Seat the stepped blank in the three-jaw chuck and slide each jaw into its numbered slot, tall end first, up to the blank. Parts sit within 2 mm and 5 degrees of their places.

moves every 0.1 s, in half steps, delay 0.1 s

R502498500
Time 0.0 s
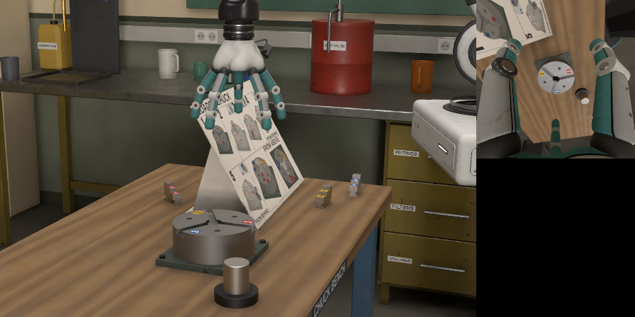C514 R500571617500600500499500400158t500410647i585472647m553573647r447573647l415472647e579451589

B499496500
B496485500
B491471500
B488461500
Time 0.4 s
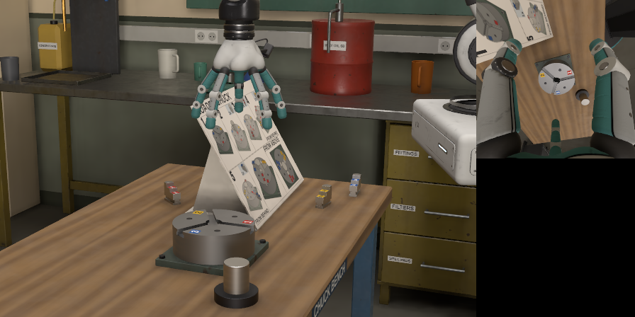C514 R501571620500600501499501400158t500410647i585472647m553573647r447573647l415472647e580451591

B487457500
B488460500
B491468500
B495481500
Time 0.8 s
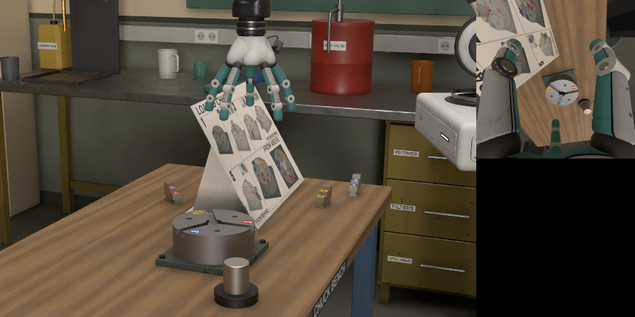C514 R507571640500600500499500400158t500410647i585472647m553573647r447573647l415472647e585451609

hold
hold
hold
hold
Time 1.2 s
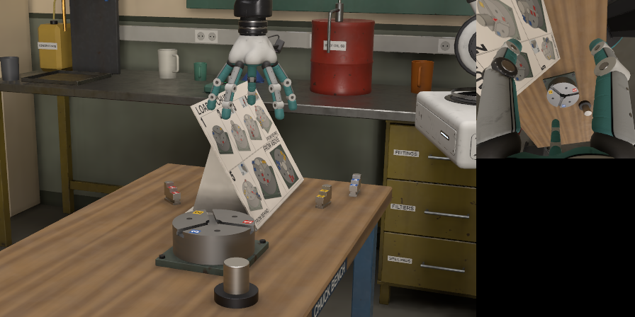C514 R507571641500600500499500400158t500410647i585472647m553573647r447573647l415472647e587451613

hold
hold
hold
hold
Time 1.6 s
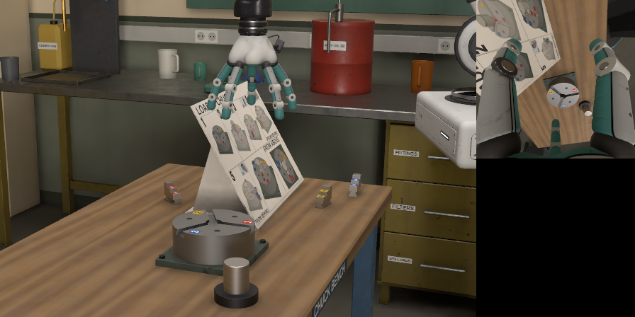C514 R507571642500600500499500400158t500410647i585472647m553573647r447573647l415472647e586451613

R500504482t500501500i499500500m499499500r501499500l501500500
R499512461t500505500i495502500m497496500r503496500l505502500
R497518444t500508500i492503500m495494500r505494500l508503500
R494522431t500510500i491503500m494492500r506492500l509503500
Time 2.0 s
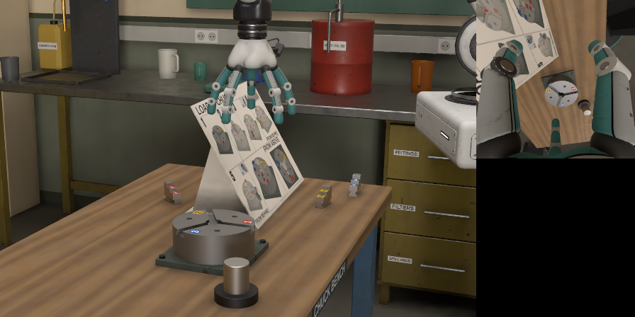C514 R507573636500600500499500400156t500414647i582473647m551570647r449570647l418473647e586451612

R493532408500502500500t500510500i491503500m494492500r506492500l509503500
R491538391t500508500i490503500m494491500r506491500l510503500
R491542383t500506500i490503500m494491500r506491500l510503500
R492542381498502501500t500505500i490503500m494491500r506491500l510503500
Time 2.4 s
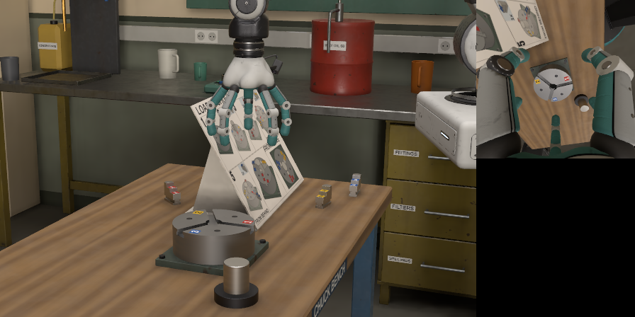C514 R505580615500600501498501400131t500426647i570477647m543559647r457559647l430477647e583451607

R492544381t500506500i490503500m494491500r506491500l510503500
R492544381t500507500i490503500m494491500r506491500l510503500
R492546381t500508500i490504500m493491500r507491500l510503500
R491548383498502501500t500508500i489504500m493491500r507491500l511504500
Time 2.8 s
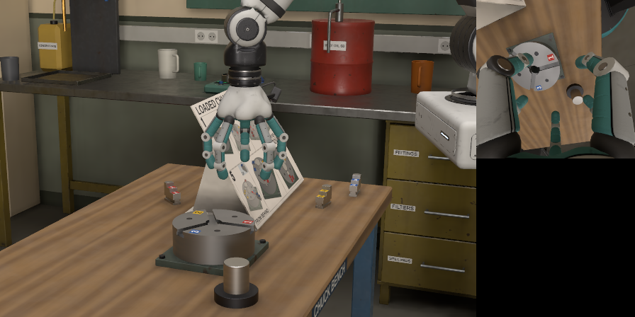C514 R503590589500600501497501400109t500433647i558481647m536549647r464549647l442481647e575455599

R491548385t500508500i489504500m493491500r507491500l511504500
R490550389498502500500t500508500i489503500m494492500r506492500l511504500
R491550399t500508500i495501500m497496500r503496500l505502500
R494550414498502501500t500509500i496501500m498497500r502497500l504501500
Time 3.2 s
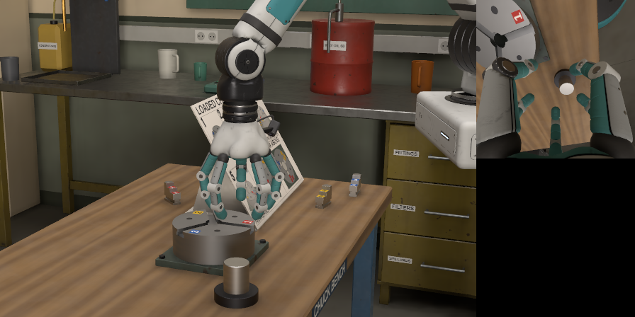C514 R501600567500600501496501400088t500442647i547485647m529540647r471540647l453485647e566462587

R496548441t500510500
R498546467t500508499i487504497m492489497r508489497l513504497
R499536487t500501500i499501500m499499500r501499500l501500500
R500522498t500502500i501500500m501501500r499501500
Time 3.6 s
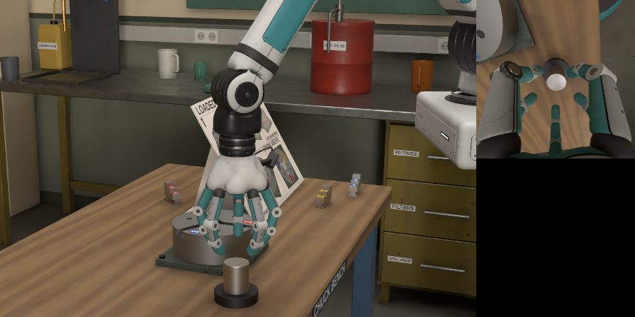C514 R499612552500600500495500400068t500454647i539487646m524533646r476533646l461487646e559470578

R501508502t500501500
hold
Rl499500500
R501498502
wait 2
R503498503
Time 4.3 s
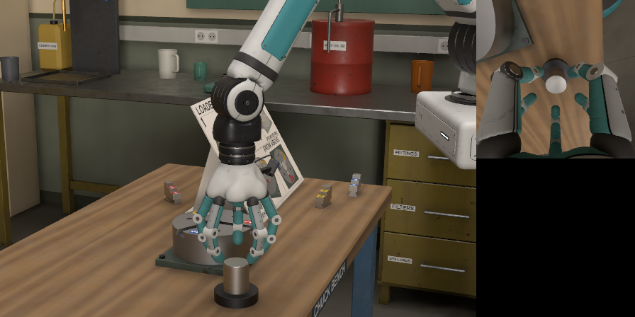C514 R499614552500600500495500400073t500455647i542486647m526536647r474536647l457486647e558472577

R503496505
hold
hold
hold
R502510500t500504500i497501500m498497500r502497500l504501500
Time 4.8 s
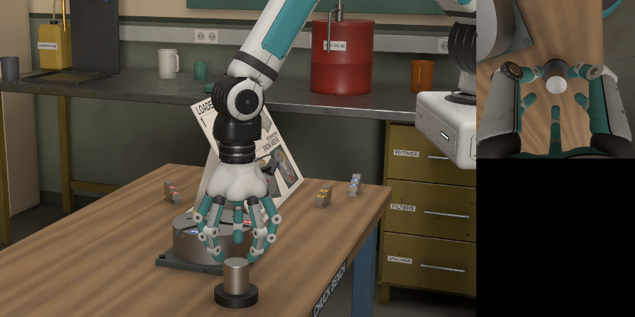C514 R499614552500600500495500400073t500455647i542486647m526536647r474536647l457486647e558471578

R502524500t500505500i495501500m497496500r503496500l505502500
R502536500502500500500t500505500m497496500r503496500l506502500
R502540500t500505500i495501500m497496500r503496500l506502500
R502534500t500505500i495502500m497496500r503496500l506502500
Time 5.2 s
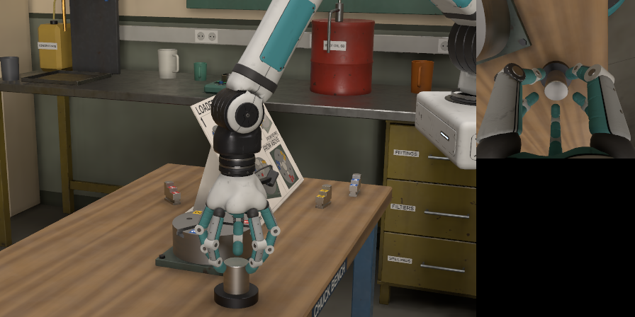C514 R499620552500600501495501400064t500460647i538487647m524532647r476532647l462488647e555474576

R501522502t500505500m497496500r503496500l506502500
R501510502t500505500i495502500m497496500r503496500l506502500
Rt500505500i495502500m497496500r503496500l506502500
Rt500505500i495502500m497496500r503496500l506502500
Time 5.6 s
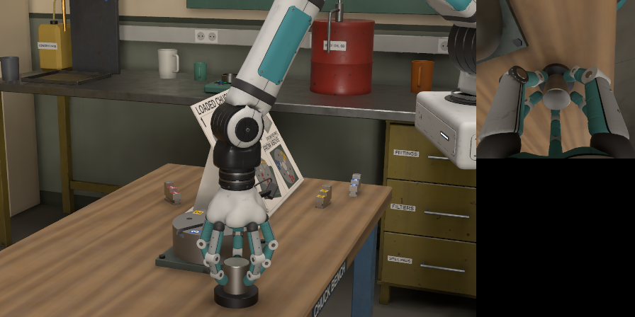C514 R499625552500600501495501400054t500466647i533489647m521528647r479528647l468490647e552478575

Rt500505500i495502500m497496500r503496500l506502500
Rt500505500i495501500m497496500r503496500l506502500
Rt500505500i495501500m497496500r503496500l502500499
Rt500505500i495501500m500500499r501500500l501500499
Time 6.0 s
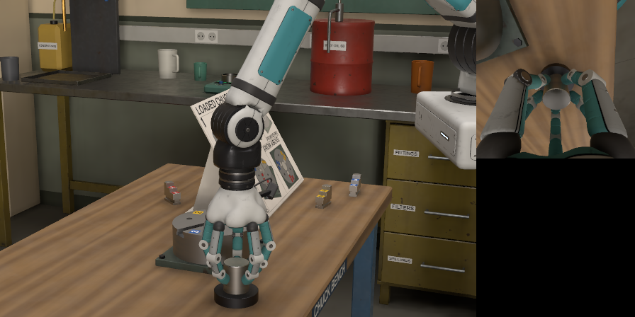C514 R499625552500600501495501400042t500473647i527491647m518524647r482524647l474492648e552478575

Rt500504498i493502497m495494497r504494497l509503496
Rt500514493i480507489m487482489r513482489l524508488
Rt500518490i474509484m483476485r517476484l530510483
Rr516478485
Rm484478486l527509485
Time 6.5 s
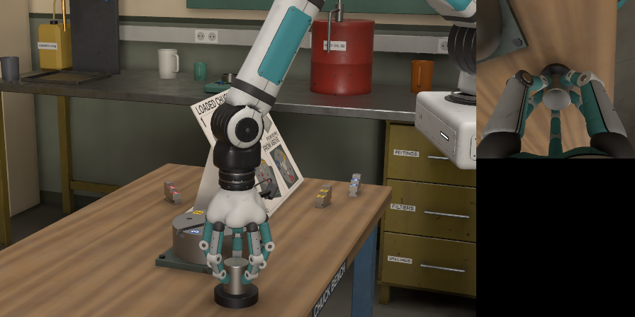C514 R499625552500600501495501400038t500475646i525492646m517523646r484522646l476492647e552478575

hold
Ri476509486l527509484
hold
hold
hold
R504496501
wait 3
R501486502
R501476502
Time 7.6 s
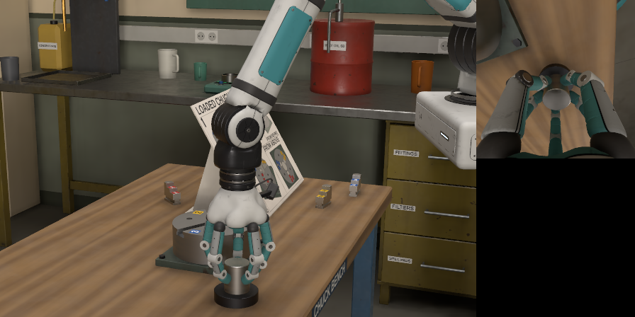C514 R499625552500600501495501400038t500475646i525492646m517523646r484522646l476492647e552478575

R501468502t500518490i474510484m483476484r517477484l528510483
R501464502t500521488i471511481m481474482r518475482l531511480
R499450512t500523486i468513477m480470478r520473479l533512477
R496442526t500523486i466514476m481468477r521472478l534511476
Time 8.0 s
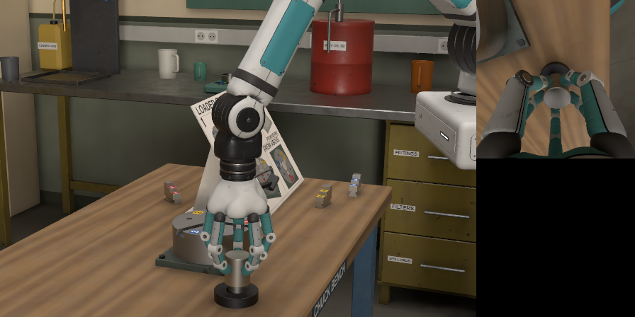C514 R499620552500600501495501400038t500476646i525491646m515525646r483522646l477493646e555475576

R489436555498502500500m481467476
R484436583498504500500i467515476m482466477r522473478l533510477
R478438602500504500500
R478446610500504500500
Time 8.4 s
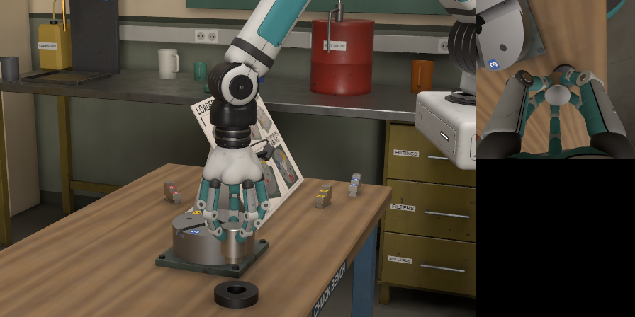C514 R497608563500600500494500400037t500476645i525490646m515525647r483521646l477494646e560467584

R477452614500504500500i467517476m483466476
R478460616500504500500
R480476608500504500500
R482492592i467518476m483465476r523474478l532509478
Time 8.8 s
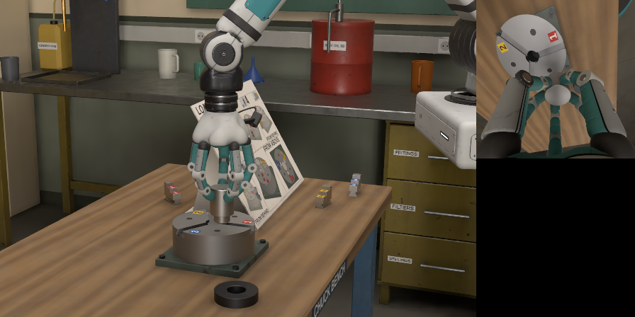C514 R492599584500600499491499400037t500476645i525490646m515525647r483521646l478494646e563463596

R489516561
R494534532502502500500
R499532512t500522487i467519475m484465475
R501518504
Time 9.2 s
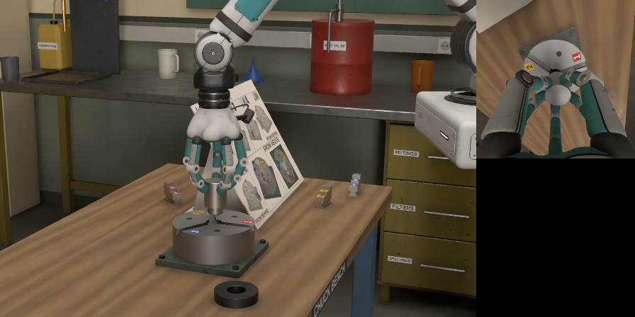C514 R489602601500600499489499401037t500476645i525490647m516525647r484521646l478494646e559465602

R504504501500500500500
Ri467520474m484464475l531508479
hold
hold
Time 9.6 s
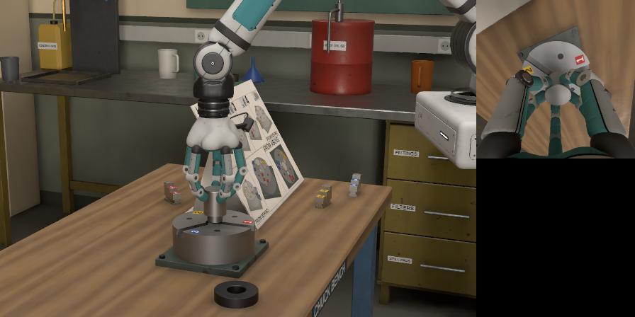C514 R488605602500600500489500401037t500476645i526490647m516525647r484521646l478494646e557467602

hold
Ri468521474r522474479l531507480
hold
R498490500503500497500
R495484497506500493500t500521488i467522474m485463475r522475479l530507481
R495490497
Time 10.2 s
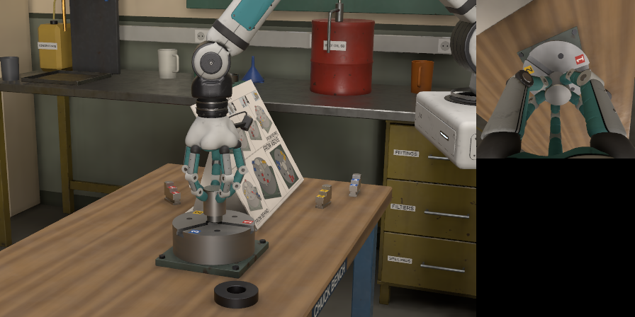C514 R488605602501600501489501401037t500476645i526490646m516525647r484521646l478494646e557467602

R500502500
R504508501
R501508502
R501508502i468523473m485463474l529506482
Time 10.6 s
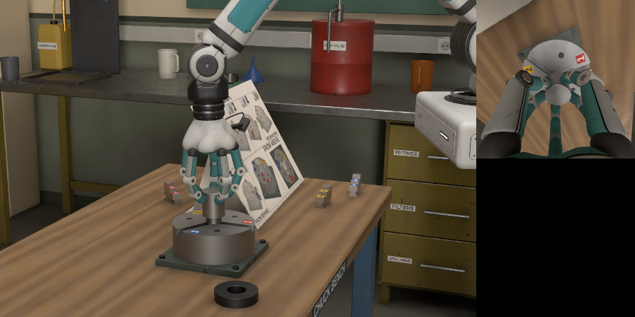C514 R487606601503600502489503401037t500476645i526490647m516525647r484521646l478494646e556468601

R502510500
R502510500
R501506502
R501500502i468524473m486462474l528506483
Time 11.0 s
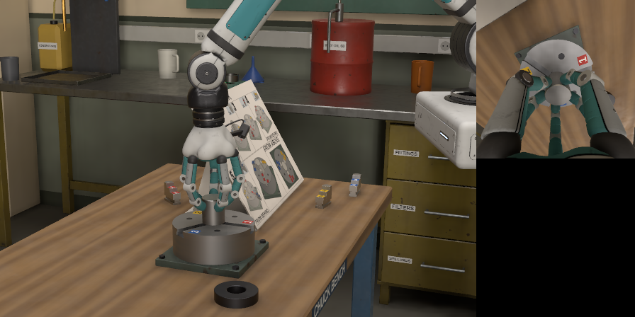C514 R487609601503600502489503401037t500476645i526490646m516525647r484521646l478494646e554470601

hold
hold
R502504500t500511495i480513488m490479489r512487492l515503493
Rt500501500i499500500m499500500r500499500l501500500
Rt500499500i500501500m500501500r500501500l499500500
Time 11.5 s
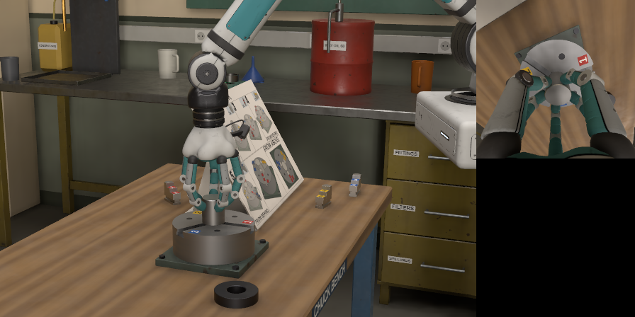C514 R487609601503600502489502401038t500476646i526489647m517525647r484521646l478493646e553471601

Ri500501500r500501500
Rt500500499i500501499m500500499r500501499l499500499
Rt500500499i500501499r499501500l499500500
Rt500496500i503500499m503503500r497504500l495498500
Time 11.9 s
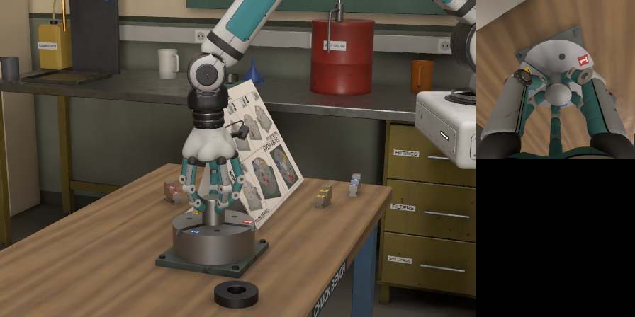C514 R487610601503600502489503401042t500473646i529488647m518527647r484523645l476493646e553471601

Rt500492500i505501499m504504500r496505501l491497500
Rt500491501i506501499
R503498503t500495501i503501500m501501500
Rm500499500l497499501
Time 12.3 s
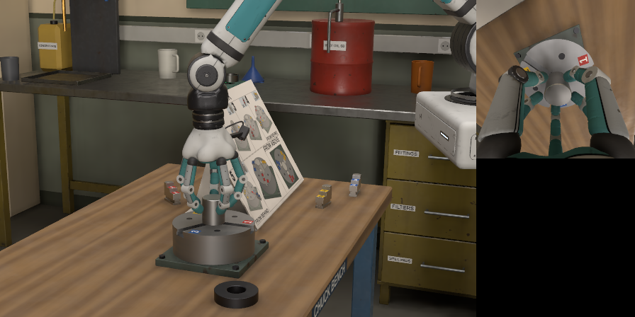C514 R487610601503600502489503401054t500465646i534489646m521530647r480527646l469490646e553471601

Ri499500501r499501500
hold
Ri499500500m500499500
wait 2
R502484500t500497500i503499500m502503500r498503500l497498500
R501468502t500493500i507498500m504506500r496506500l494497500
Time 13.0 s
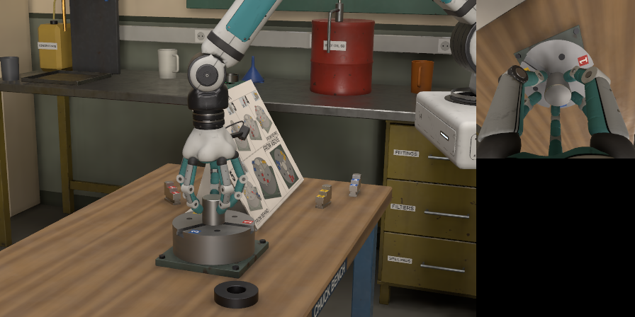C514 R487610601503600502489503401054t500465647i533489647m521529647r479528646l466490647e553471601

R499448504t500491500i509497500m505507500r495508500l491497500
R492436508
R460442521
R427460538r499501500
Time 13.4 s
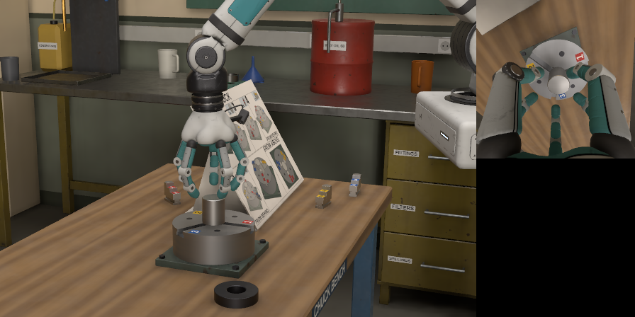C514 R486600602503600502489503401071t500456647i541487647m525535647r475535646l459487647e558466602

R401482552
R391498558500500502500
R388506562
R392508563500498502500
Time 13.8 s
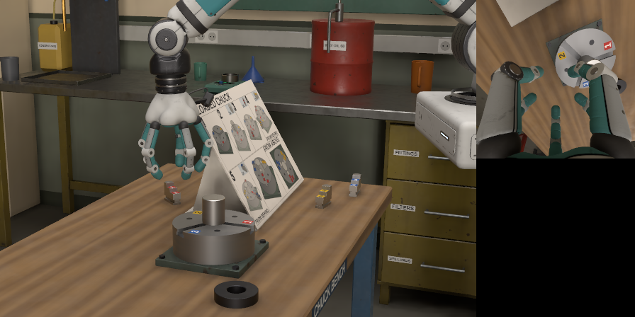C514 R466595611503600502489502401073t500455647i543486647m526536647r474536646l457486647e549475606

R403512569
R416514574499500504500
R435516589499500504500
R455518609
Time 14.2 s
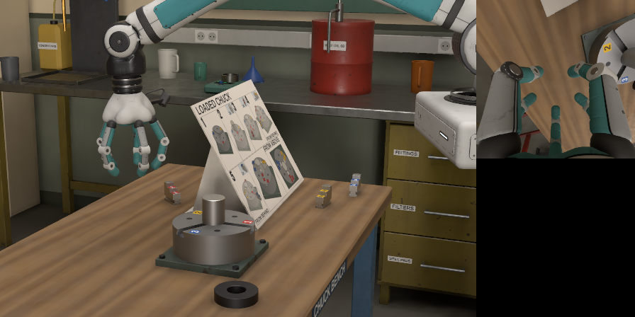C514 R444598626503600501490501401073t500455647i543486647m526536647r474536646l457486647e536495613

R485518622
R515518625499500504500
R541514621
R559514615
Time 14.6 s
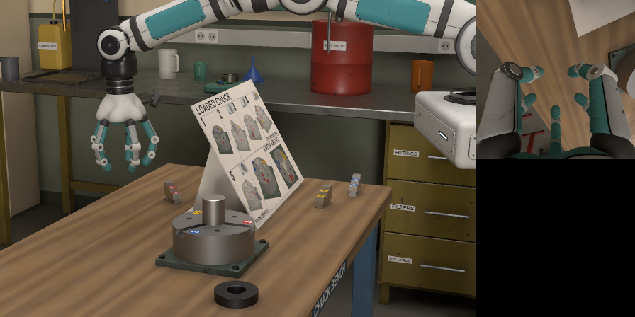C514 R440602651502600500490501401073t500455647i543486647m526536647r474536646l457486647e533509625

R566516609501498502500
R567520607
R561528597
R554534585500500500500
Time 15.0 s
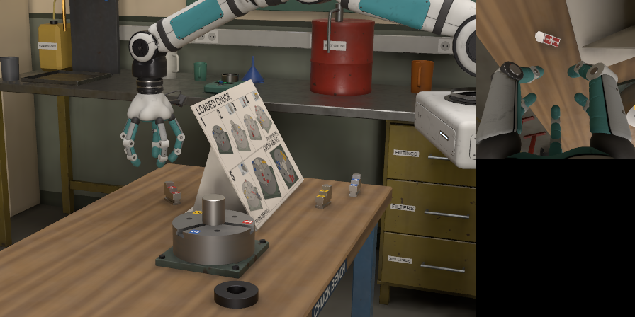C514 R453606675500600500491500400073t500455647i543486647m526536647r474536646l457486647e539505637

R541542561
R525548535
R511542513
R503526503
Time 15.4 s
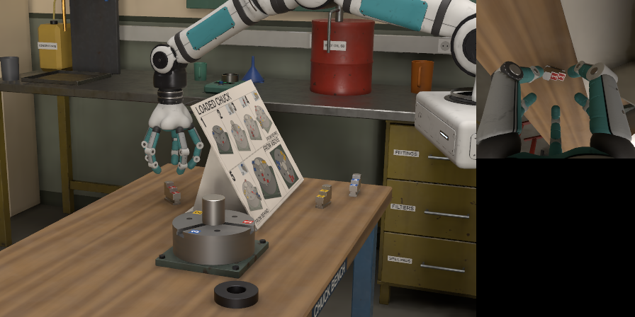C514 R461616690500600500491500400073t500455647i543486647m526536647r474536646l457486647e542509644

R502512499
hold
hold
hold
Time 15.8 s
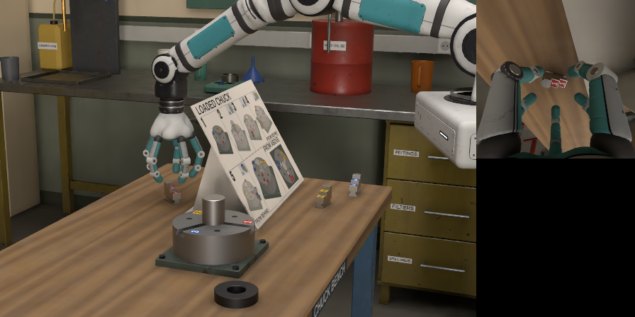C514 R462620690500600500491500400073t500455647i543486647m526536647r474536646l457486647e541511645

hold
hold
hold
R501498496
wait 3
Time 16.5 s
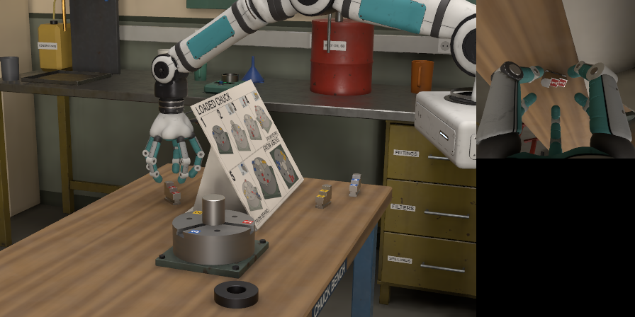C514 R461620690500600500491500400073t500455647i543486647m526536647r474536646l457486647e541511645

R501510496500500502500t500503500i498501500m498498500r501498500l503501500
R501524494t500505500i495502500m497496500r503496500l506502500
R502534492t500505500m497496500
R501538496500502500500t500505500i495501500m497496500r503496500l506502500
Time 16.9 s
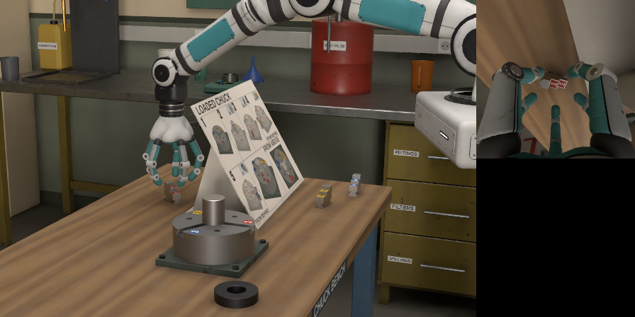C514 R461623689500600500491500400069t500458647i541487647m525534647r475535646l459487647e541513645

R500532498t500505500i495501500m497496500r503496500l506502500
R502522499t500505500i495501500m497496500r503496500l506502500
R502508499t500505500i495502500m497496500r503496500l506502500
Rt500505500i495502500m497496500r503496500l506502500
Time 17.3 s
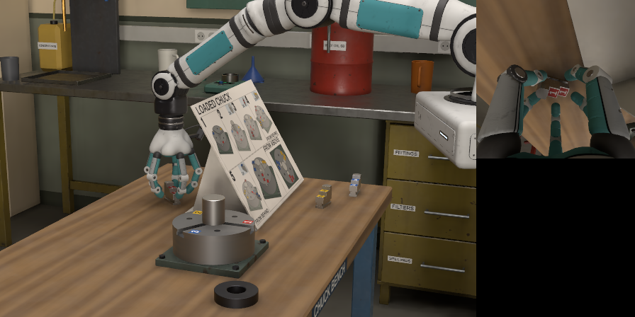C514 R461630689500600500490500400057t500464647i535488647m521530647r478530646l466489647e540518645

R502498499t500505500i495502500m497496500r503496500l506502499
Rt500505500i495502500m497496500r503496500l506502499
Rt500501500i495502500m497496500r503496500l506502500
Rt500499500i495502500m497496500r503496500
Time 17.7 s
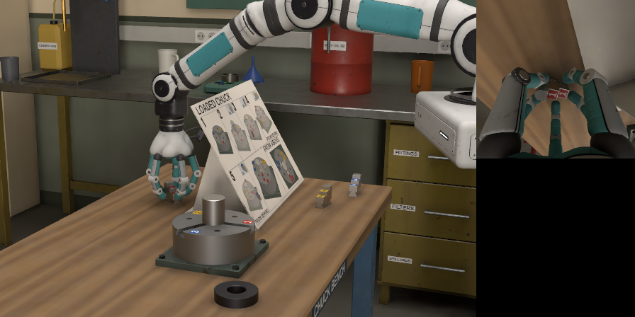C514 R461630689500600500490500400046t500470647i529491647m518525647r482525646l473492647e540518645

Ri495501500m497495500r503496500l499499500
Ri495501500m500499500r503496500
Ri495501500r503496500
Ri495502500r503496500
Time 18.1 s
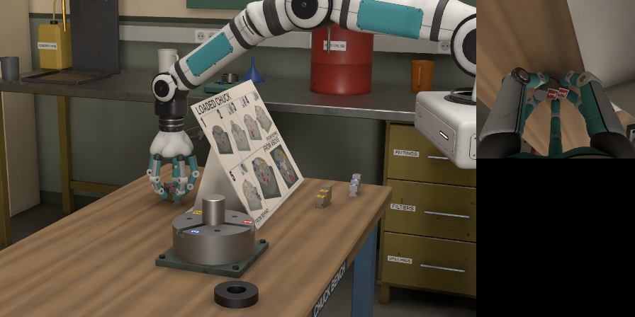C514 R461630689500600500490500400040t500468647i524492647m516522647r485521647l474492647e539518645

Ri495502500r503496500
Ri495502500r503496500
Ri494502500r503496500
Ri499500500r503496500
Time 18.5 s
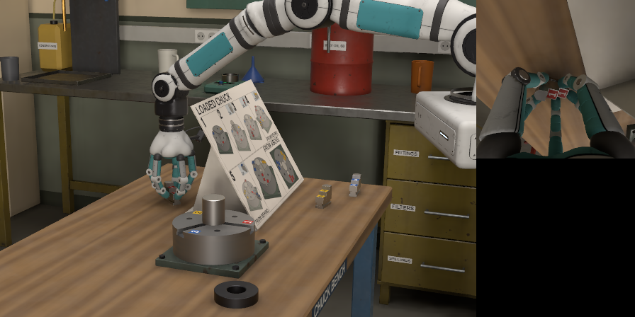C514 R461630689500600500490500400037t500468647i519494647m517523647r488516647l473491647e540518645

Ri500500499r503496500
Rt500502499i496501498m498498499r501499499l502500499
Rt500506498i490503496m495493497r504494496l507502497
Rt500509496i486505493m492490494r507491493l512504495
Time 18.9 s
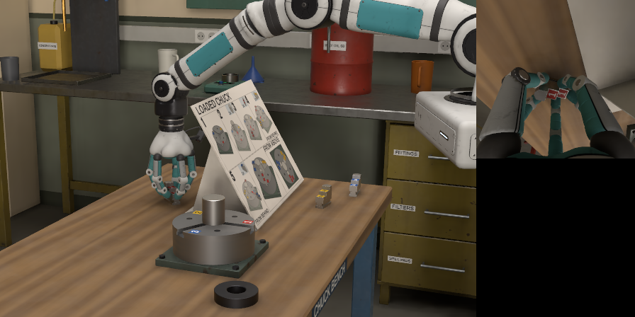C514 R461630689500600500490500400034t500469647i517494647m516522647r490514647l474491646e539518645

Rt500507497
Ri488506493m494492496r509492493l509501496
Ri489508493l508498497
Ri488508493r510492493
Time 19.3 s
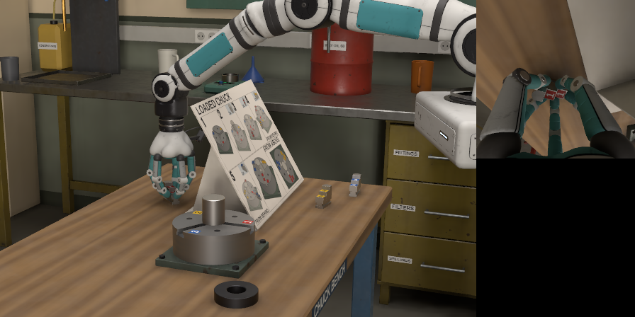C514 R461631689500600500490500400028t500473645i514493646m514519645r489511646l477495645e539518645

R502494499t500505499i488509493l509497497
R502484499t500505498i488509492r511492493
R501468494t500506498i488510492m494492496
R496450474500496502500i487510491m494492495r512492493l510497496
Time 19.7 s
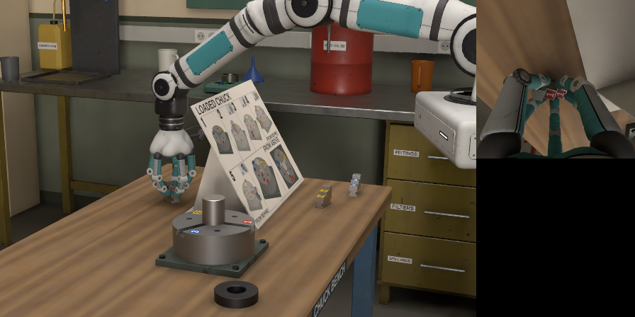C514 R461629689500600500490500400028t500473646i514493647m514519646r489511646l477495645e540517645

R488436446500492500500i486511491r513492492l511497496
R482436413500490500500t500507497i485511490m493490494r514491491l512497495
R477444390500488500500
R476454379500484500500i486512490l512496495
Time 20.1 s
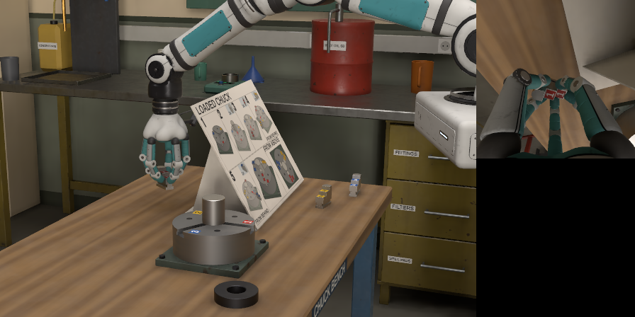C514 R458617675499600500496500400028t500473646i514493647m513519645r489511646l477495645e540506639

R474460377500484500500r514492492
R479464376500484500500
R482464376500482500500
R495464375500482500500
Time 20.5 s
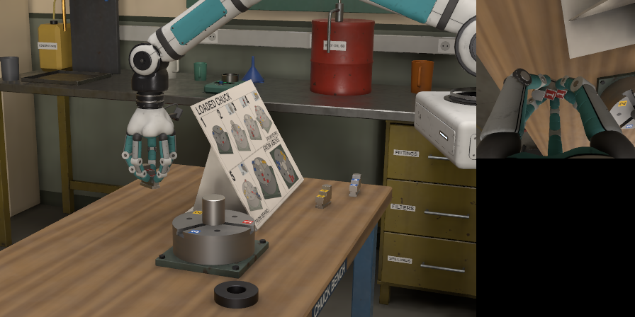C514 R453610651499600500507500400028t500473645i514494647m513519645r489511646l477495645e539496626

R512462375500482500500i486513490l512495495
R534460383500480500500
R555458392500480502500
R576460405500480502500i486513489m492490494r515493492l512494495
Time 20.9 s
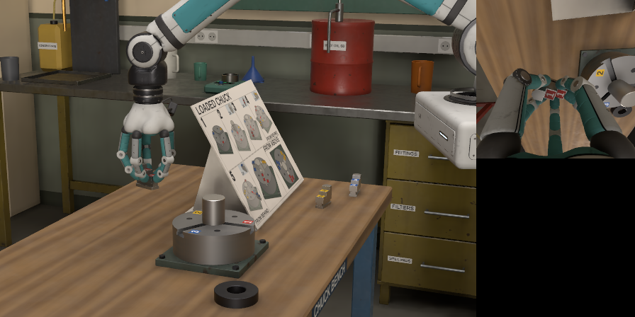C514 R457601621499600501523501403028t500473645i514494647m513519645r489511646l477494645e542485612

R593462420498482500500
R606464435499482498500
R615468448500482500500
R620474455500482500500
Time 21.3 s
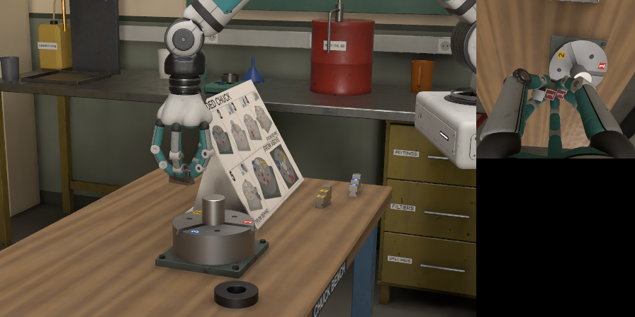C514 R477594604498600501536501407028t500473645i514494646m513519645r489512646l477494645e555469604

R623480458499482498500
R622498462499484498500t499507497i486514489r516494492l512493495
R616518464500486500500
R594546469500488500500
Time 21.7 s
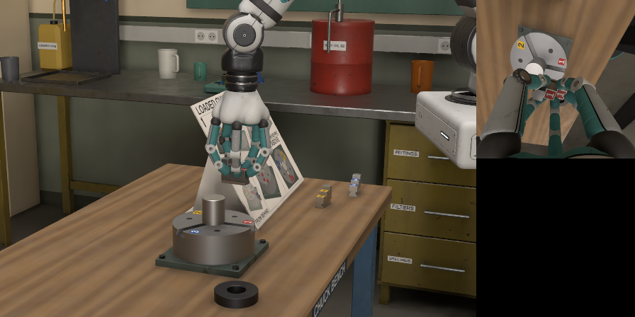C514 R504593595498600500548501412028t500473645i514494646m513519645r490512646l477494645e573456600

R567564479500490500500
R537568490500492498500
R515560497
R504542501498498500500
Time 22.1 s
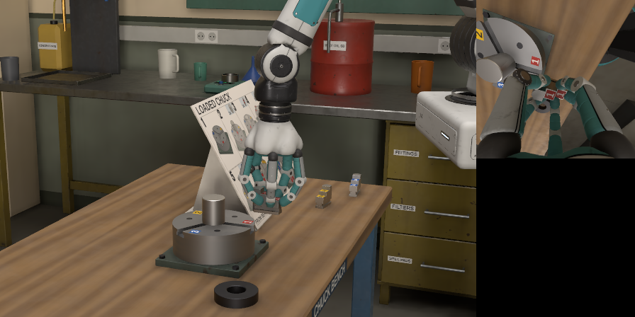C514 R516605591498600501554502416028t500473645i514494646m513519645r490512646l477494645e572457597

R501522502
R503506503
hold
hold
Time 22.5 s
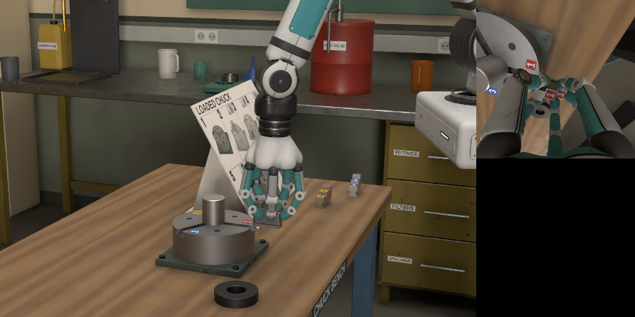C514 R516611590498600500554501416028t500473645i514494646m513519645r490512646l477494645e567460597

Rt499507497m494490495r516494492l513493495
R501498502
R501498502
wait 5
R501498504
hold
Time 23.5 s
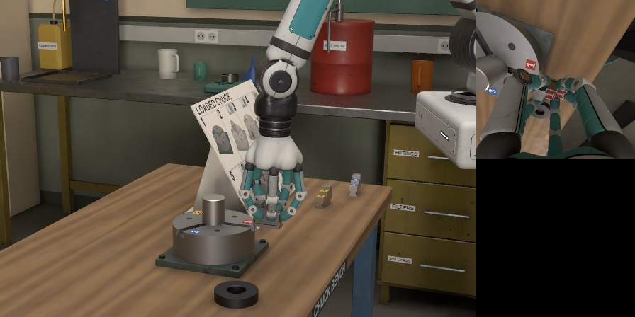C514 R516611590498600500554501416028t500473645i514494646m513519646r490512646l477494645e567460597

hold
hold
R502506500502498500500
R500516500503498503500
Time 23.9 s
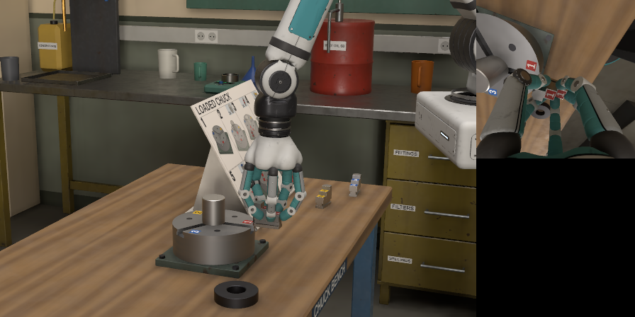C514 R516612591498600500555501416028t500473645i514494646m513519646r490512646l477494645e567460597

R498516501
R497508503
R497504503
R497502503
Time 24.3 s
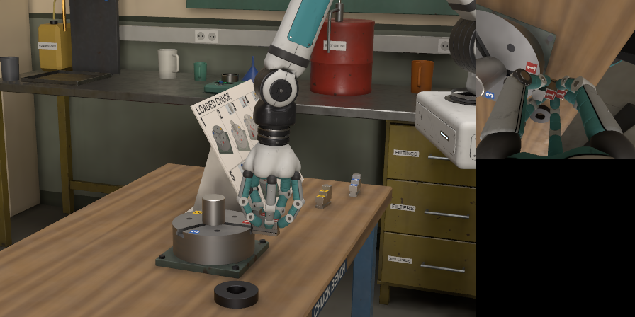C514 R515615591497600502555503417028t500473645i514494646m513519646r490512646l477494645e564462596

R494500507
R487498509
R474496512
R463496518
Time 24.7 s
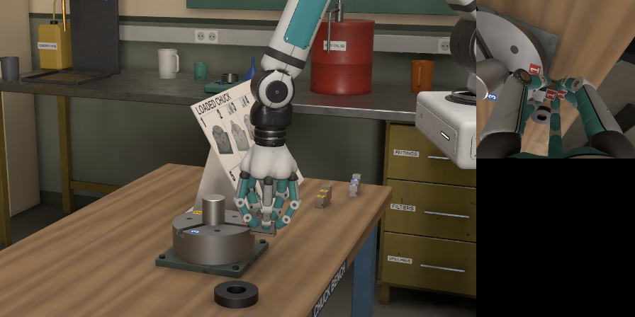C514 R513616591497600502555503417028t500474645i515495646m514520646r490512646l478495645e562463596

R460498519
R460496519
R469496517
R481498512
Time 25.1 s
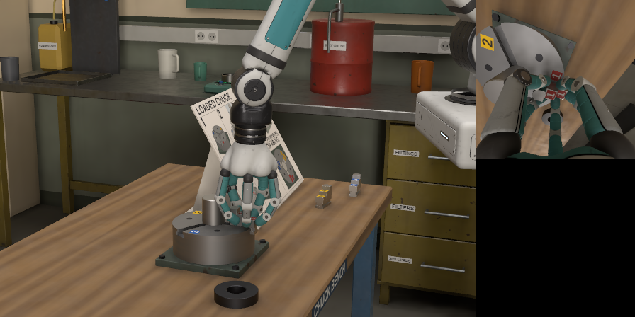C514 R503616595497600501555503417028t500474645i515495646m514520646r490512646l478495645e559466598

R492496508
hold
hold
R501498504t499505498i489510493m495492496r512495494l508499497
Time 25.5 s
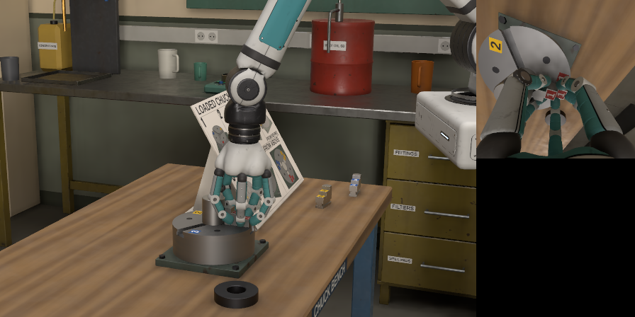C514 R502616596497600501555503417028t500474645i515495646m514520646r490513646l477495645e558467599

Rt500502499i496504498m498497499r504498498l503498499
Rt500499500i501500500m501500500r500501500l500499500
Rl500499500
Rt500498500i501500500m501500500r500500499l500498500
Ri501500500r500500499l499498500
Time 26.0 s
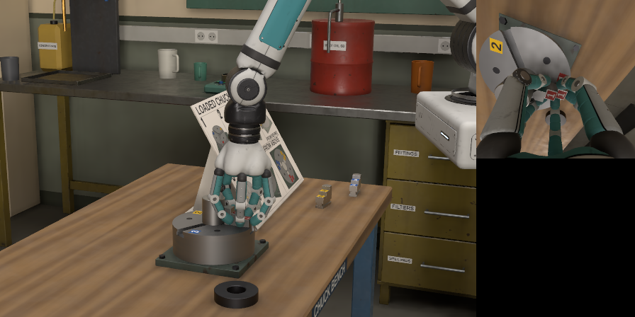C514 R502616596497600502555503417032t500473645i516495647m515522647r488514647l476497645e558467599

Rt500496500i503499500m501502499r499502499l497497500
Rt500493500i508498499m504504499r496507499l494494500
Rt500494501i510497500m505505500r494511500l492493501
Ri512496500m503503500r493510500l493493501
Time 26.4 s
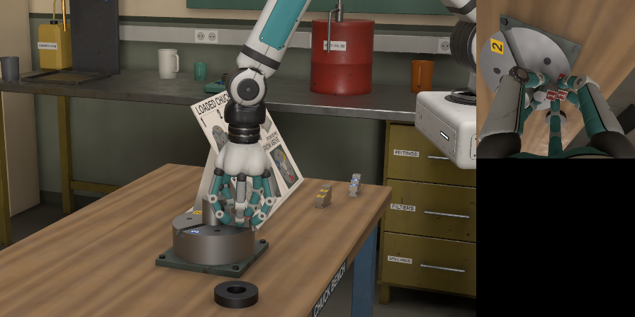C514 R501616596497600502555503417041t500467645i520493646m517524646r486518646l472493645e558467599

Rt500500501m501501501r496506501l496496501
Rl500500501
Rt500502500l502502500
hold
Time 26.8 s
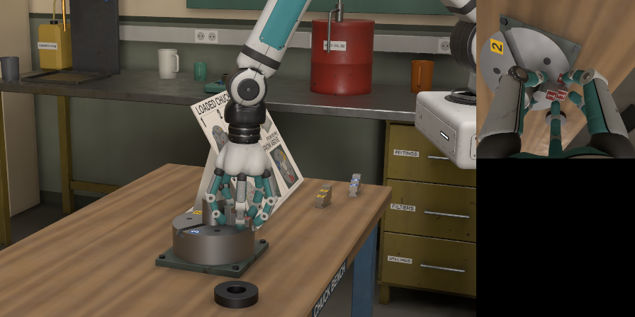C514 R502616596497600502555503417050t500466646i530490646m519527647r481526646l467489647e558467599

Ri501500500
R502496500t500498500i503499500m502502500r498502500l499499500
R504484501t500494500i506498500m504505500r496505500l495498500
R504468501t500491500i509497500m505507500r495508500l492497500
R506444501t500490500i510497500m506508500r494509500l490497500
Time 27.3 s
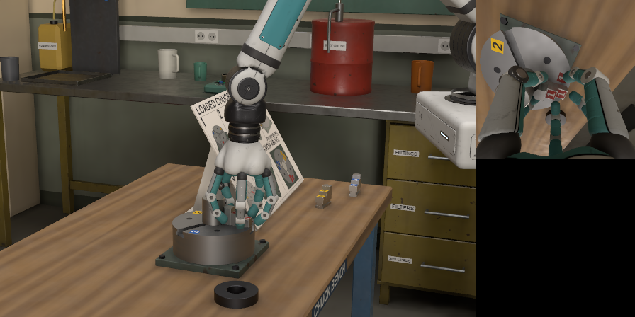C514 R502614596497600502555503417054t500465646i533489646m521528647r479528647l467489646e559466599

R509430504r496506500
R522436530500504498500t500497500
R536454562500508498500
R551476595500512498500
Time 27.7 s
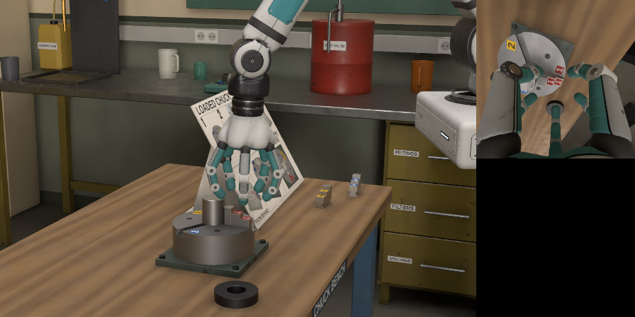C514 R504602598497600502554503416073t500455646i542486647m526536647r474536647l458486646e568459600

R563492614499516498500
R569502622498518500500
R569508624500520500500
R569512624500520498500
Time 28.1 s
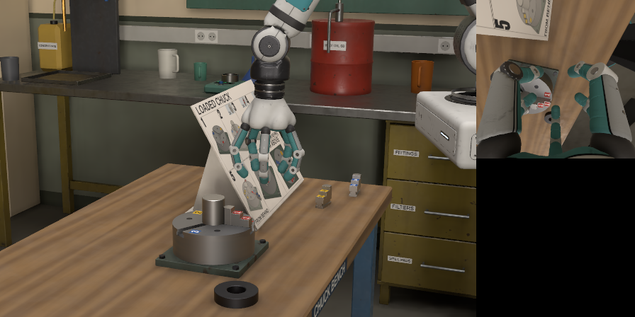C514 R516599621498600501544502410073t500455646i543486647m526536647r474536647l457486646e577454610

R569514622500522498500
R569518622500522498500
R569520622502520499500
R568522621502520499500
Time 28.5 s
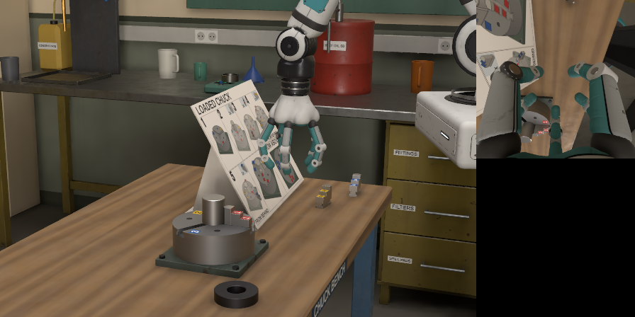C514 R531602647499600500530500404073t500455646i543486647m526536647r474536647l457486646e581454621

R566526619500520498500
R562532612500516498500
R555538598502514499500
R540546571502510499500
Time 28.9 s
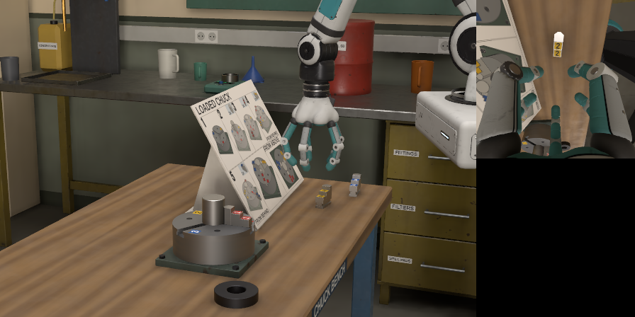C514 R545608673499600499516499401073t500455646i543486647m526536647r474536647l457486646e583458636

R525550543502506499500
R510542519
R503528505
hold
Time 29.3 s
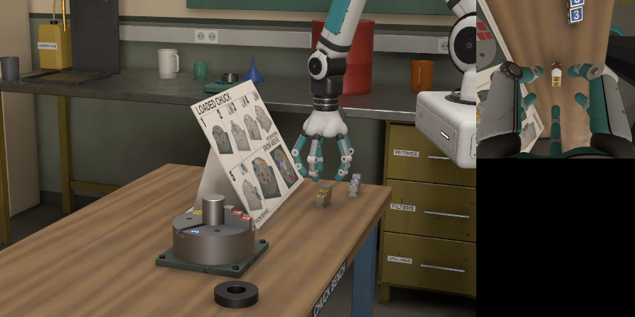C514 R551618684500600500511500401073t500455646i543486647m526536647r474536647l457486646e581465647

R502502499
hold
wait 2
R500498498
R499498496
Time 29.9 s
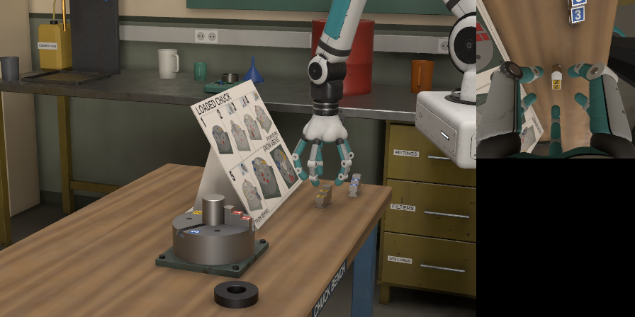C514 R551620684500600500511500401073t500455646i543486647m526536647r474536647l457486646e580466648

hold
hold
hold
R501512496t500503500i497501500m497497500r502497500l503501500
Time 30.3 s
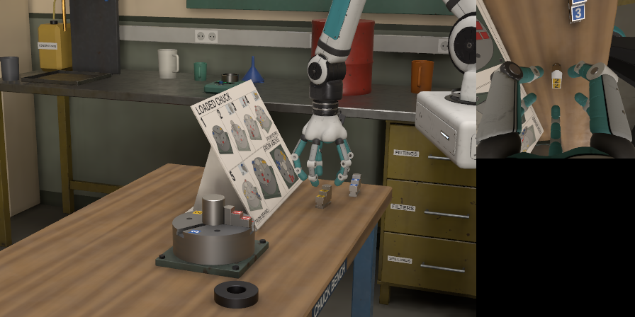C514 R551619684500600501511500401073t500455646i543486647m526536647r474536647l457486646e580466647

R501526494498502500500t500505500i495501500m497496500r503496500l504501500
R501538494m497496500r503496500l504502500
R501542496t500504500i495501500m497495500r503496500l504502500
R500534498t500504500i496502500m497495500r503496500l504501500
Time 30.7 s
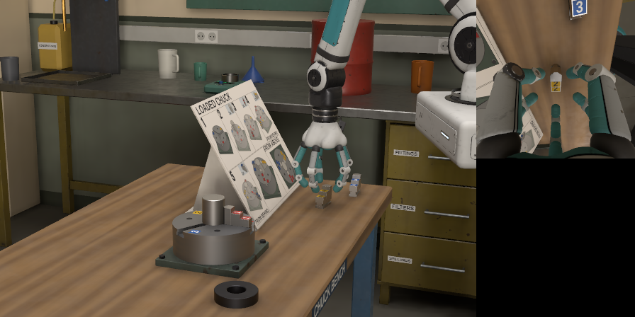C514 R551625683501600500510499400065t500459646i539487646m524533647r476533647l460487646e577469650

R502522500t500504500i496502500m497495500r503496500l504501500
R502510499t500504500i496502500m496496500r503496500l504501500
Rt500504500i496501500m496496500r503496500l504501500
Rt500504500i495501500m496495500r503496500l504501500
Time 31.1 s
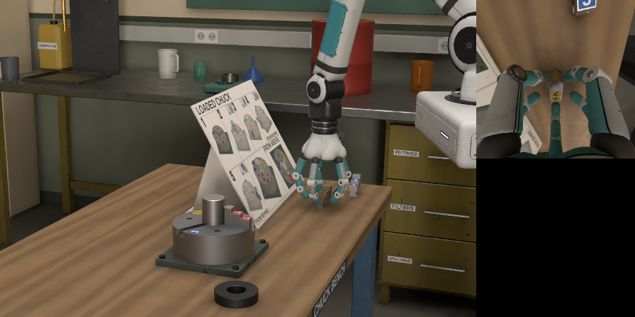C514 R551630683501600499510499400054t500464646i534489646m520527647r480528647l465489646e575473653

Rt500504500i495501500m497495500r503496500l504501500
Rt500504500i495502500m497495500r503496500l504501500
Rt500504500i495502500m497495500r503496500l504502500
Rt500504500i495502500m496495500r503496500l504502500
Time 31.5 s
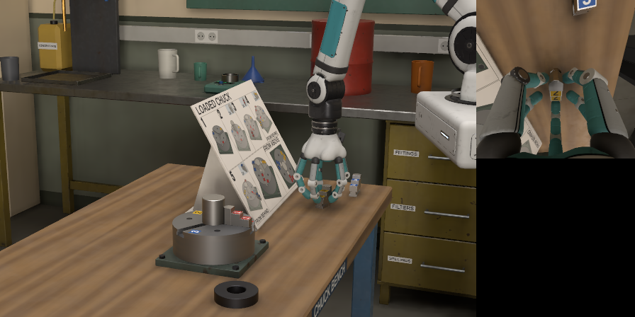C514 R551630683501600500510500400042t500469646i529490647m516522647r483524647l469490646e575473653

Rt500504500i499500500m496495499r503496500l504502500
Rt500499500m496495499r500499499l505501500
Rm497495499r500500499l505501500
R502500499m497496500l505501500
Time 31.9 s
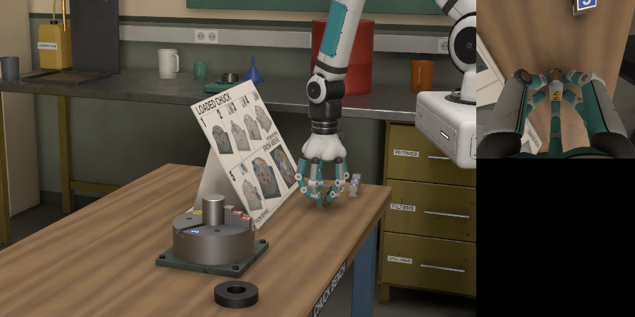C514 R551630683501600500510500400034t500472647i527492647m512517647r485521647l473492646e575473653

Ri500499500m497496500l505502500
Rm500501500l505502500
Rl505502500
Rl505502500
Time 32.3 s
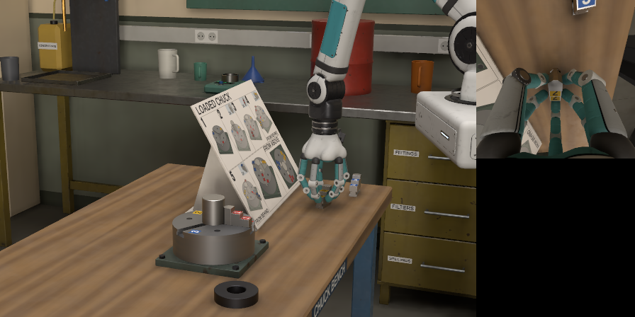C514 R551630682501600500510500400033t500470647i528491647m510514647r484522646l480494647e575473653

Rl505502500
Ri498500500m499499500l502500500
Rt500504498i493502497m496495497r503495498l506502496
Rt500508497i488504495m493491494r506491495l510503493
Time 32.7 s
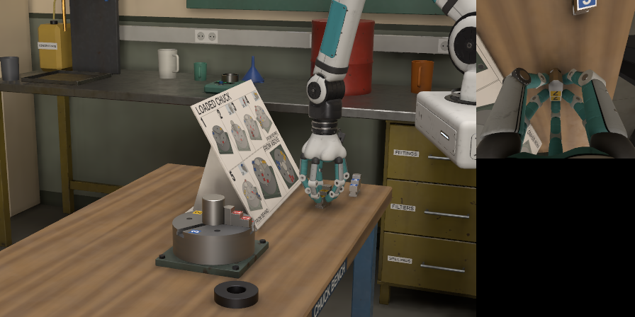C514 R551630683501600500510500400034t500470647i528491647m511515647r484522646l483495648e575473653

Rm494491494l510503493
Ri492501497l509504495
Ri493498497m493493495r504495497l508506495
R502494500m492494495l508507495
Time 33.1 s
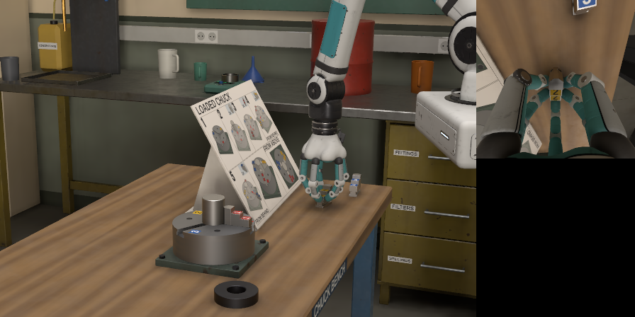C514 R551631683501600500510500400028t500473645i524495645m510512645r486519645l485493645e575474653

R500482500i493497497
R497466495r504495498l508507495
R484446473
R463430450t500506497i491497497m490493494r505494497l509508494
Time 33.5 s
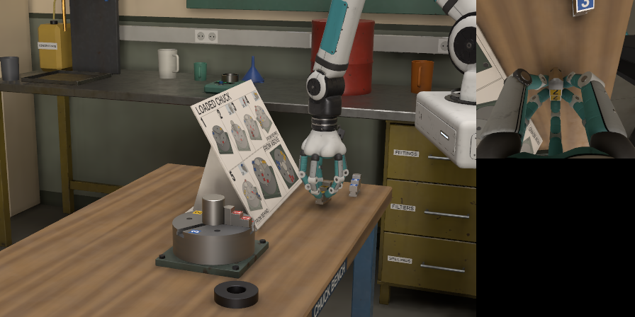C514 R550627682500600500510499400028t500473645i524495645m510512645r486519645l485493646e576471651

R442430424t500507497i489497496m489492493r506493496l511509493
R428438407t500508496i488497495m488491492r507491495l512510492
R422448399
R419454400500504502500i488496495
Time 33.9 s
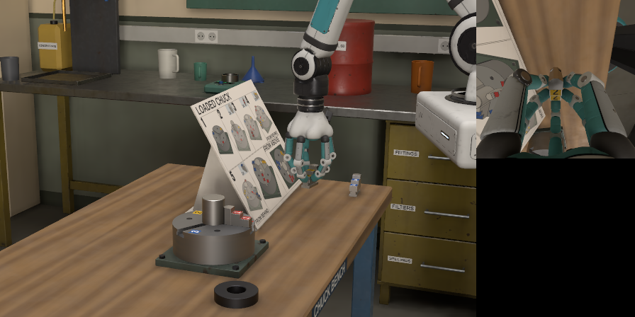C514 R539614667501600500510500400027t500474645i523495645m510512645r487518645l485494645e576462636

R425460408500522502500
R432464422498544501500
R443470437498564500500
R449476449498576500500i488495496m487492492l511511492
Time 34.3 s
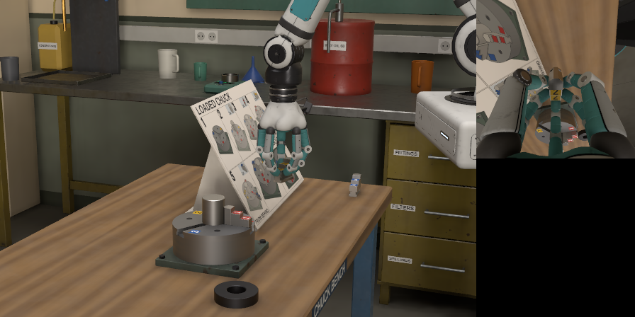C514 R522605647500600500493500400027t500474645i523494645m510512645r487518645l485494645e574458623

R453478458500582502500
R456480463500582502500
R457480467500582500500
R456480471498582500500i488494495
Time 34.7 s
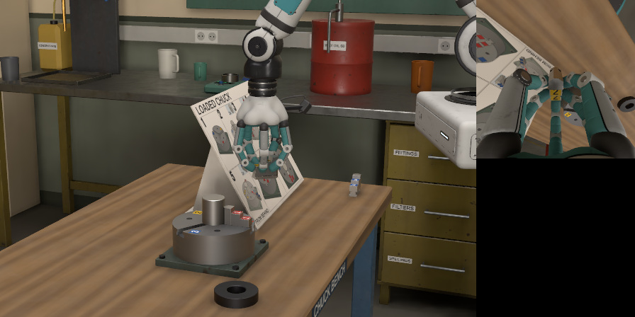C514 R511601637500600500438500421027t500474645i523494645m510512645r487518645l485494645e572458617

R454480477498582500500
R453482481500584500500
R449484488500584500500
R446486493498582500500
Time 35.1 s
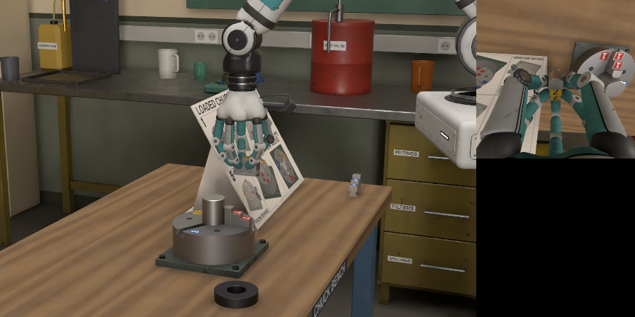C514 R502597632501600500406501465027t500474645i523494645m510512645r487518645l485494645e568460615

R445496497498582500500m486493492r508491494l511512492
R445508497500580502500
R455528499500576502500
R469544501500570500500
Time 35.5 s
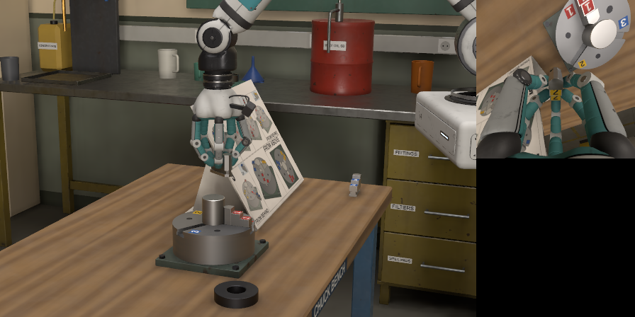C514 R489597630501600499406501533027t500474645i523494645m510512645r487519645l485494645e561465615

R485552501500556500500
R496548501500538502500
R500536500500520502500
R502524500i489493496l510512493
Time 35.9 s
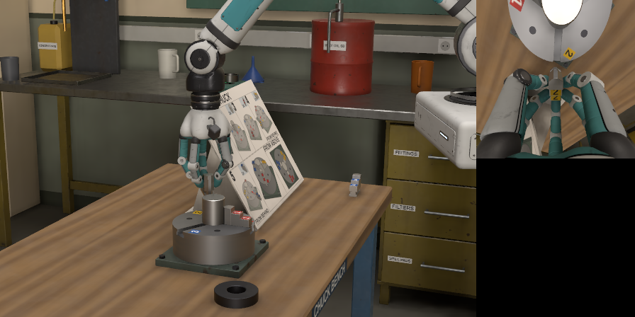C514 R484608630500600499428501569027t500474645i523494645m510512645r487519645l485494645e553472616

R502510500
hold
R504496501
hold
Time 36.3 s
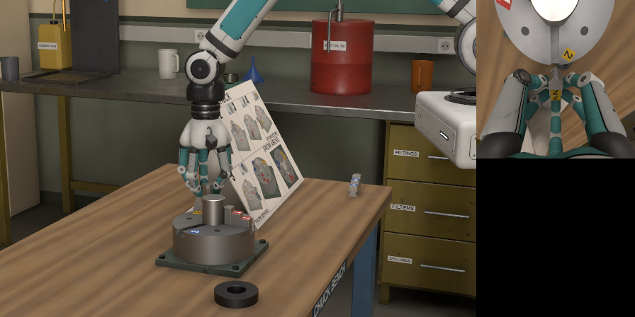C514 R484612630500600499430501571027t500474645i523494645m510512645r487519645l485495646e552474616

hold
Rm485493492r508490494l510513492
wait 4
R501496502
hold
hold
hold
R504508501498500501500
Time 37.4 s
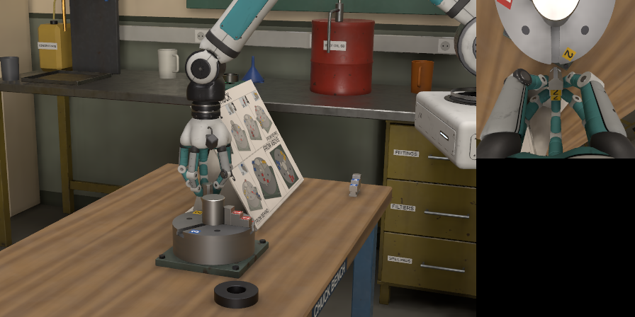C514 R484611630500600499430501571027t500474645i523494645m510513645r487519645l485495646e552474616

R504518499495502503500
R503518497
R503510497
R503504495
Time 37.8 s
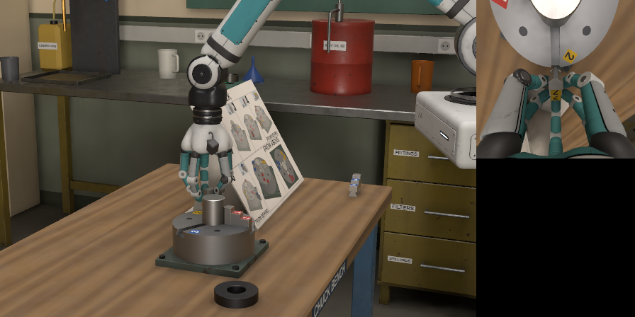C514 R484615630499600497430502572027t500474645i523494645m510513645r487519645l485495646e551475617

R503502495
R502500492
R504496484
R507496473
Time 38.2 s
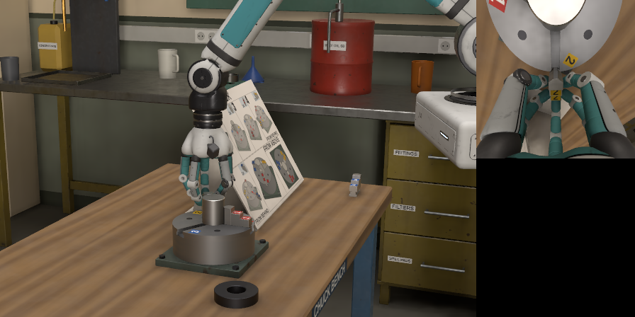C514 R484616628499600497430501572027t500474645i523494645m510513645r487519645l485495646e550476617

R507496461
R509496455
R509496455r507489494l509512493
R508496465
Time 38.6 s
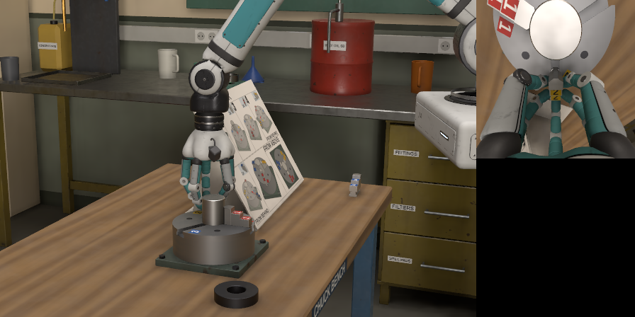C514 R485616621499600497430501572027t500474645i523494645m510513645r487519645l485495646e550474613

R505496479
R504496491
R502496499
hold
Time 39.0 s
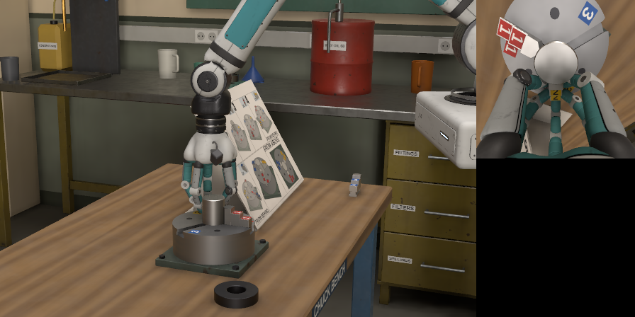C514 R486616615499600497430501572027t500474645i523494645m510513645r487519645l485495646e551474610

hold
R502498500t500504498i495498498m493496496r504494497l505506496
Rt500499500i499500500m500499500r500499500l501500500
Ri501500500m500501500r500501500l499500500
Ri501499500m500501500r500501500
Rt500499500r499501500l499501500
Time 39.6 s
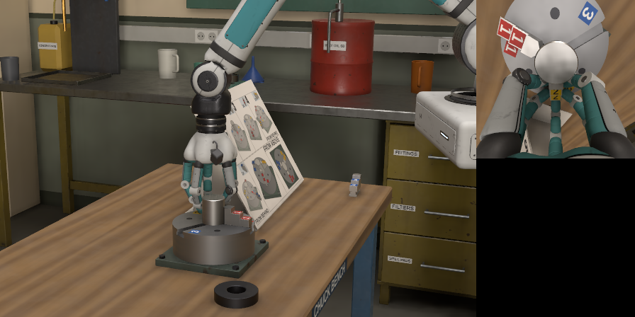C514 R486616615499600497430501572030t500472645i525495646m511514646r486520646l483494646e551474610

Ri501498500m500501500l499500500
Rt500495500i505497500m502505500r497504500l495499500
Rt500492501i507495501m506510500r496505501l489497500
Rt500491501i506495501m507511500l488496500
Rt500496501i502498501l490497501
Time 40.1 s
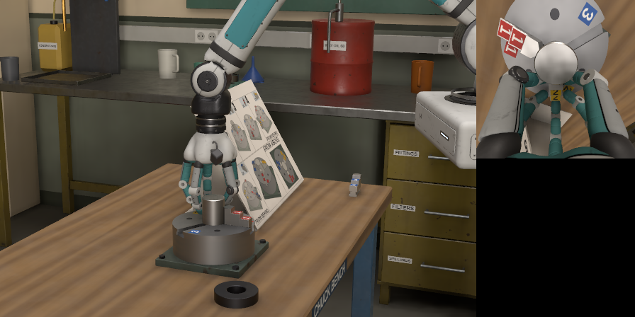C514 R486616615499600497430502572042t500466646i530491646m514520646r483524646l477493646e551474610

Rt500501500r499502500
Rt500503500r499501500l497499500
Rt500503500m501501501
Rt500502501
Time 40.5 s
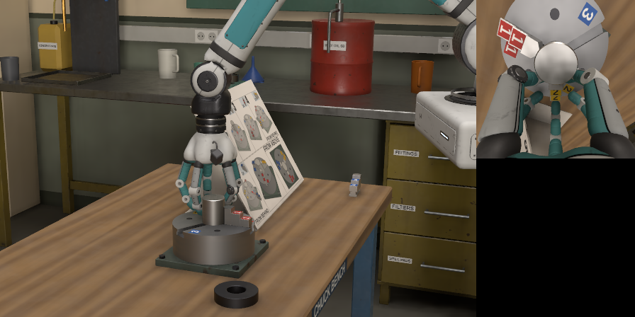C514 R486616615499600497430502572049t500466646i531490647m519526646r481526646l469490646e551474610

hold
R501490502t500496500i505498500m503504500r497504500l495498500
R501476502t500492500i508497500m505507500r495507500l492497500
R503452505t500490500i511496500m506509500r493509500l490497500
R504422507t500492500m505507500r495507500l492498500
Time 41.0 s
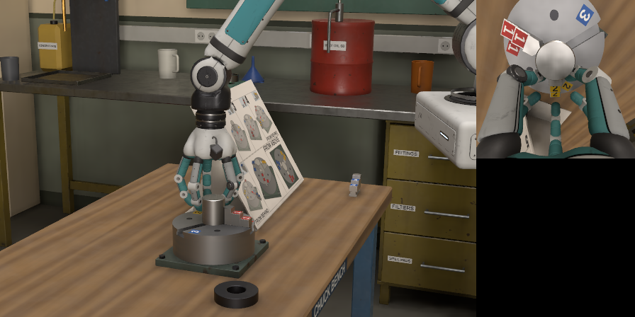C514 R486612615499600497430501572060t500461647i536488647m522531647r478530646l464488646e552472610

R516406520
R538410540
R561430564r499501500
R580456585
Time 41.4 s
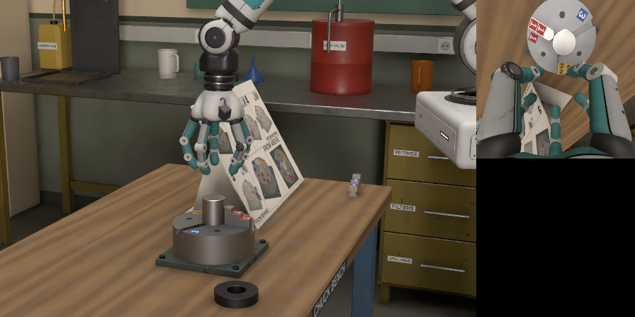C514 R490596620498600497430501572073t500455647i542486647m526536647r474536646l458487646e564462611

R592478598
R597496602
R597508600
R597516600
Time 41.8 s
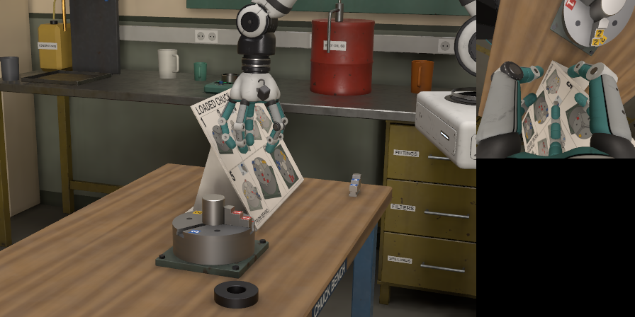C514 R511590642498600496430501572073t500455647i543486647m526536647r474536646l458487646e577455617

R597520600502488499500
R595524599502466499500
R594526599502448499500
R592528596504436499500
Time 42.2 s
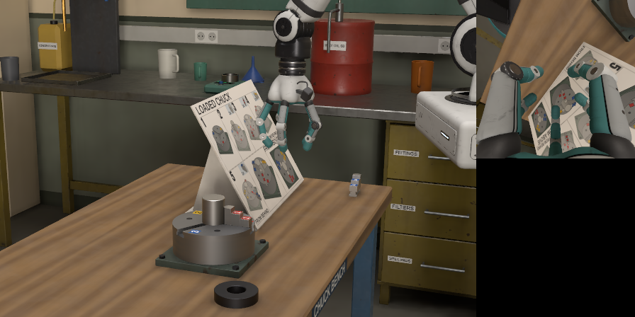C514 R529594661499600496422501563073t500455647i543486647m526536647r474536646l457487646e584454625

R591530594504428499500
R588530589504422499500
R586530589504422499500
R584534586504424499500
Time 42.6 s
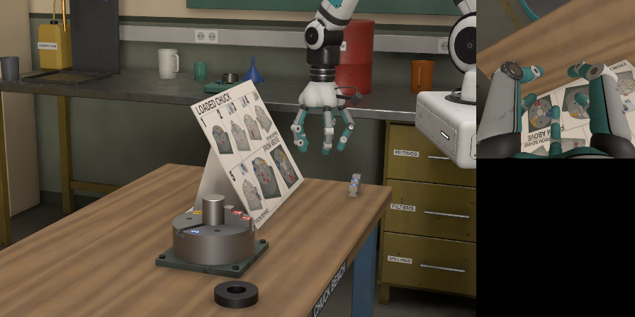C514 R548600681500600497401500516074t500455647i543486647m526536647r474536646l457487646e588456636

R582538586504426501500
R579542583504434501500
R571544575502444499500
R551550553502458499500
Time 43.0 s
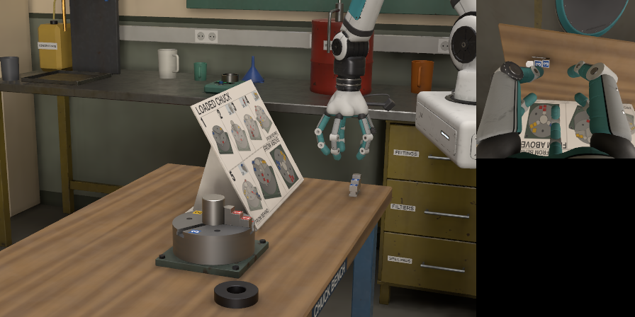C514 R568609702500600499409499459074t500455647i543486647m526536647r474536646l457487646e592462649

R531550532502474500500
R515540514502488500500
R505526503502496499500
R501512496
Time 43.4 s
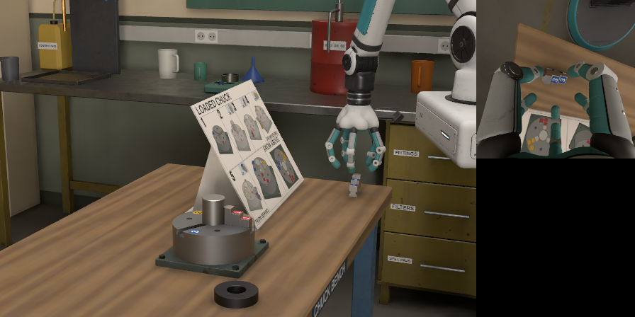C514 R574618709499600499417499444074t500455647i543486647m526536647r474536646l457487646e594469659

hold
hold
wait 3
R499500498
hold
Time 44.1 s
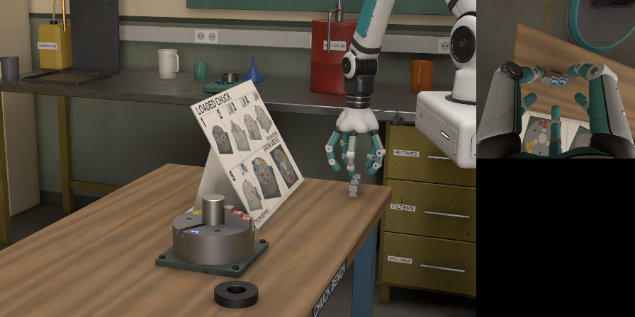C514 R574620708500600500417500444074t500455647i543486647m526536647r474536646l457487646e593470660

hold
R500500498t500501500m500499500
R501510496t500504500i496501500m498496500r502497500l503501500
R501522494t500505500i495502500m497496500r503496500l505501500
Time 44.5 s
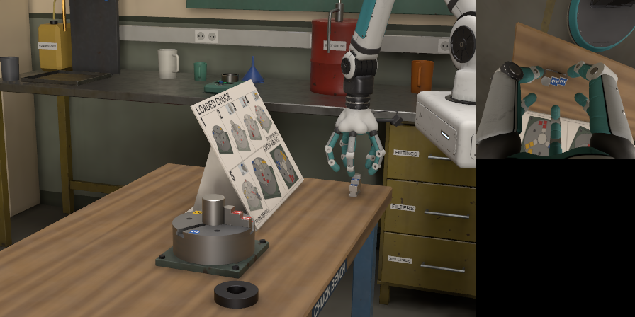C514 R573620708500600500417500444073t500455647i543486647m526536647r474536646l458487646e593470660

R501534494t500505500m497496500
R501540496t500505500i495502500m497496500r503496500l505501500
R500532498t500505500i495502500m497496500r503496500l504501500
R500522498t500505500i495502500m497496500r503496500l504502500
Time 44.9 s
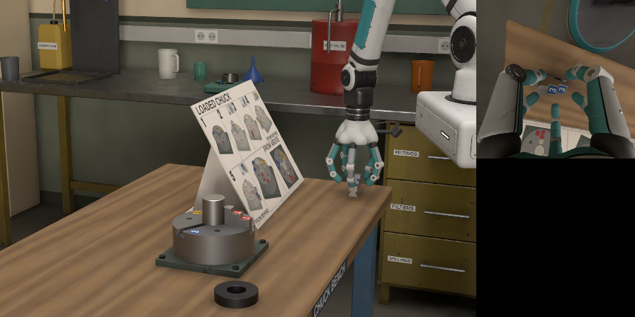C514 R574628707500600500417500444061t500462647i537488647m523531647r477531646l463488646e591474664

R500510498t500505500i495501500m497496500r503496500l504502500
R500502498t500505500i495501500m497496500r503496500l504501500
Rt500505500i495501500m497496500r503496500l504501500
Rt500505500i495502500m497496500r503496500l504501500
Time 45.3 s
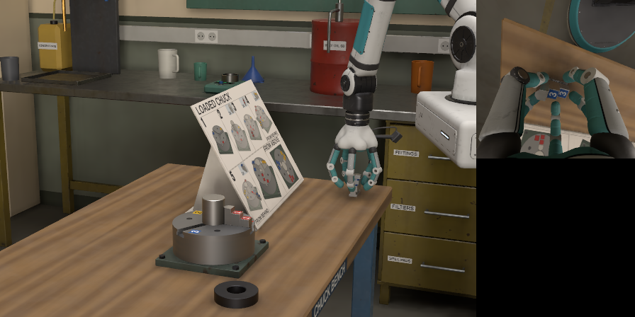C514 R573630708500600500417500444050t500468647i532490647m520527647r480527646l467490646e590476665

Rt500500499i495502500m497496500r503496500l504501500
Rt500499500i495502500m497496500r503496500l504501500
Ri495502500m496495500r503496500l504501500
Ri495502500m499499499r503496500l504502500
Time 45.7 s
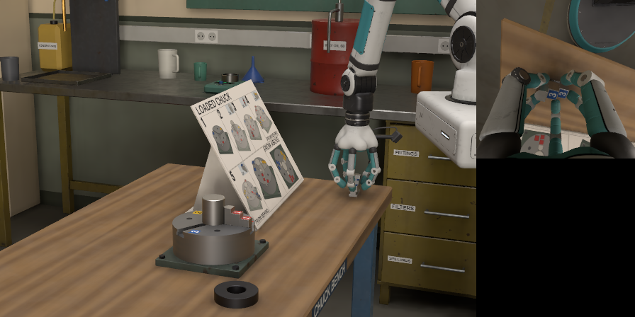C514 R573630707500600500417500444042t500469647i525492647m517523647r484522647l472491647e590476665

Ri495502500m500500499r503496500l505502500
Ri495502500r503496500l501500500
Ri494502500r503496500l499499500
Ri494502500r503496500
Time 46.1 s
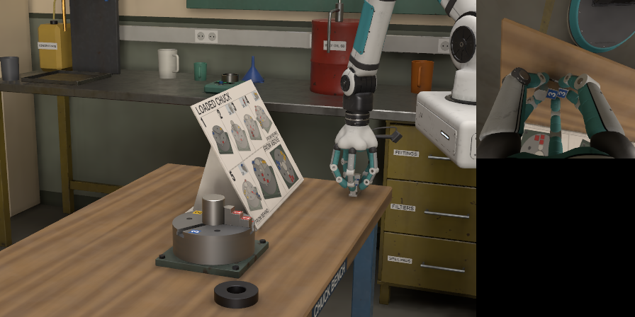C514 R573630708500600500417500444038t500469647i520494647m517522647r487518647l474492647e590476665

Ri494502500r503496500
Ri499500499r503496500
Rr503495500
Rt500504498i493502496m497497498r503496497l505501498
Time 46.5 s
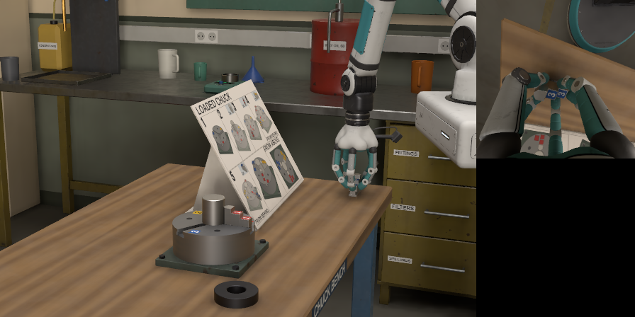C514 R573630707500600500417500444035t500469647i517495648m516522647r489514648l473492647e590476665

Rt500508497i487504494m494492496r506492494l511503496
Rt500510496i483506492m492489494r508489491l514504494
Rt500506498i487505494m495492497r508491494l510502496
Ri489507493m496494497l508499496
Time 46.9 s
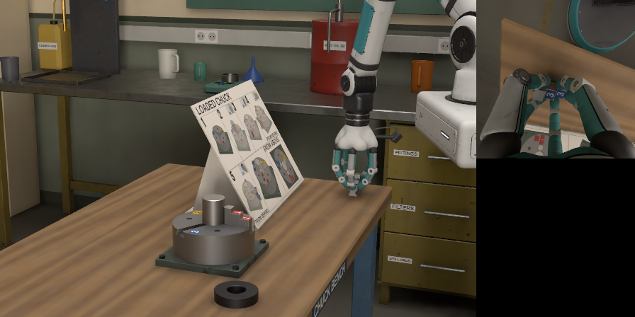C514 R573630708500600500417500444028t500473645i514493647m513519645r489511646l477495645e590476665

Ri489508493r510493494l508497497
hold
R500496498i489509493r511494493
R500484498
R498468493
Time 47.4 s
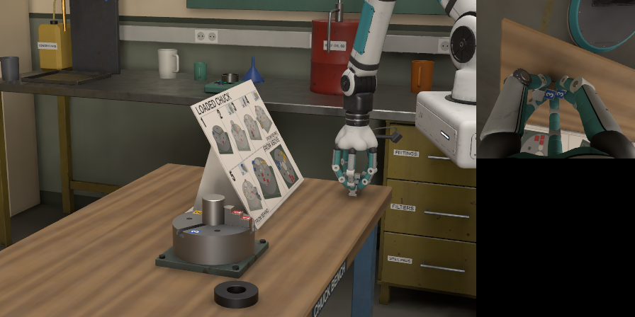C514 R573630708500600500417500444028t500473645i514493647m513519645r489511646l477495645e590476665

R481454475500504500500m496495497r511494494l508496497
R460448451500506500500i488510492m496494497l509496497
R437448427502506500500t500506498i487511491m495493496r512493493l511496496
R423452409500508500500t500507497i485512490m494492495r514492492l512496495
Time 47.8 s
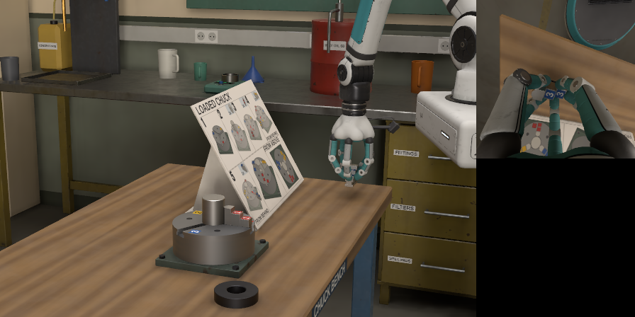C514 R569622702500600500416500446028t500473645i514494647m513519645r489512646l477495645e590470658

R417456402500510500500i485512489m494491495r514491491l513496495
R417460402500512500500
R415462399500512502500m494491495r514492492
R415464399500512502500r514493492l513495495
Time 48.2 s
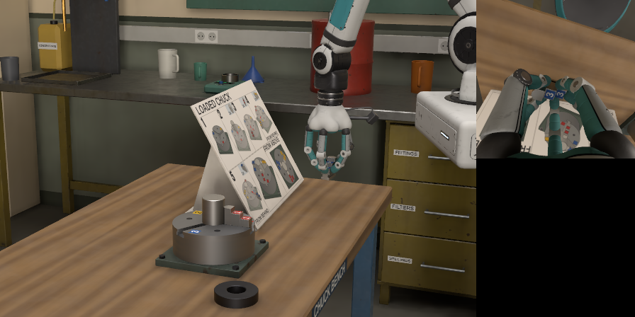C514 R551613682501600501412501452027t500474645i514494647m513519645r489512646l477495645e583462643

R413466399498514501500
R413468399498514500500
R413470399500514500500i485513489
R413470399500514502500
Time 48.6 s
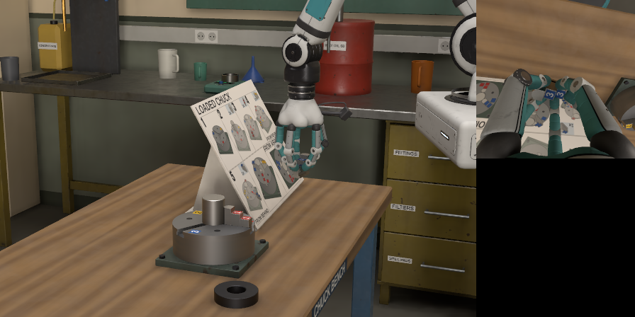C514 R533606660501600501408501461027t500474645i514494647m513519645r489512646l477495645e578458628

R413470401498514501500
R413470401498516501500t499506497i485513489m493491495r515494493l513494495
R413474401500516502500
R413476399500514502500
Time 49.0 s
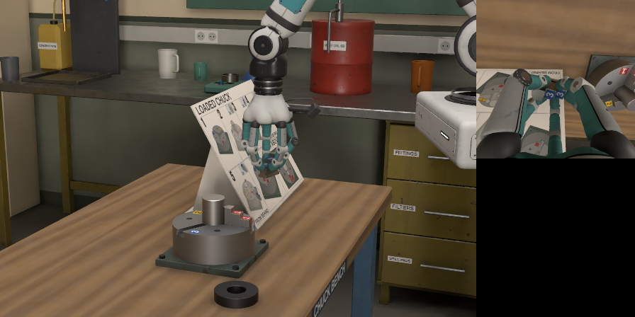C514 R514600638501600502404501472028t500474645i514494647m513519645r489512646l477495645e573457617

R411478398498514500500
R411480400498514500500
R411486400498512501500t499506498r516494492l513493495
R411490398500512502500
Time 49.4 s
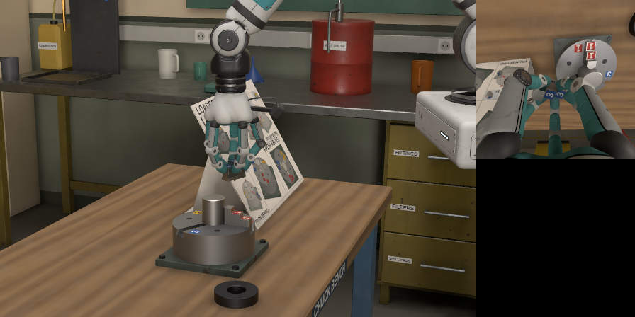C514 R497596619501600502402502481028t500474645i514495647m512519645r489512646l477495645e565461608

R411498398500512500500
R413510401498510500500
R424528414498510501500
R438544432500508502500
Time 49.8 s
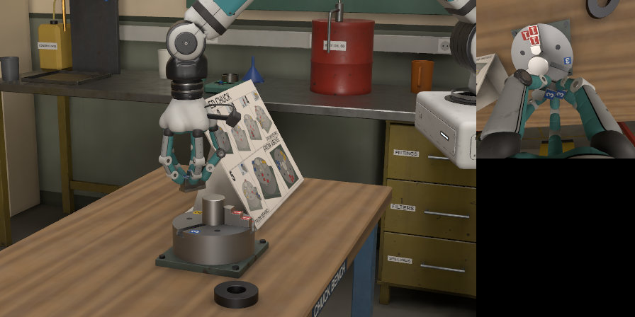C514 R475596593502600502400502490028t500474646i514495647m513519645r489512646l477495645e554470598

R461556458500506502500
R482558481
R497544497
R501524502
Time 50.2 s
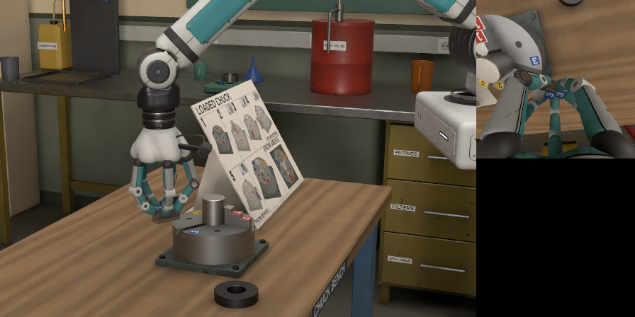C514 R465608582502600502400502495028t500474646i514495647m513519645r489512646l477495645e544482593

R501508502
hold
hold
Rt499506497i485513489m494490495l513492495
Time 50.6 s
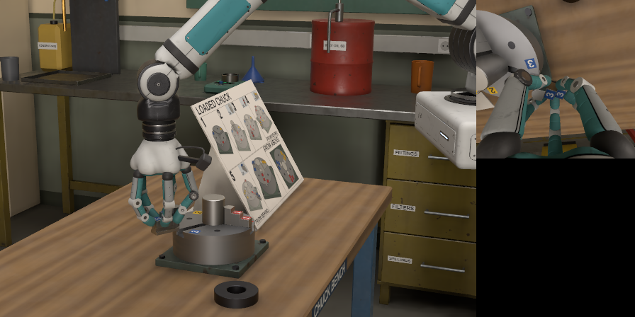C514 R465611582501600501400501495028t500474645i514495647m513519645r489512646l477495645e543484593

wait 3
R503496505
hold
R503496505
hold
hold
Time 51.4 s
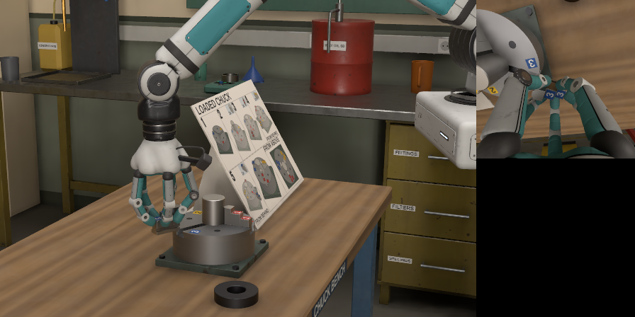C514 R465611583501600501400501495028t500474645i514495647m513519645r489512646l477495645e543484593

hold
R504506501499498498500
R504516501497496495500
R506516501497496497500
R507508504
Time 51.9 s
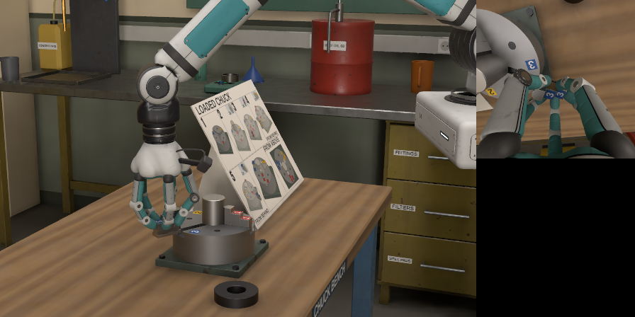C514 R466613583502600501400502494028t500474645i514495647m513519645r489512646l477495645e542486593

R507504506
R507502506
R510500509
R516498512
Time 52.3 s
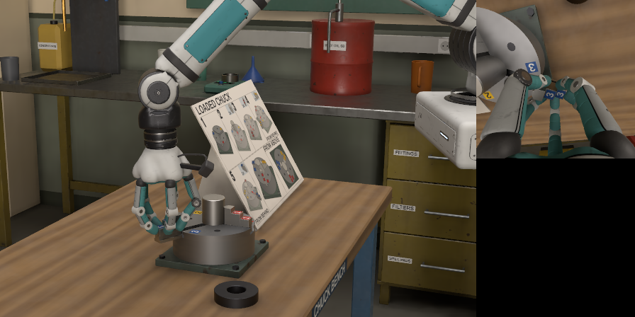C514 R466616583503600500400503493028t500474645i514495647m513519645r489512646l477495645e541486593

R524496518
R533496526
R538496532
R538496532
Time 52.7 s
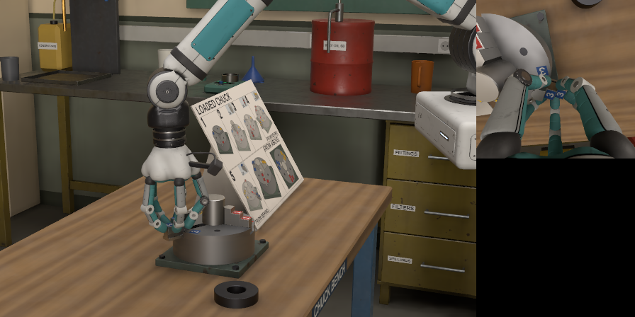C514 R470616586503600500400503493028t500474645i514495647m513519645r489512646l477495645e543483595

R529498524
R519498515
R510498509
hold
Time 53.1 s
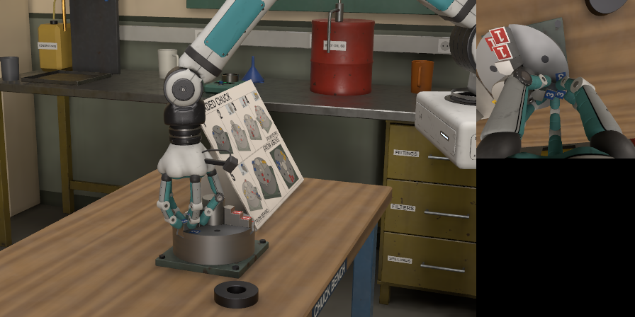C514 R477615591503600499400503493028t500474645i514495647m513519645r489512646l477495645e546479597

hold
Rt499503499i492506495m497495498r507496497l506498498
Rt500501500i499500500m500499500r500499500l501500500
Rt500499500i501500500m500501500r500501500l499500500
Rl499499500
Rt500499499i501500499m500500499r500501499
Rt500499500m501500500l499498500
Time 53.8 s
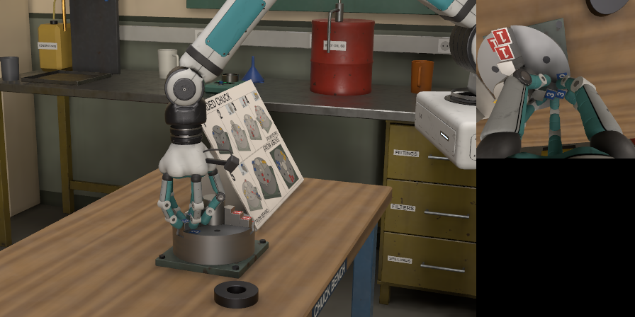C514 R477615592503600500400503493032t500472646i516494647m514521646r488514647l475496645e546479598

Rt500495500i505499500m503503500r497505500l495496500
Rt500491501i510497500m505506501r495509500l492494501
Rt500490501i512497500m505506500r494511500
Rt500496501i511497500m503503500r495509500l497497501
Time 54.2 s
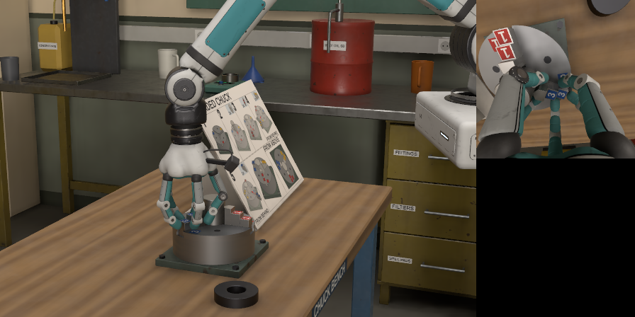C514 R478615592503600500400503493044t500466646i522492647m518525646r485519646l470491646e546479598

Rt500501500m501500500
Rt500503500l501500500
Rt500503500
Rt500503500
hold
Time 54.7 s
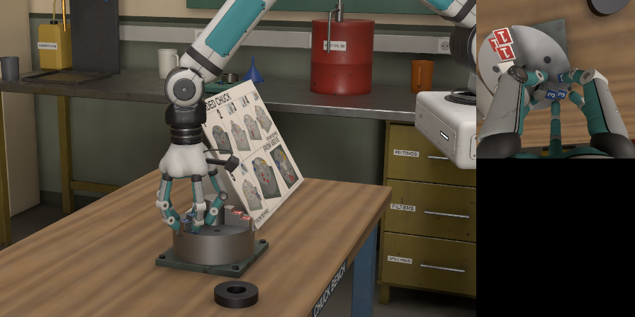C514 R477615592503600500400503493050t500466646i531490647m519526646r481526646l469490646e546479598

R501492502t500496500i505498500m503504500r497504500l496499500
R502480500t500492500i508497500m505507500r495507500l492498500
R500460500t500489500i511497500m506509500r494509500l489497500
R498436500m505507500r495507500
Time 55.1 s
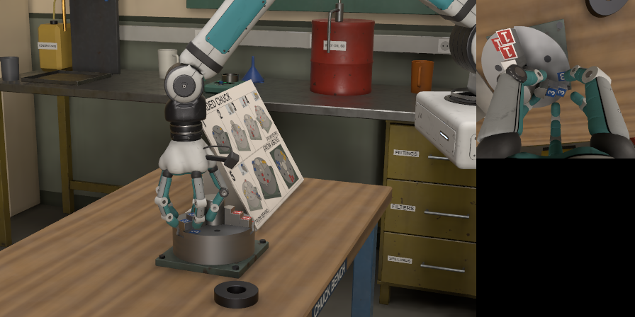C514 R477613592503600500400503493060t500461646i536488647m522531646r478531646l464488646e547478598

R513424499l495498500
R537422499
R570430500500500502500
R597438501
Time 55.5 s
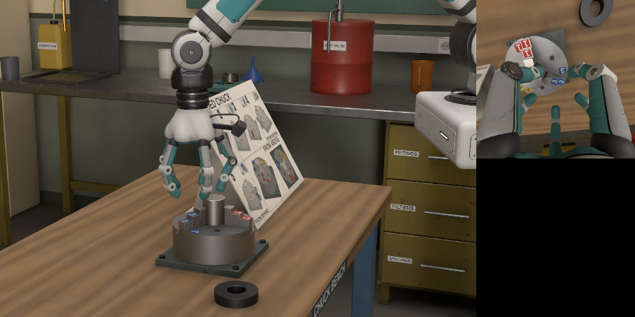C514 R482597591502600500400502493073t500455646i542487647m526536646r474536647l458486647e555469598

R607446501500500502500
R603456500
R588468501502500500500
R569478502
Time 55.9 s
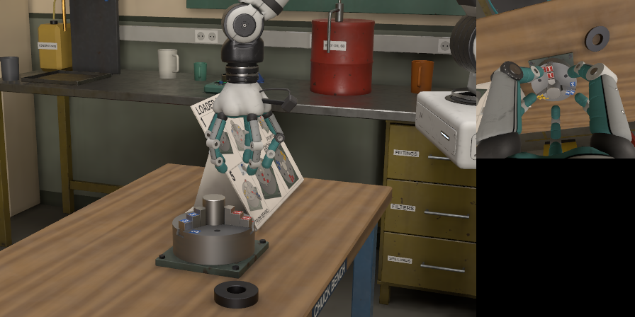C514 R504587591500600500400500493073t500455646i542487647m526536646r474536647l457486647e575455599

R549484502
R534490502
R522494501
hold
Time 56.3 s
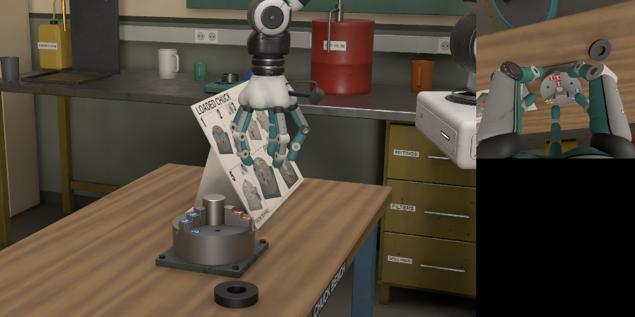C514 R514584591500600500400500493073t500455646i542487647m526536646r474536647l457486647e586450599

hold
hold
hold
hold
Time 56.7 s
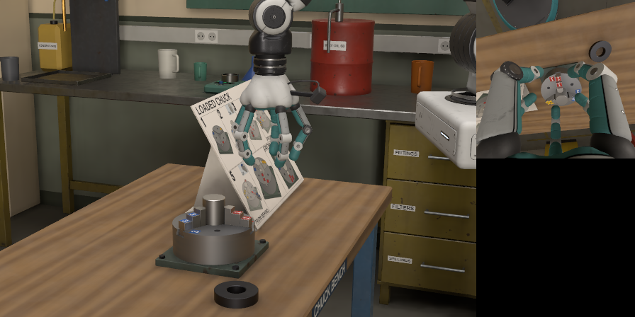C514 R514584591500600500400501493073t500455646i542487647m526536646r474536647l457486647e587450599

hold
hold
hold
hold
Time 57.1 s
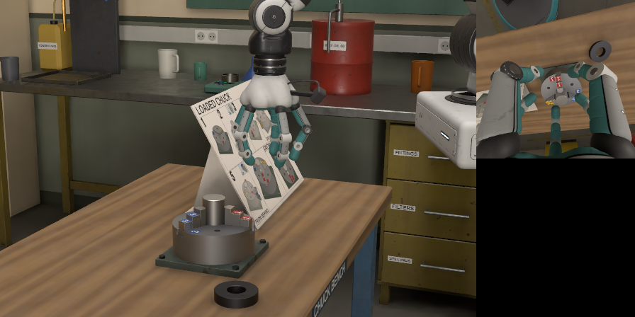C514 R514584591501600500400501493073t500455646i542487647m526536646r474536647l457486647e587450599

hold
hold
hold
hold
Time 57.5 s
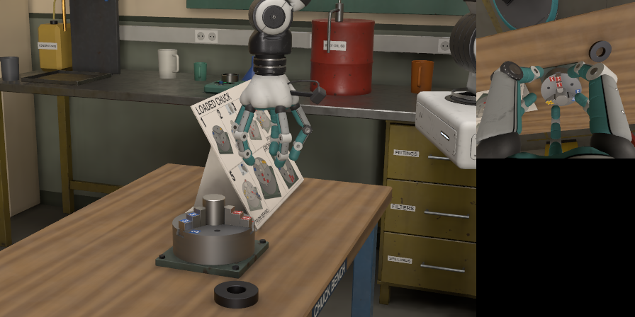C514 R514584591501600500400501493073t500455646i542487647m526536646r474536647l457486647e587450599

done
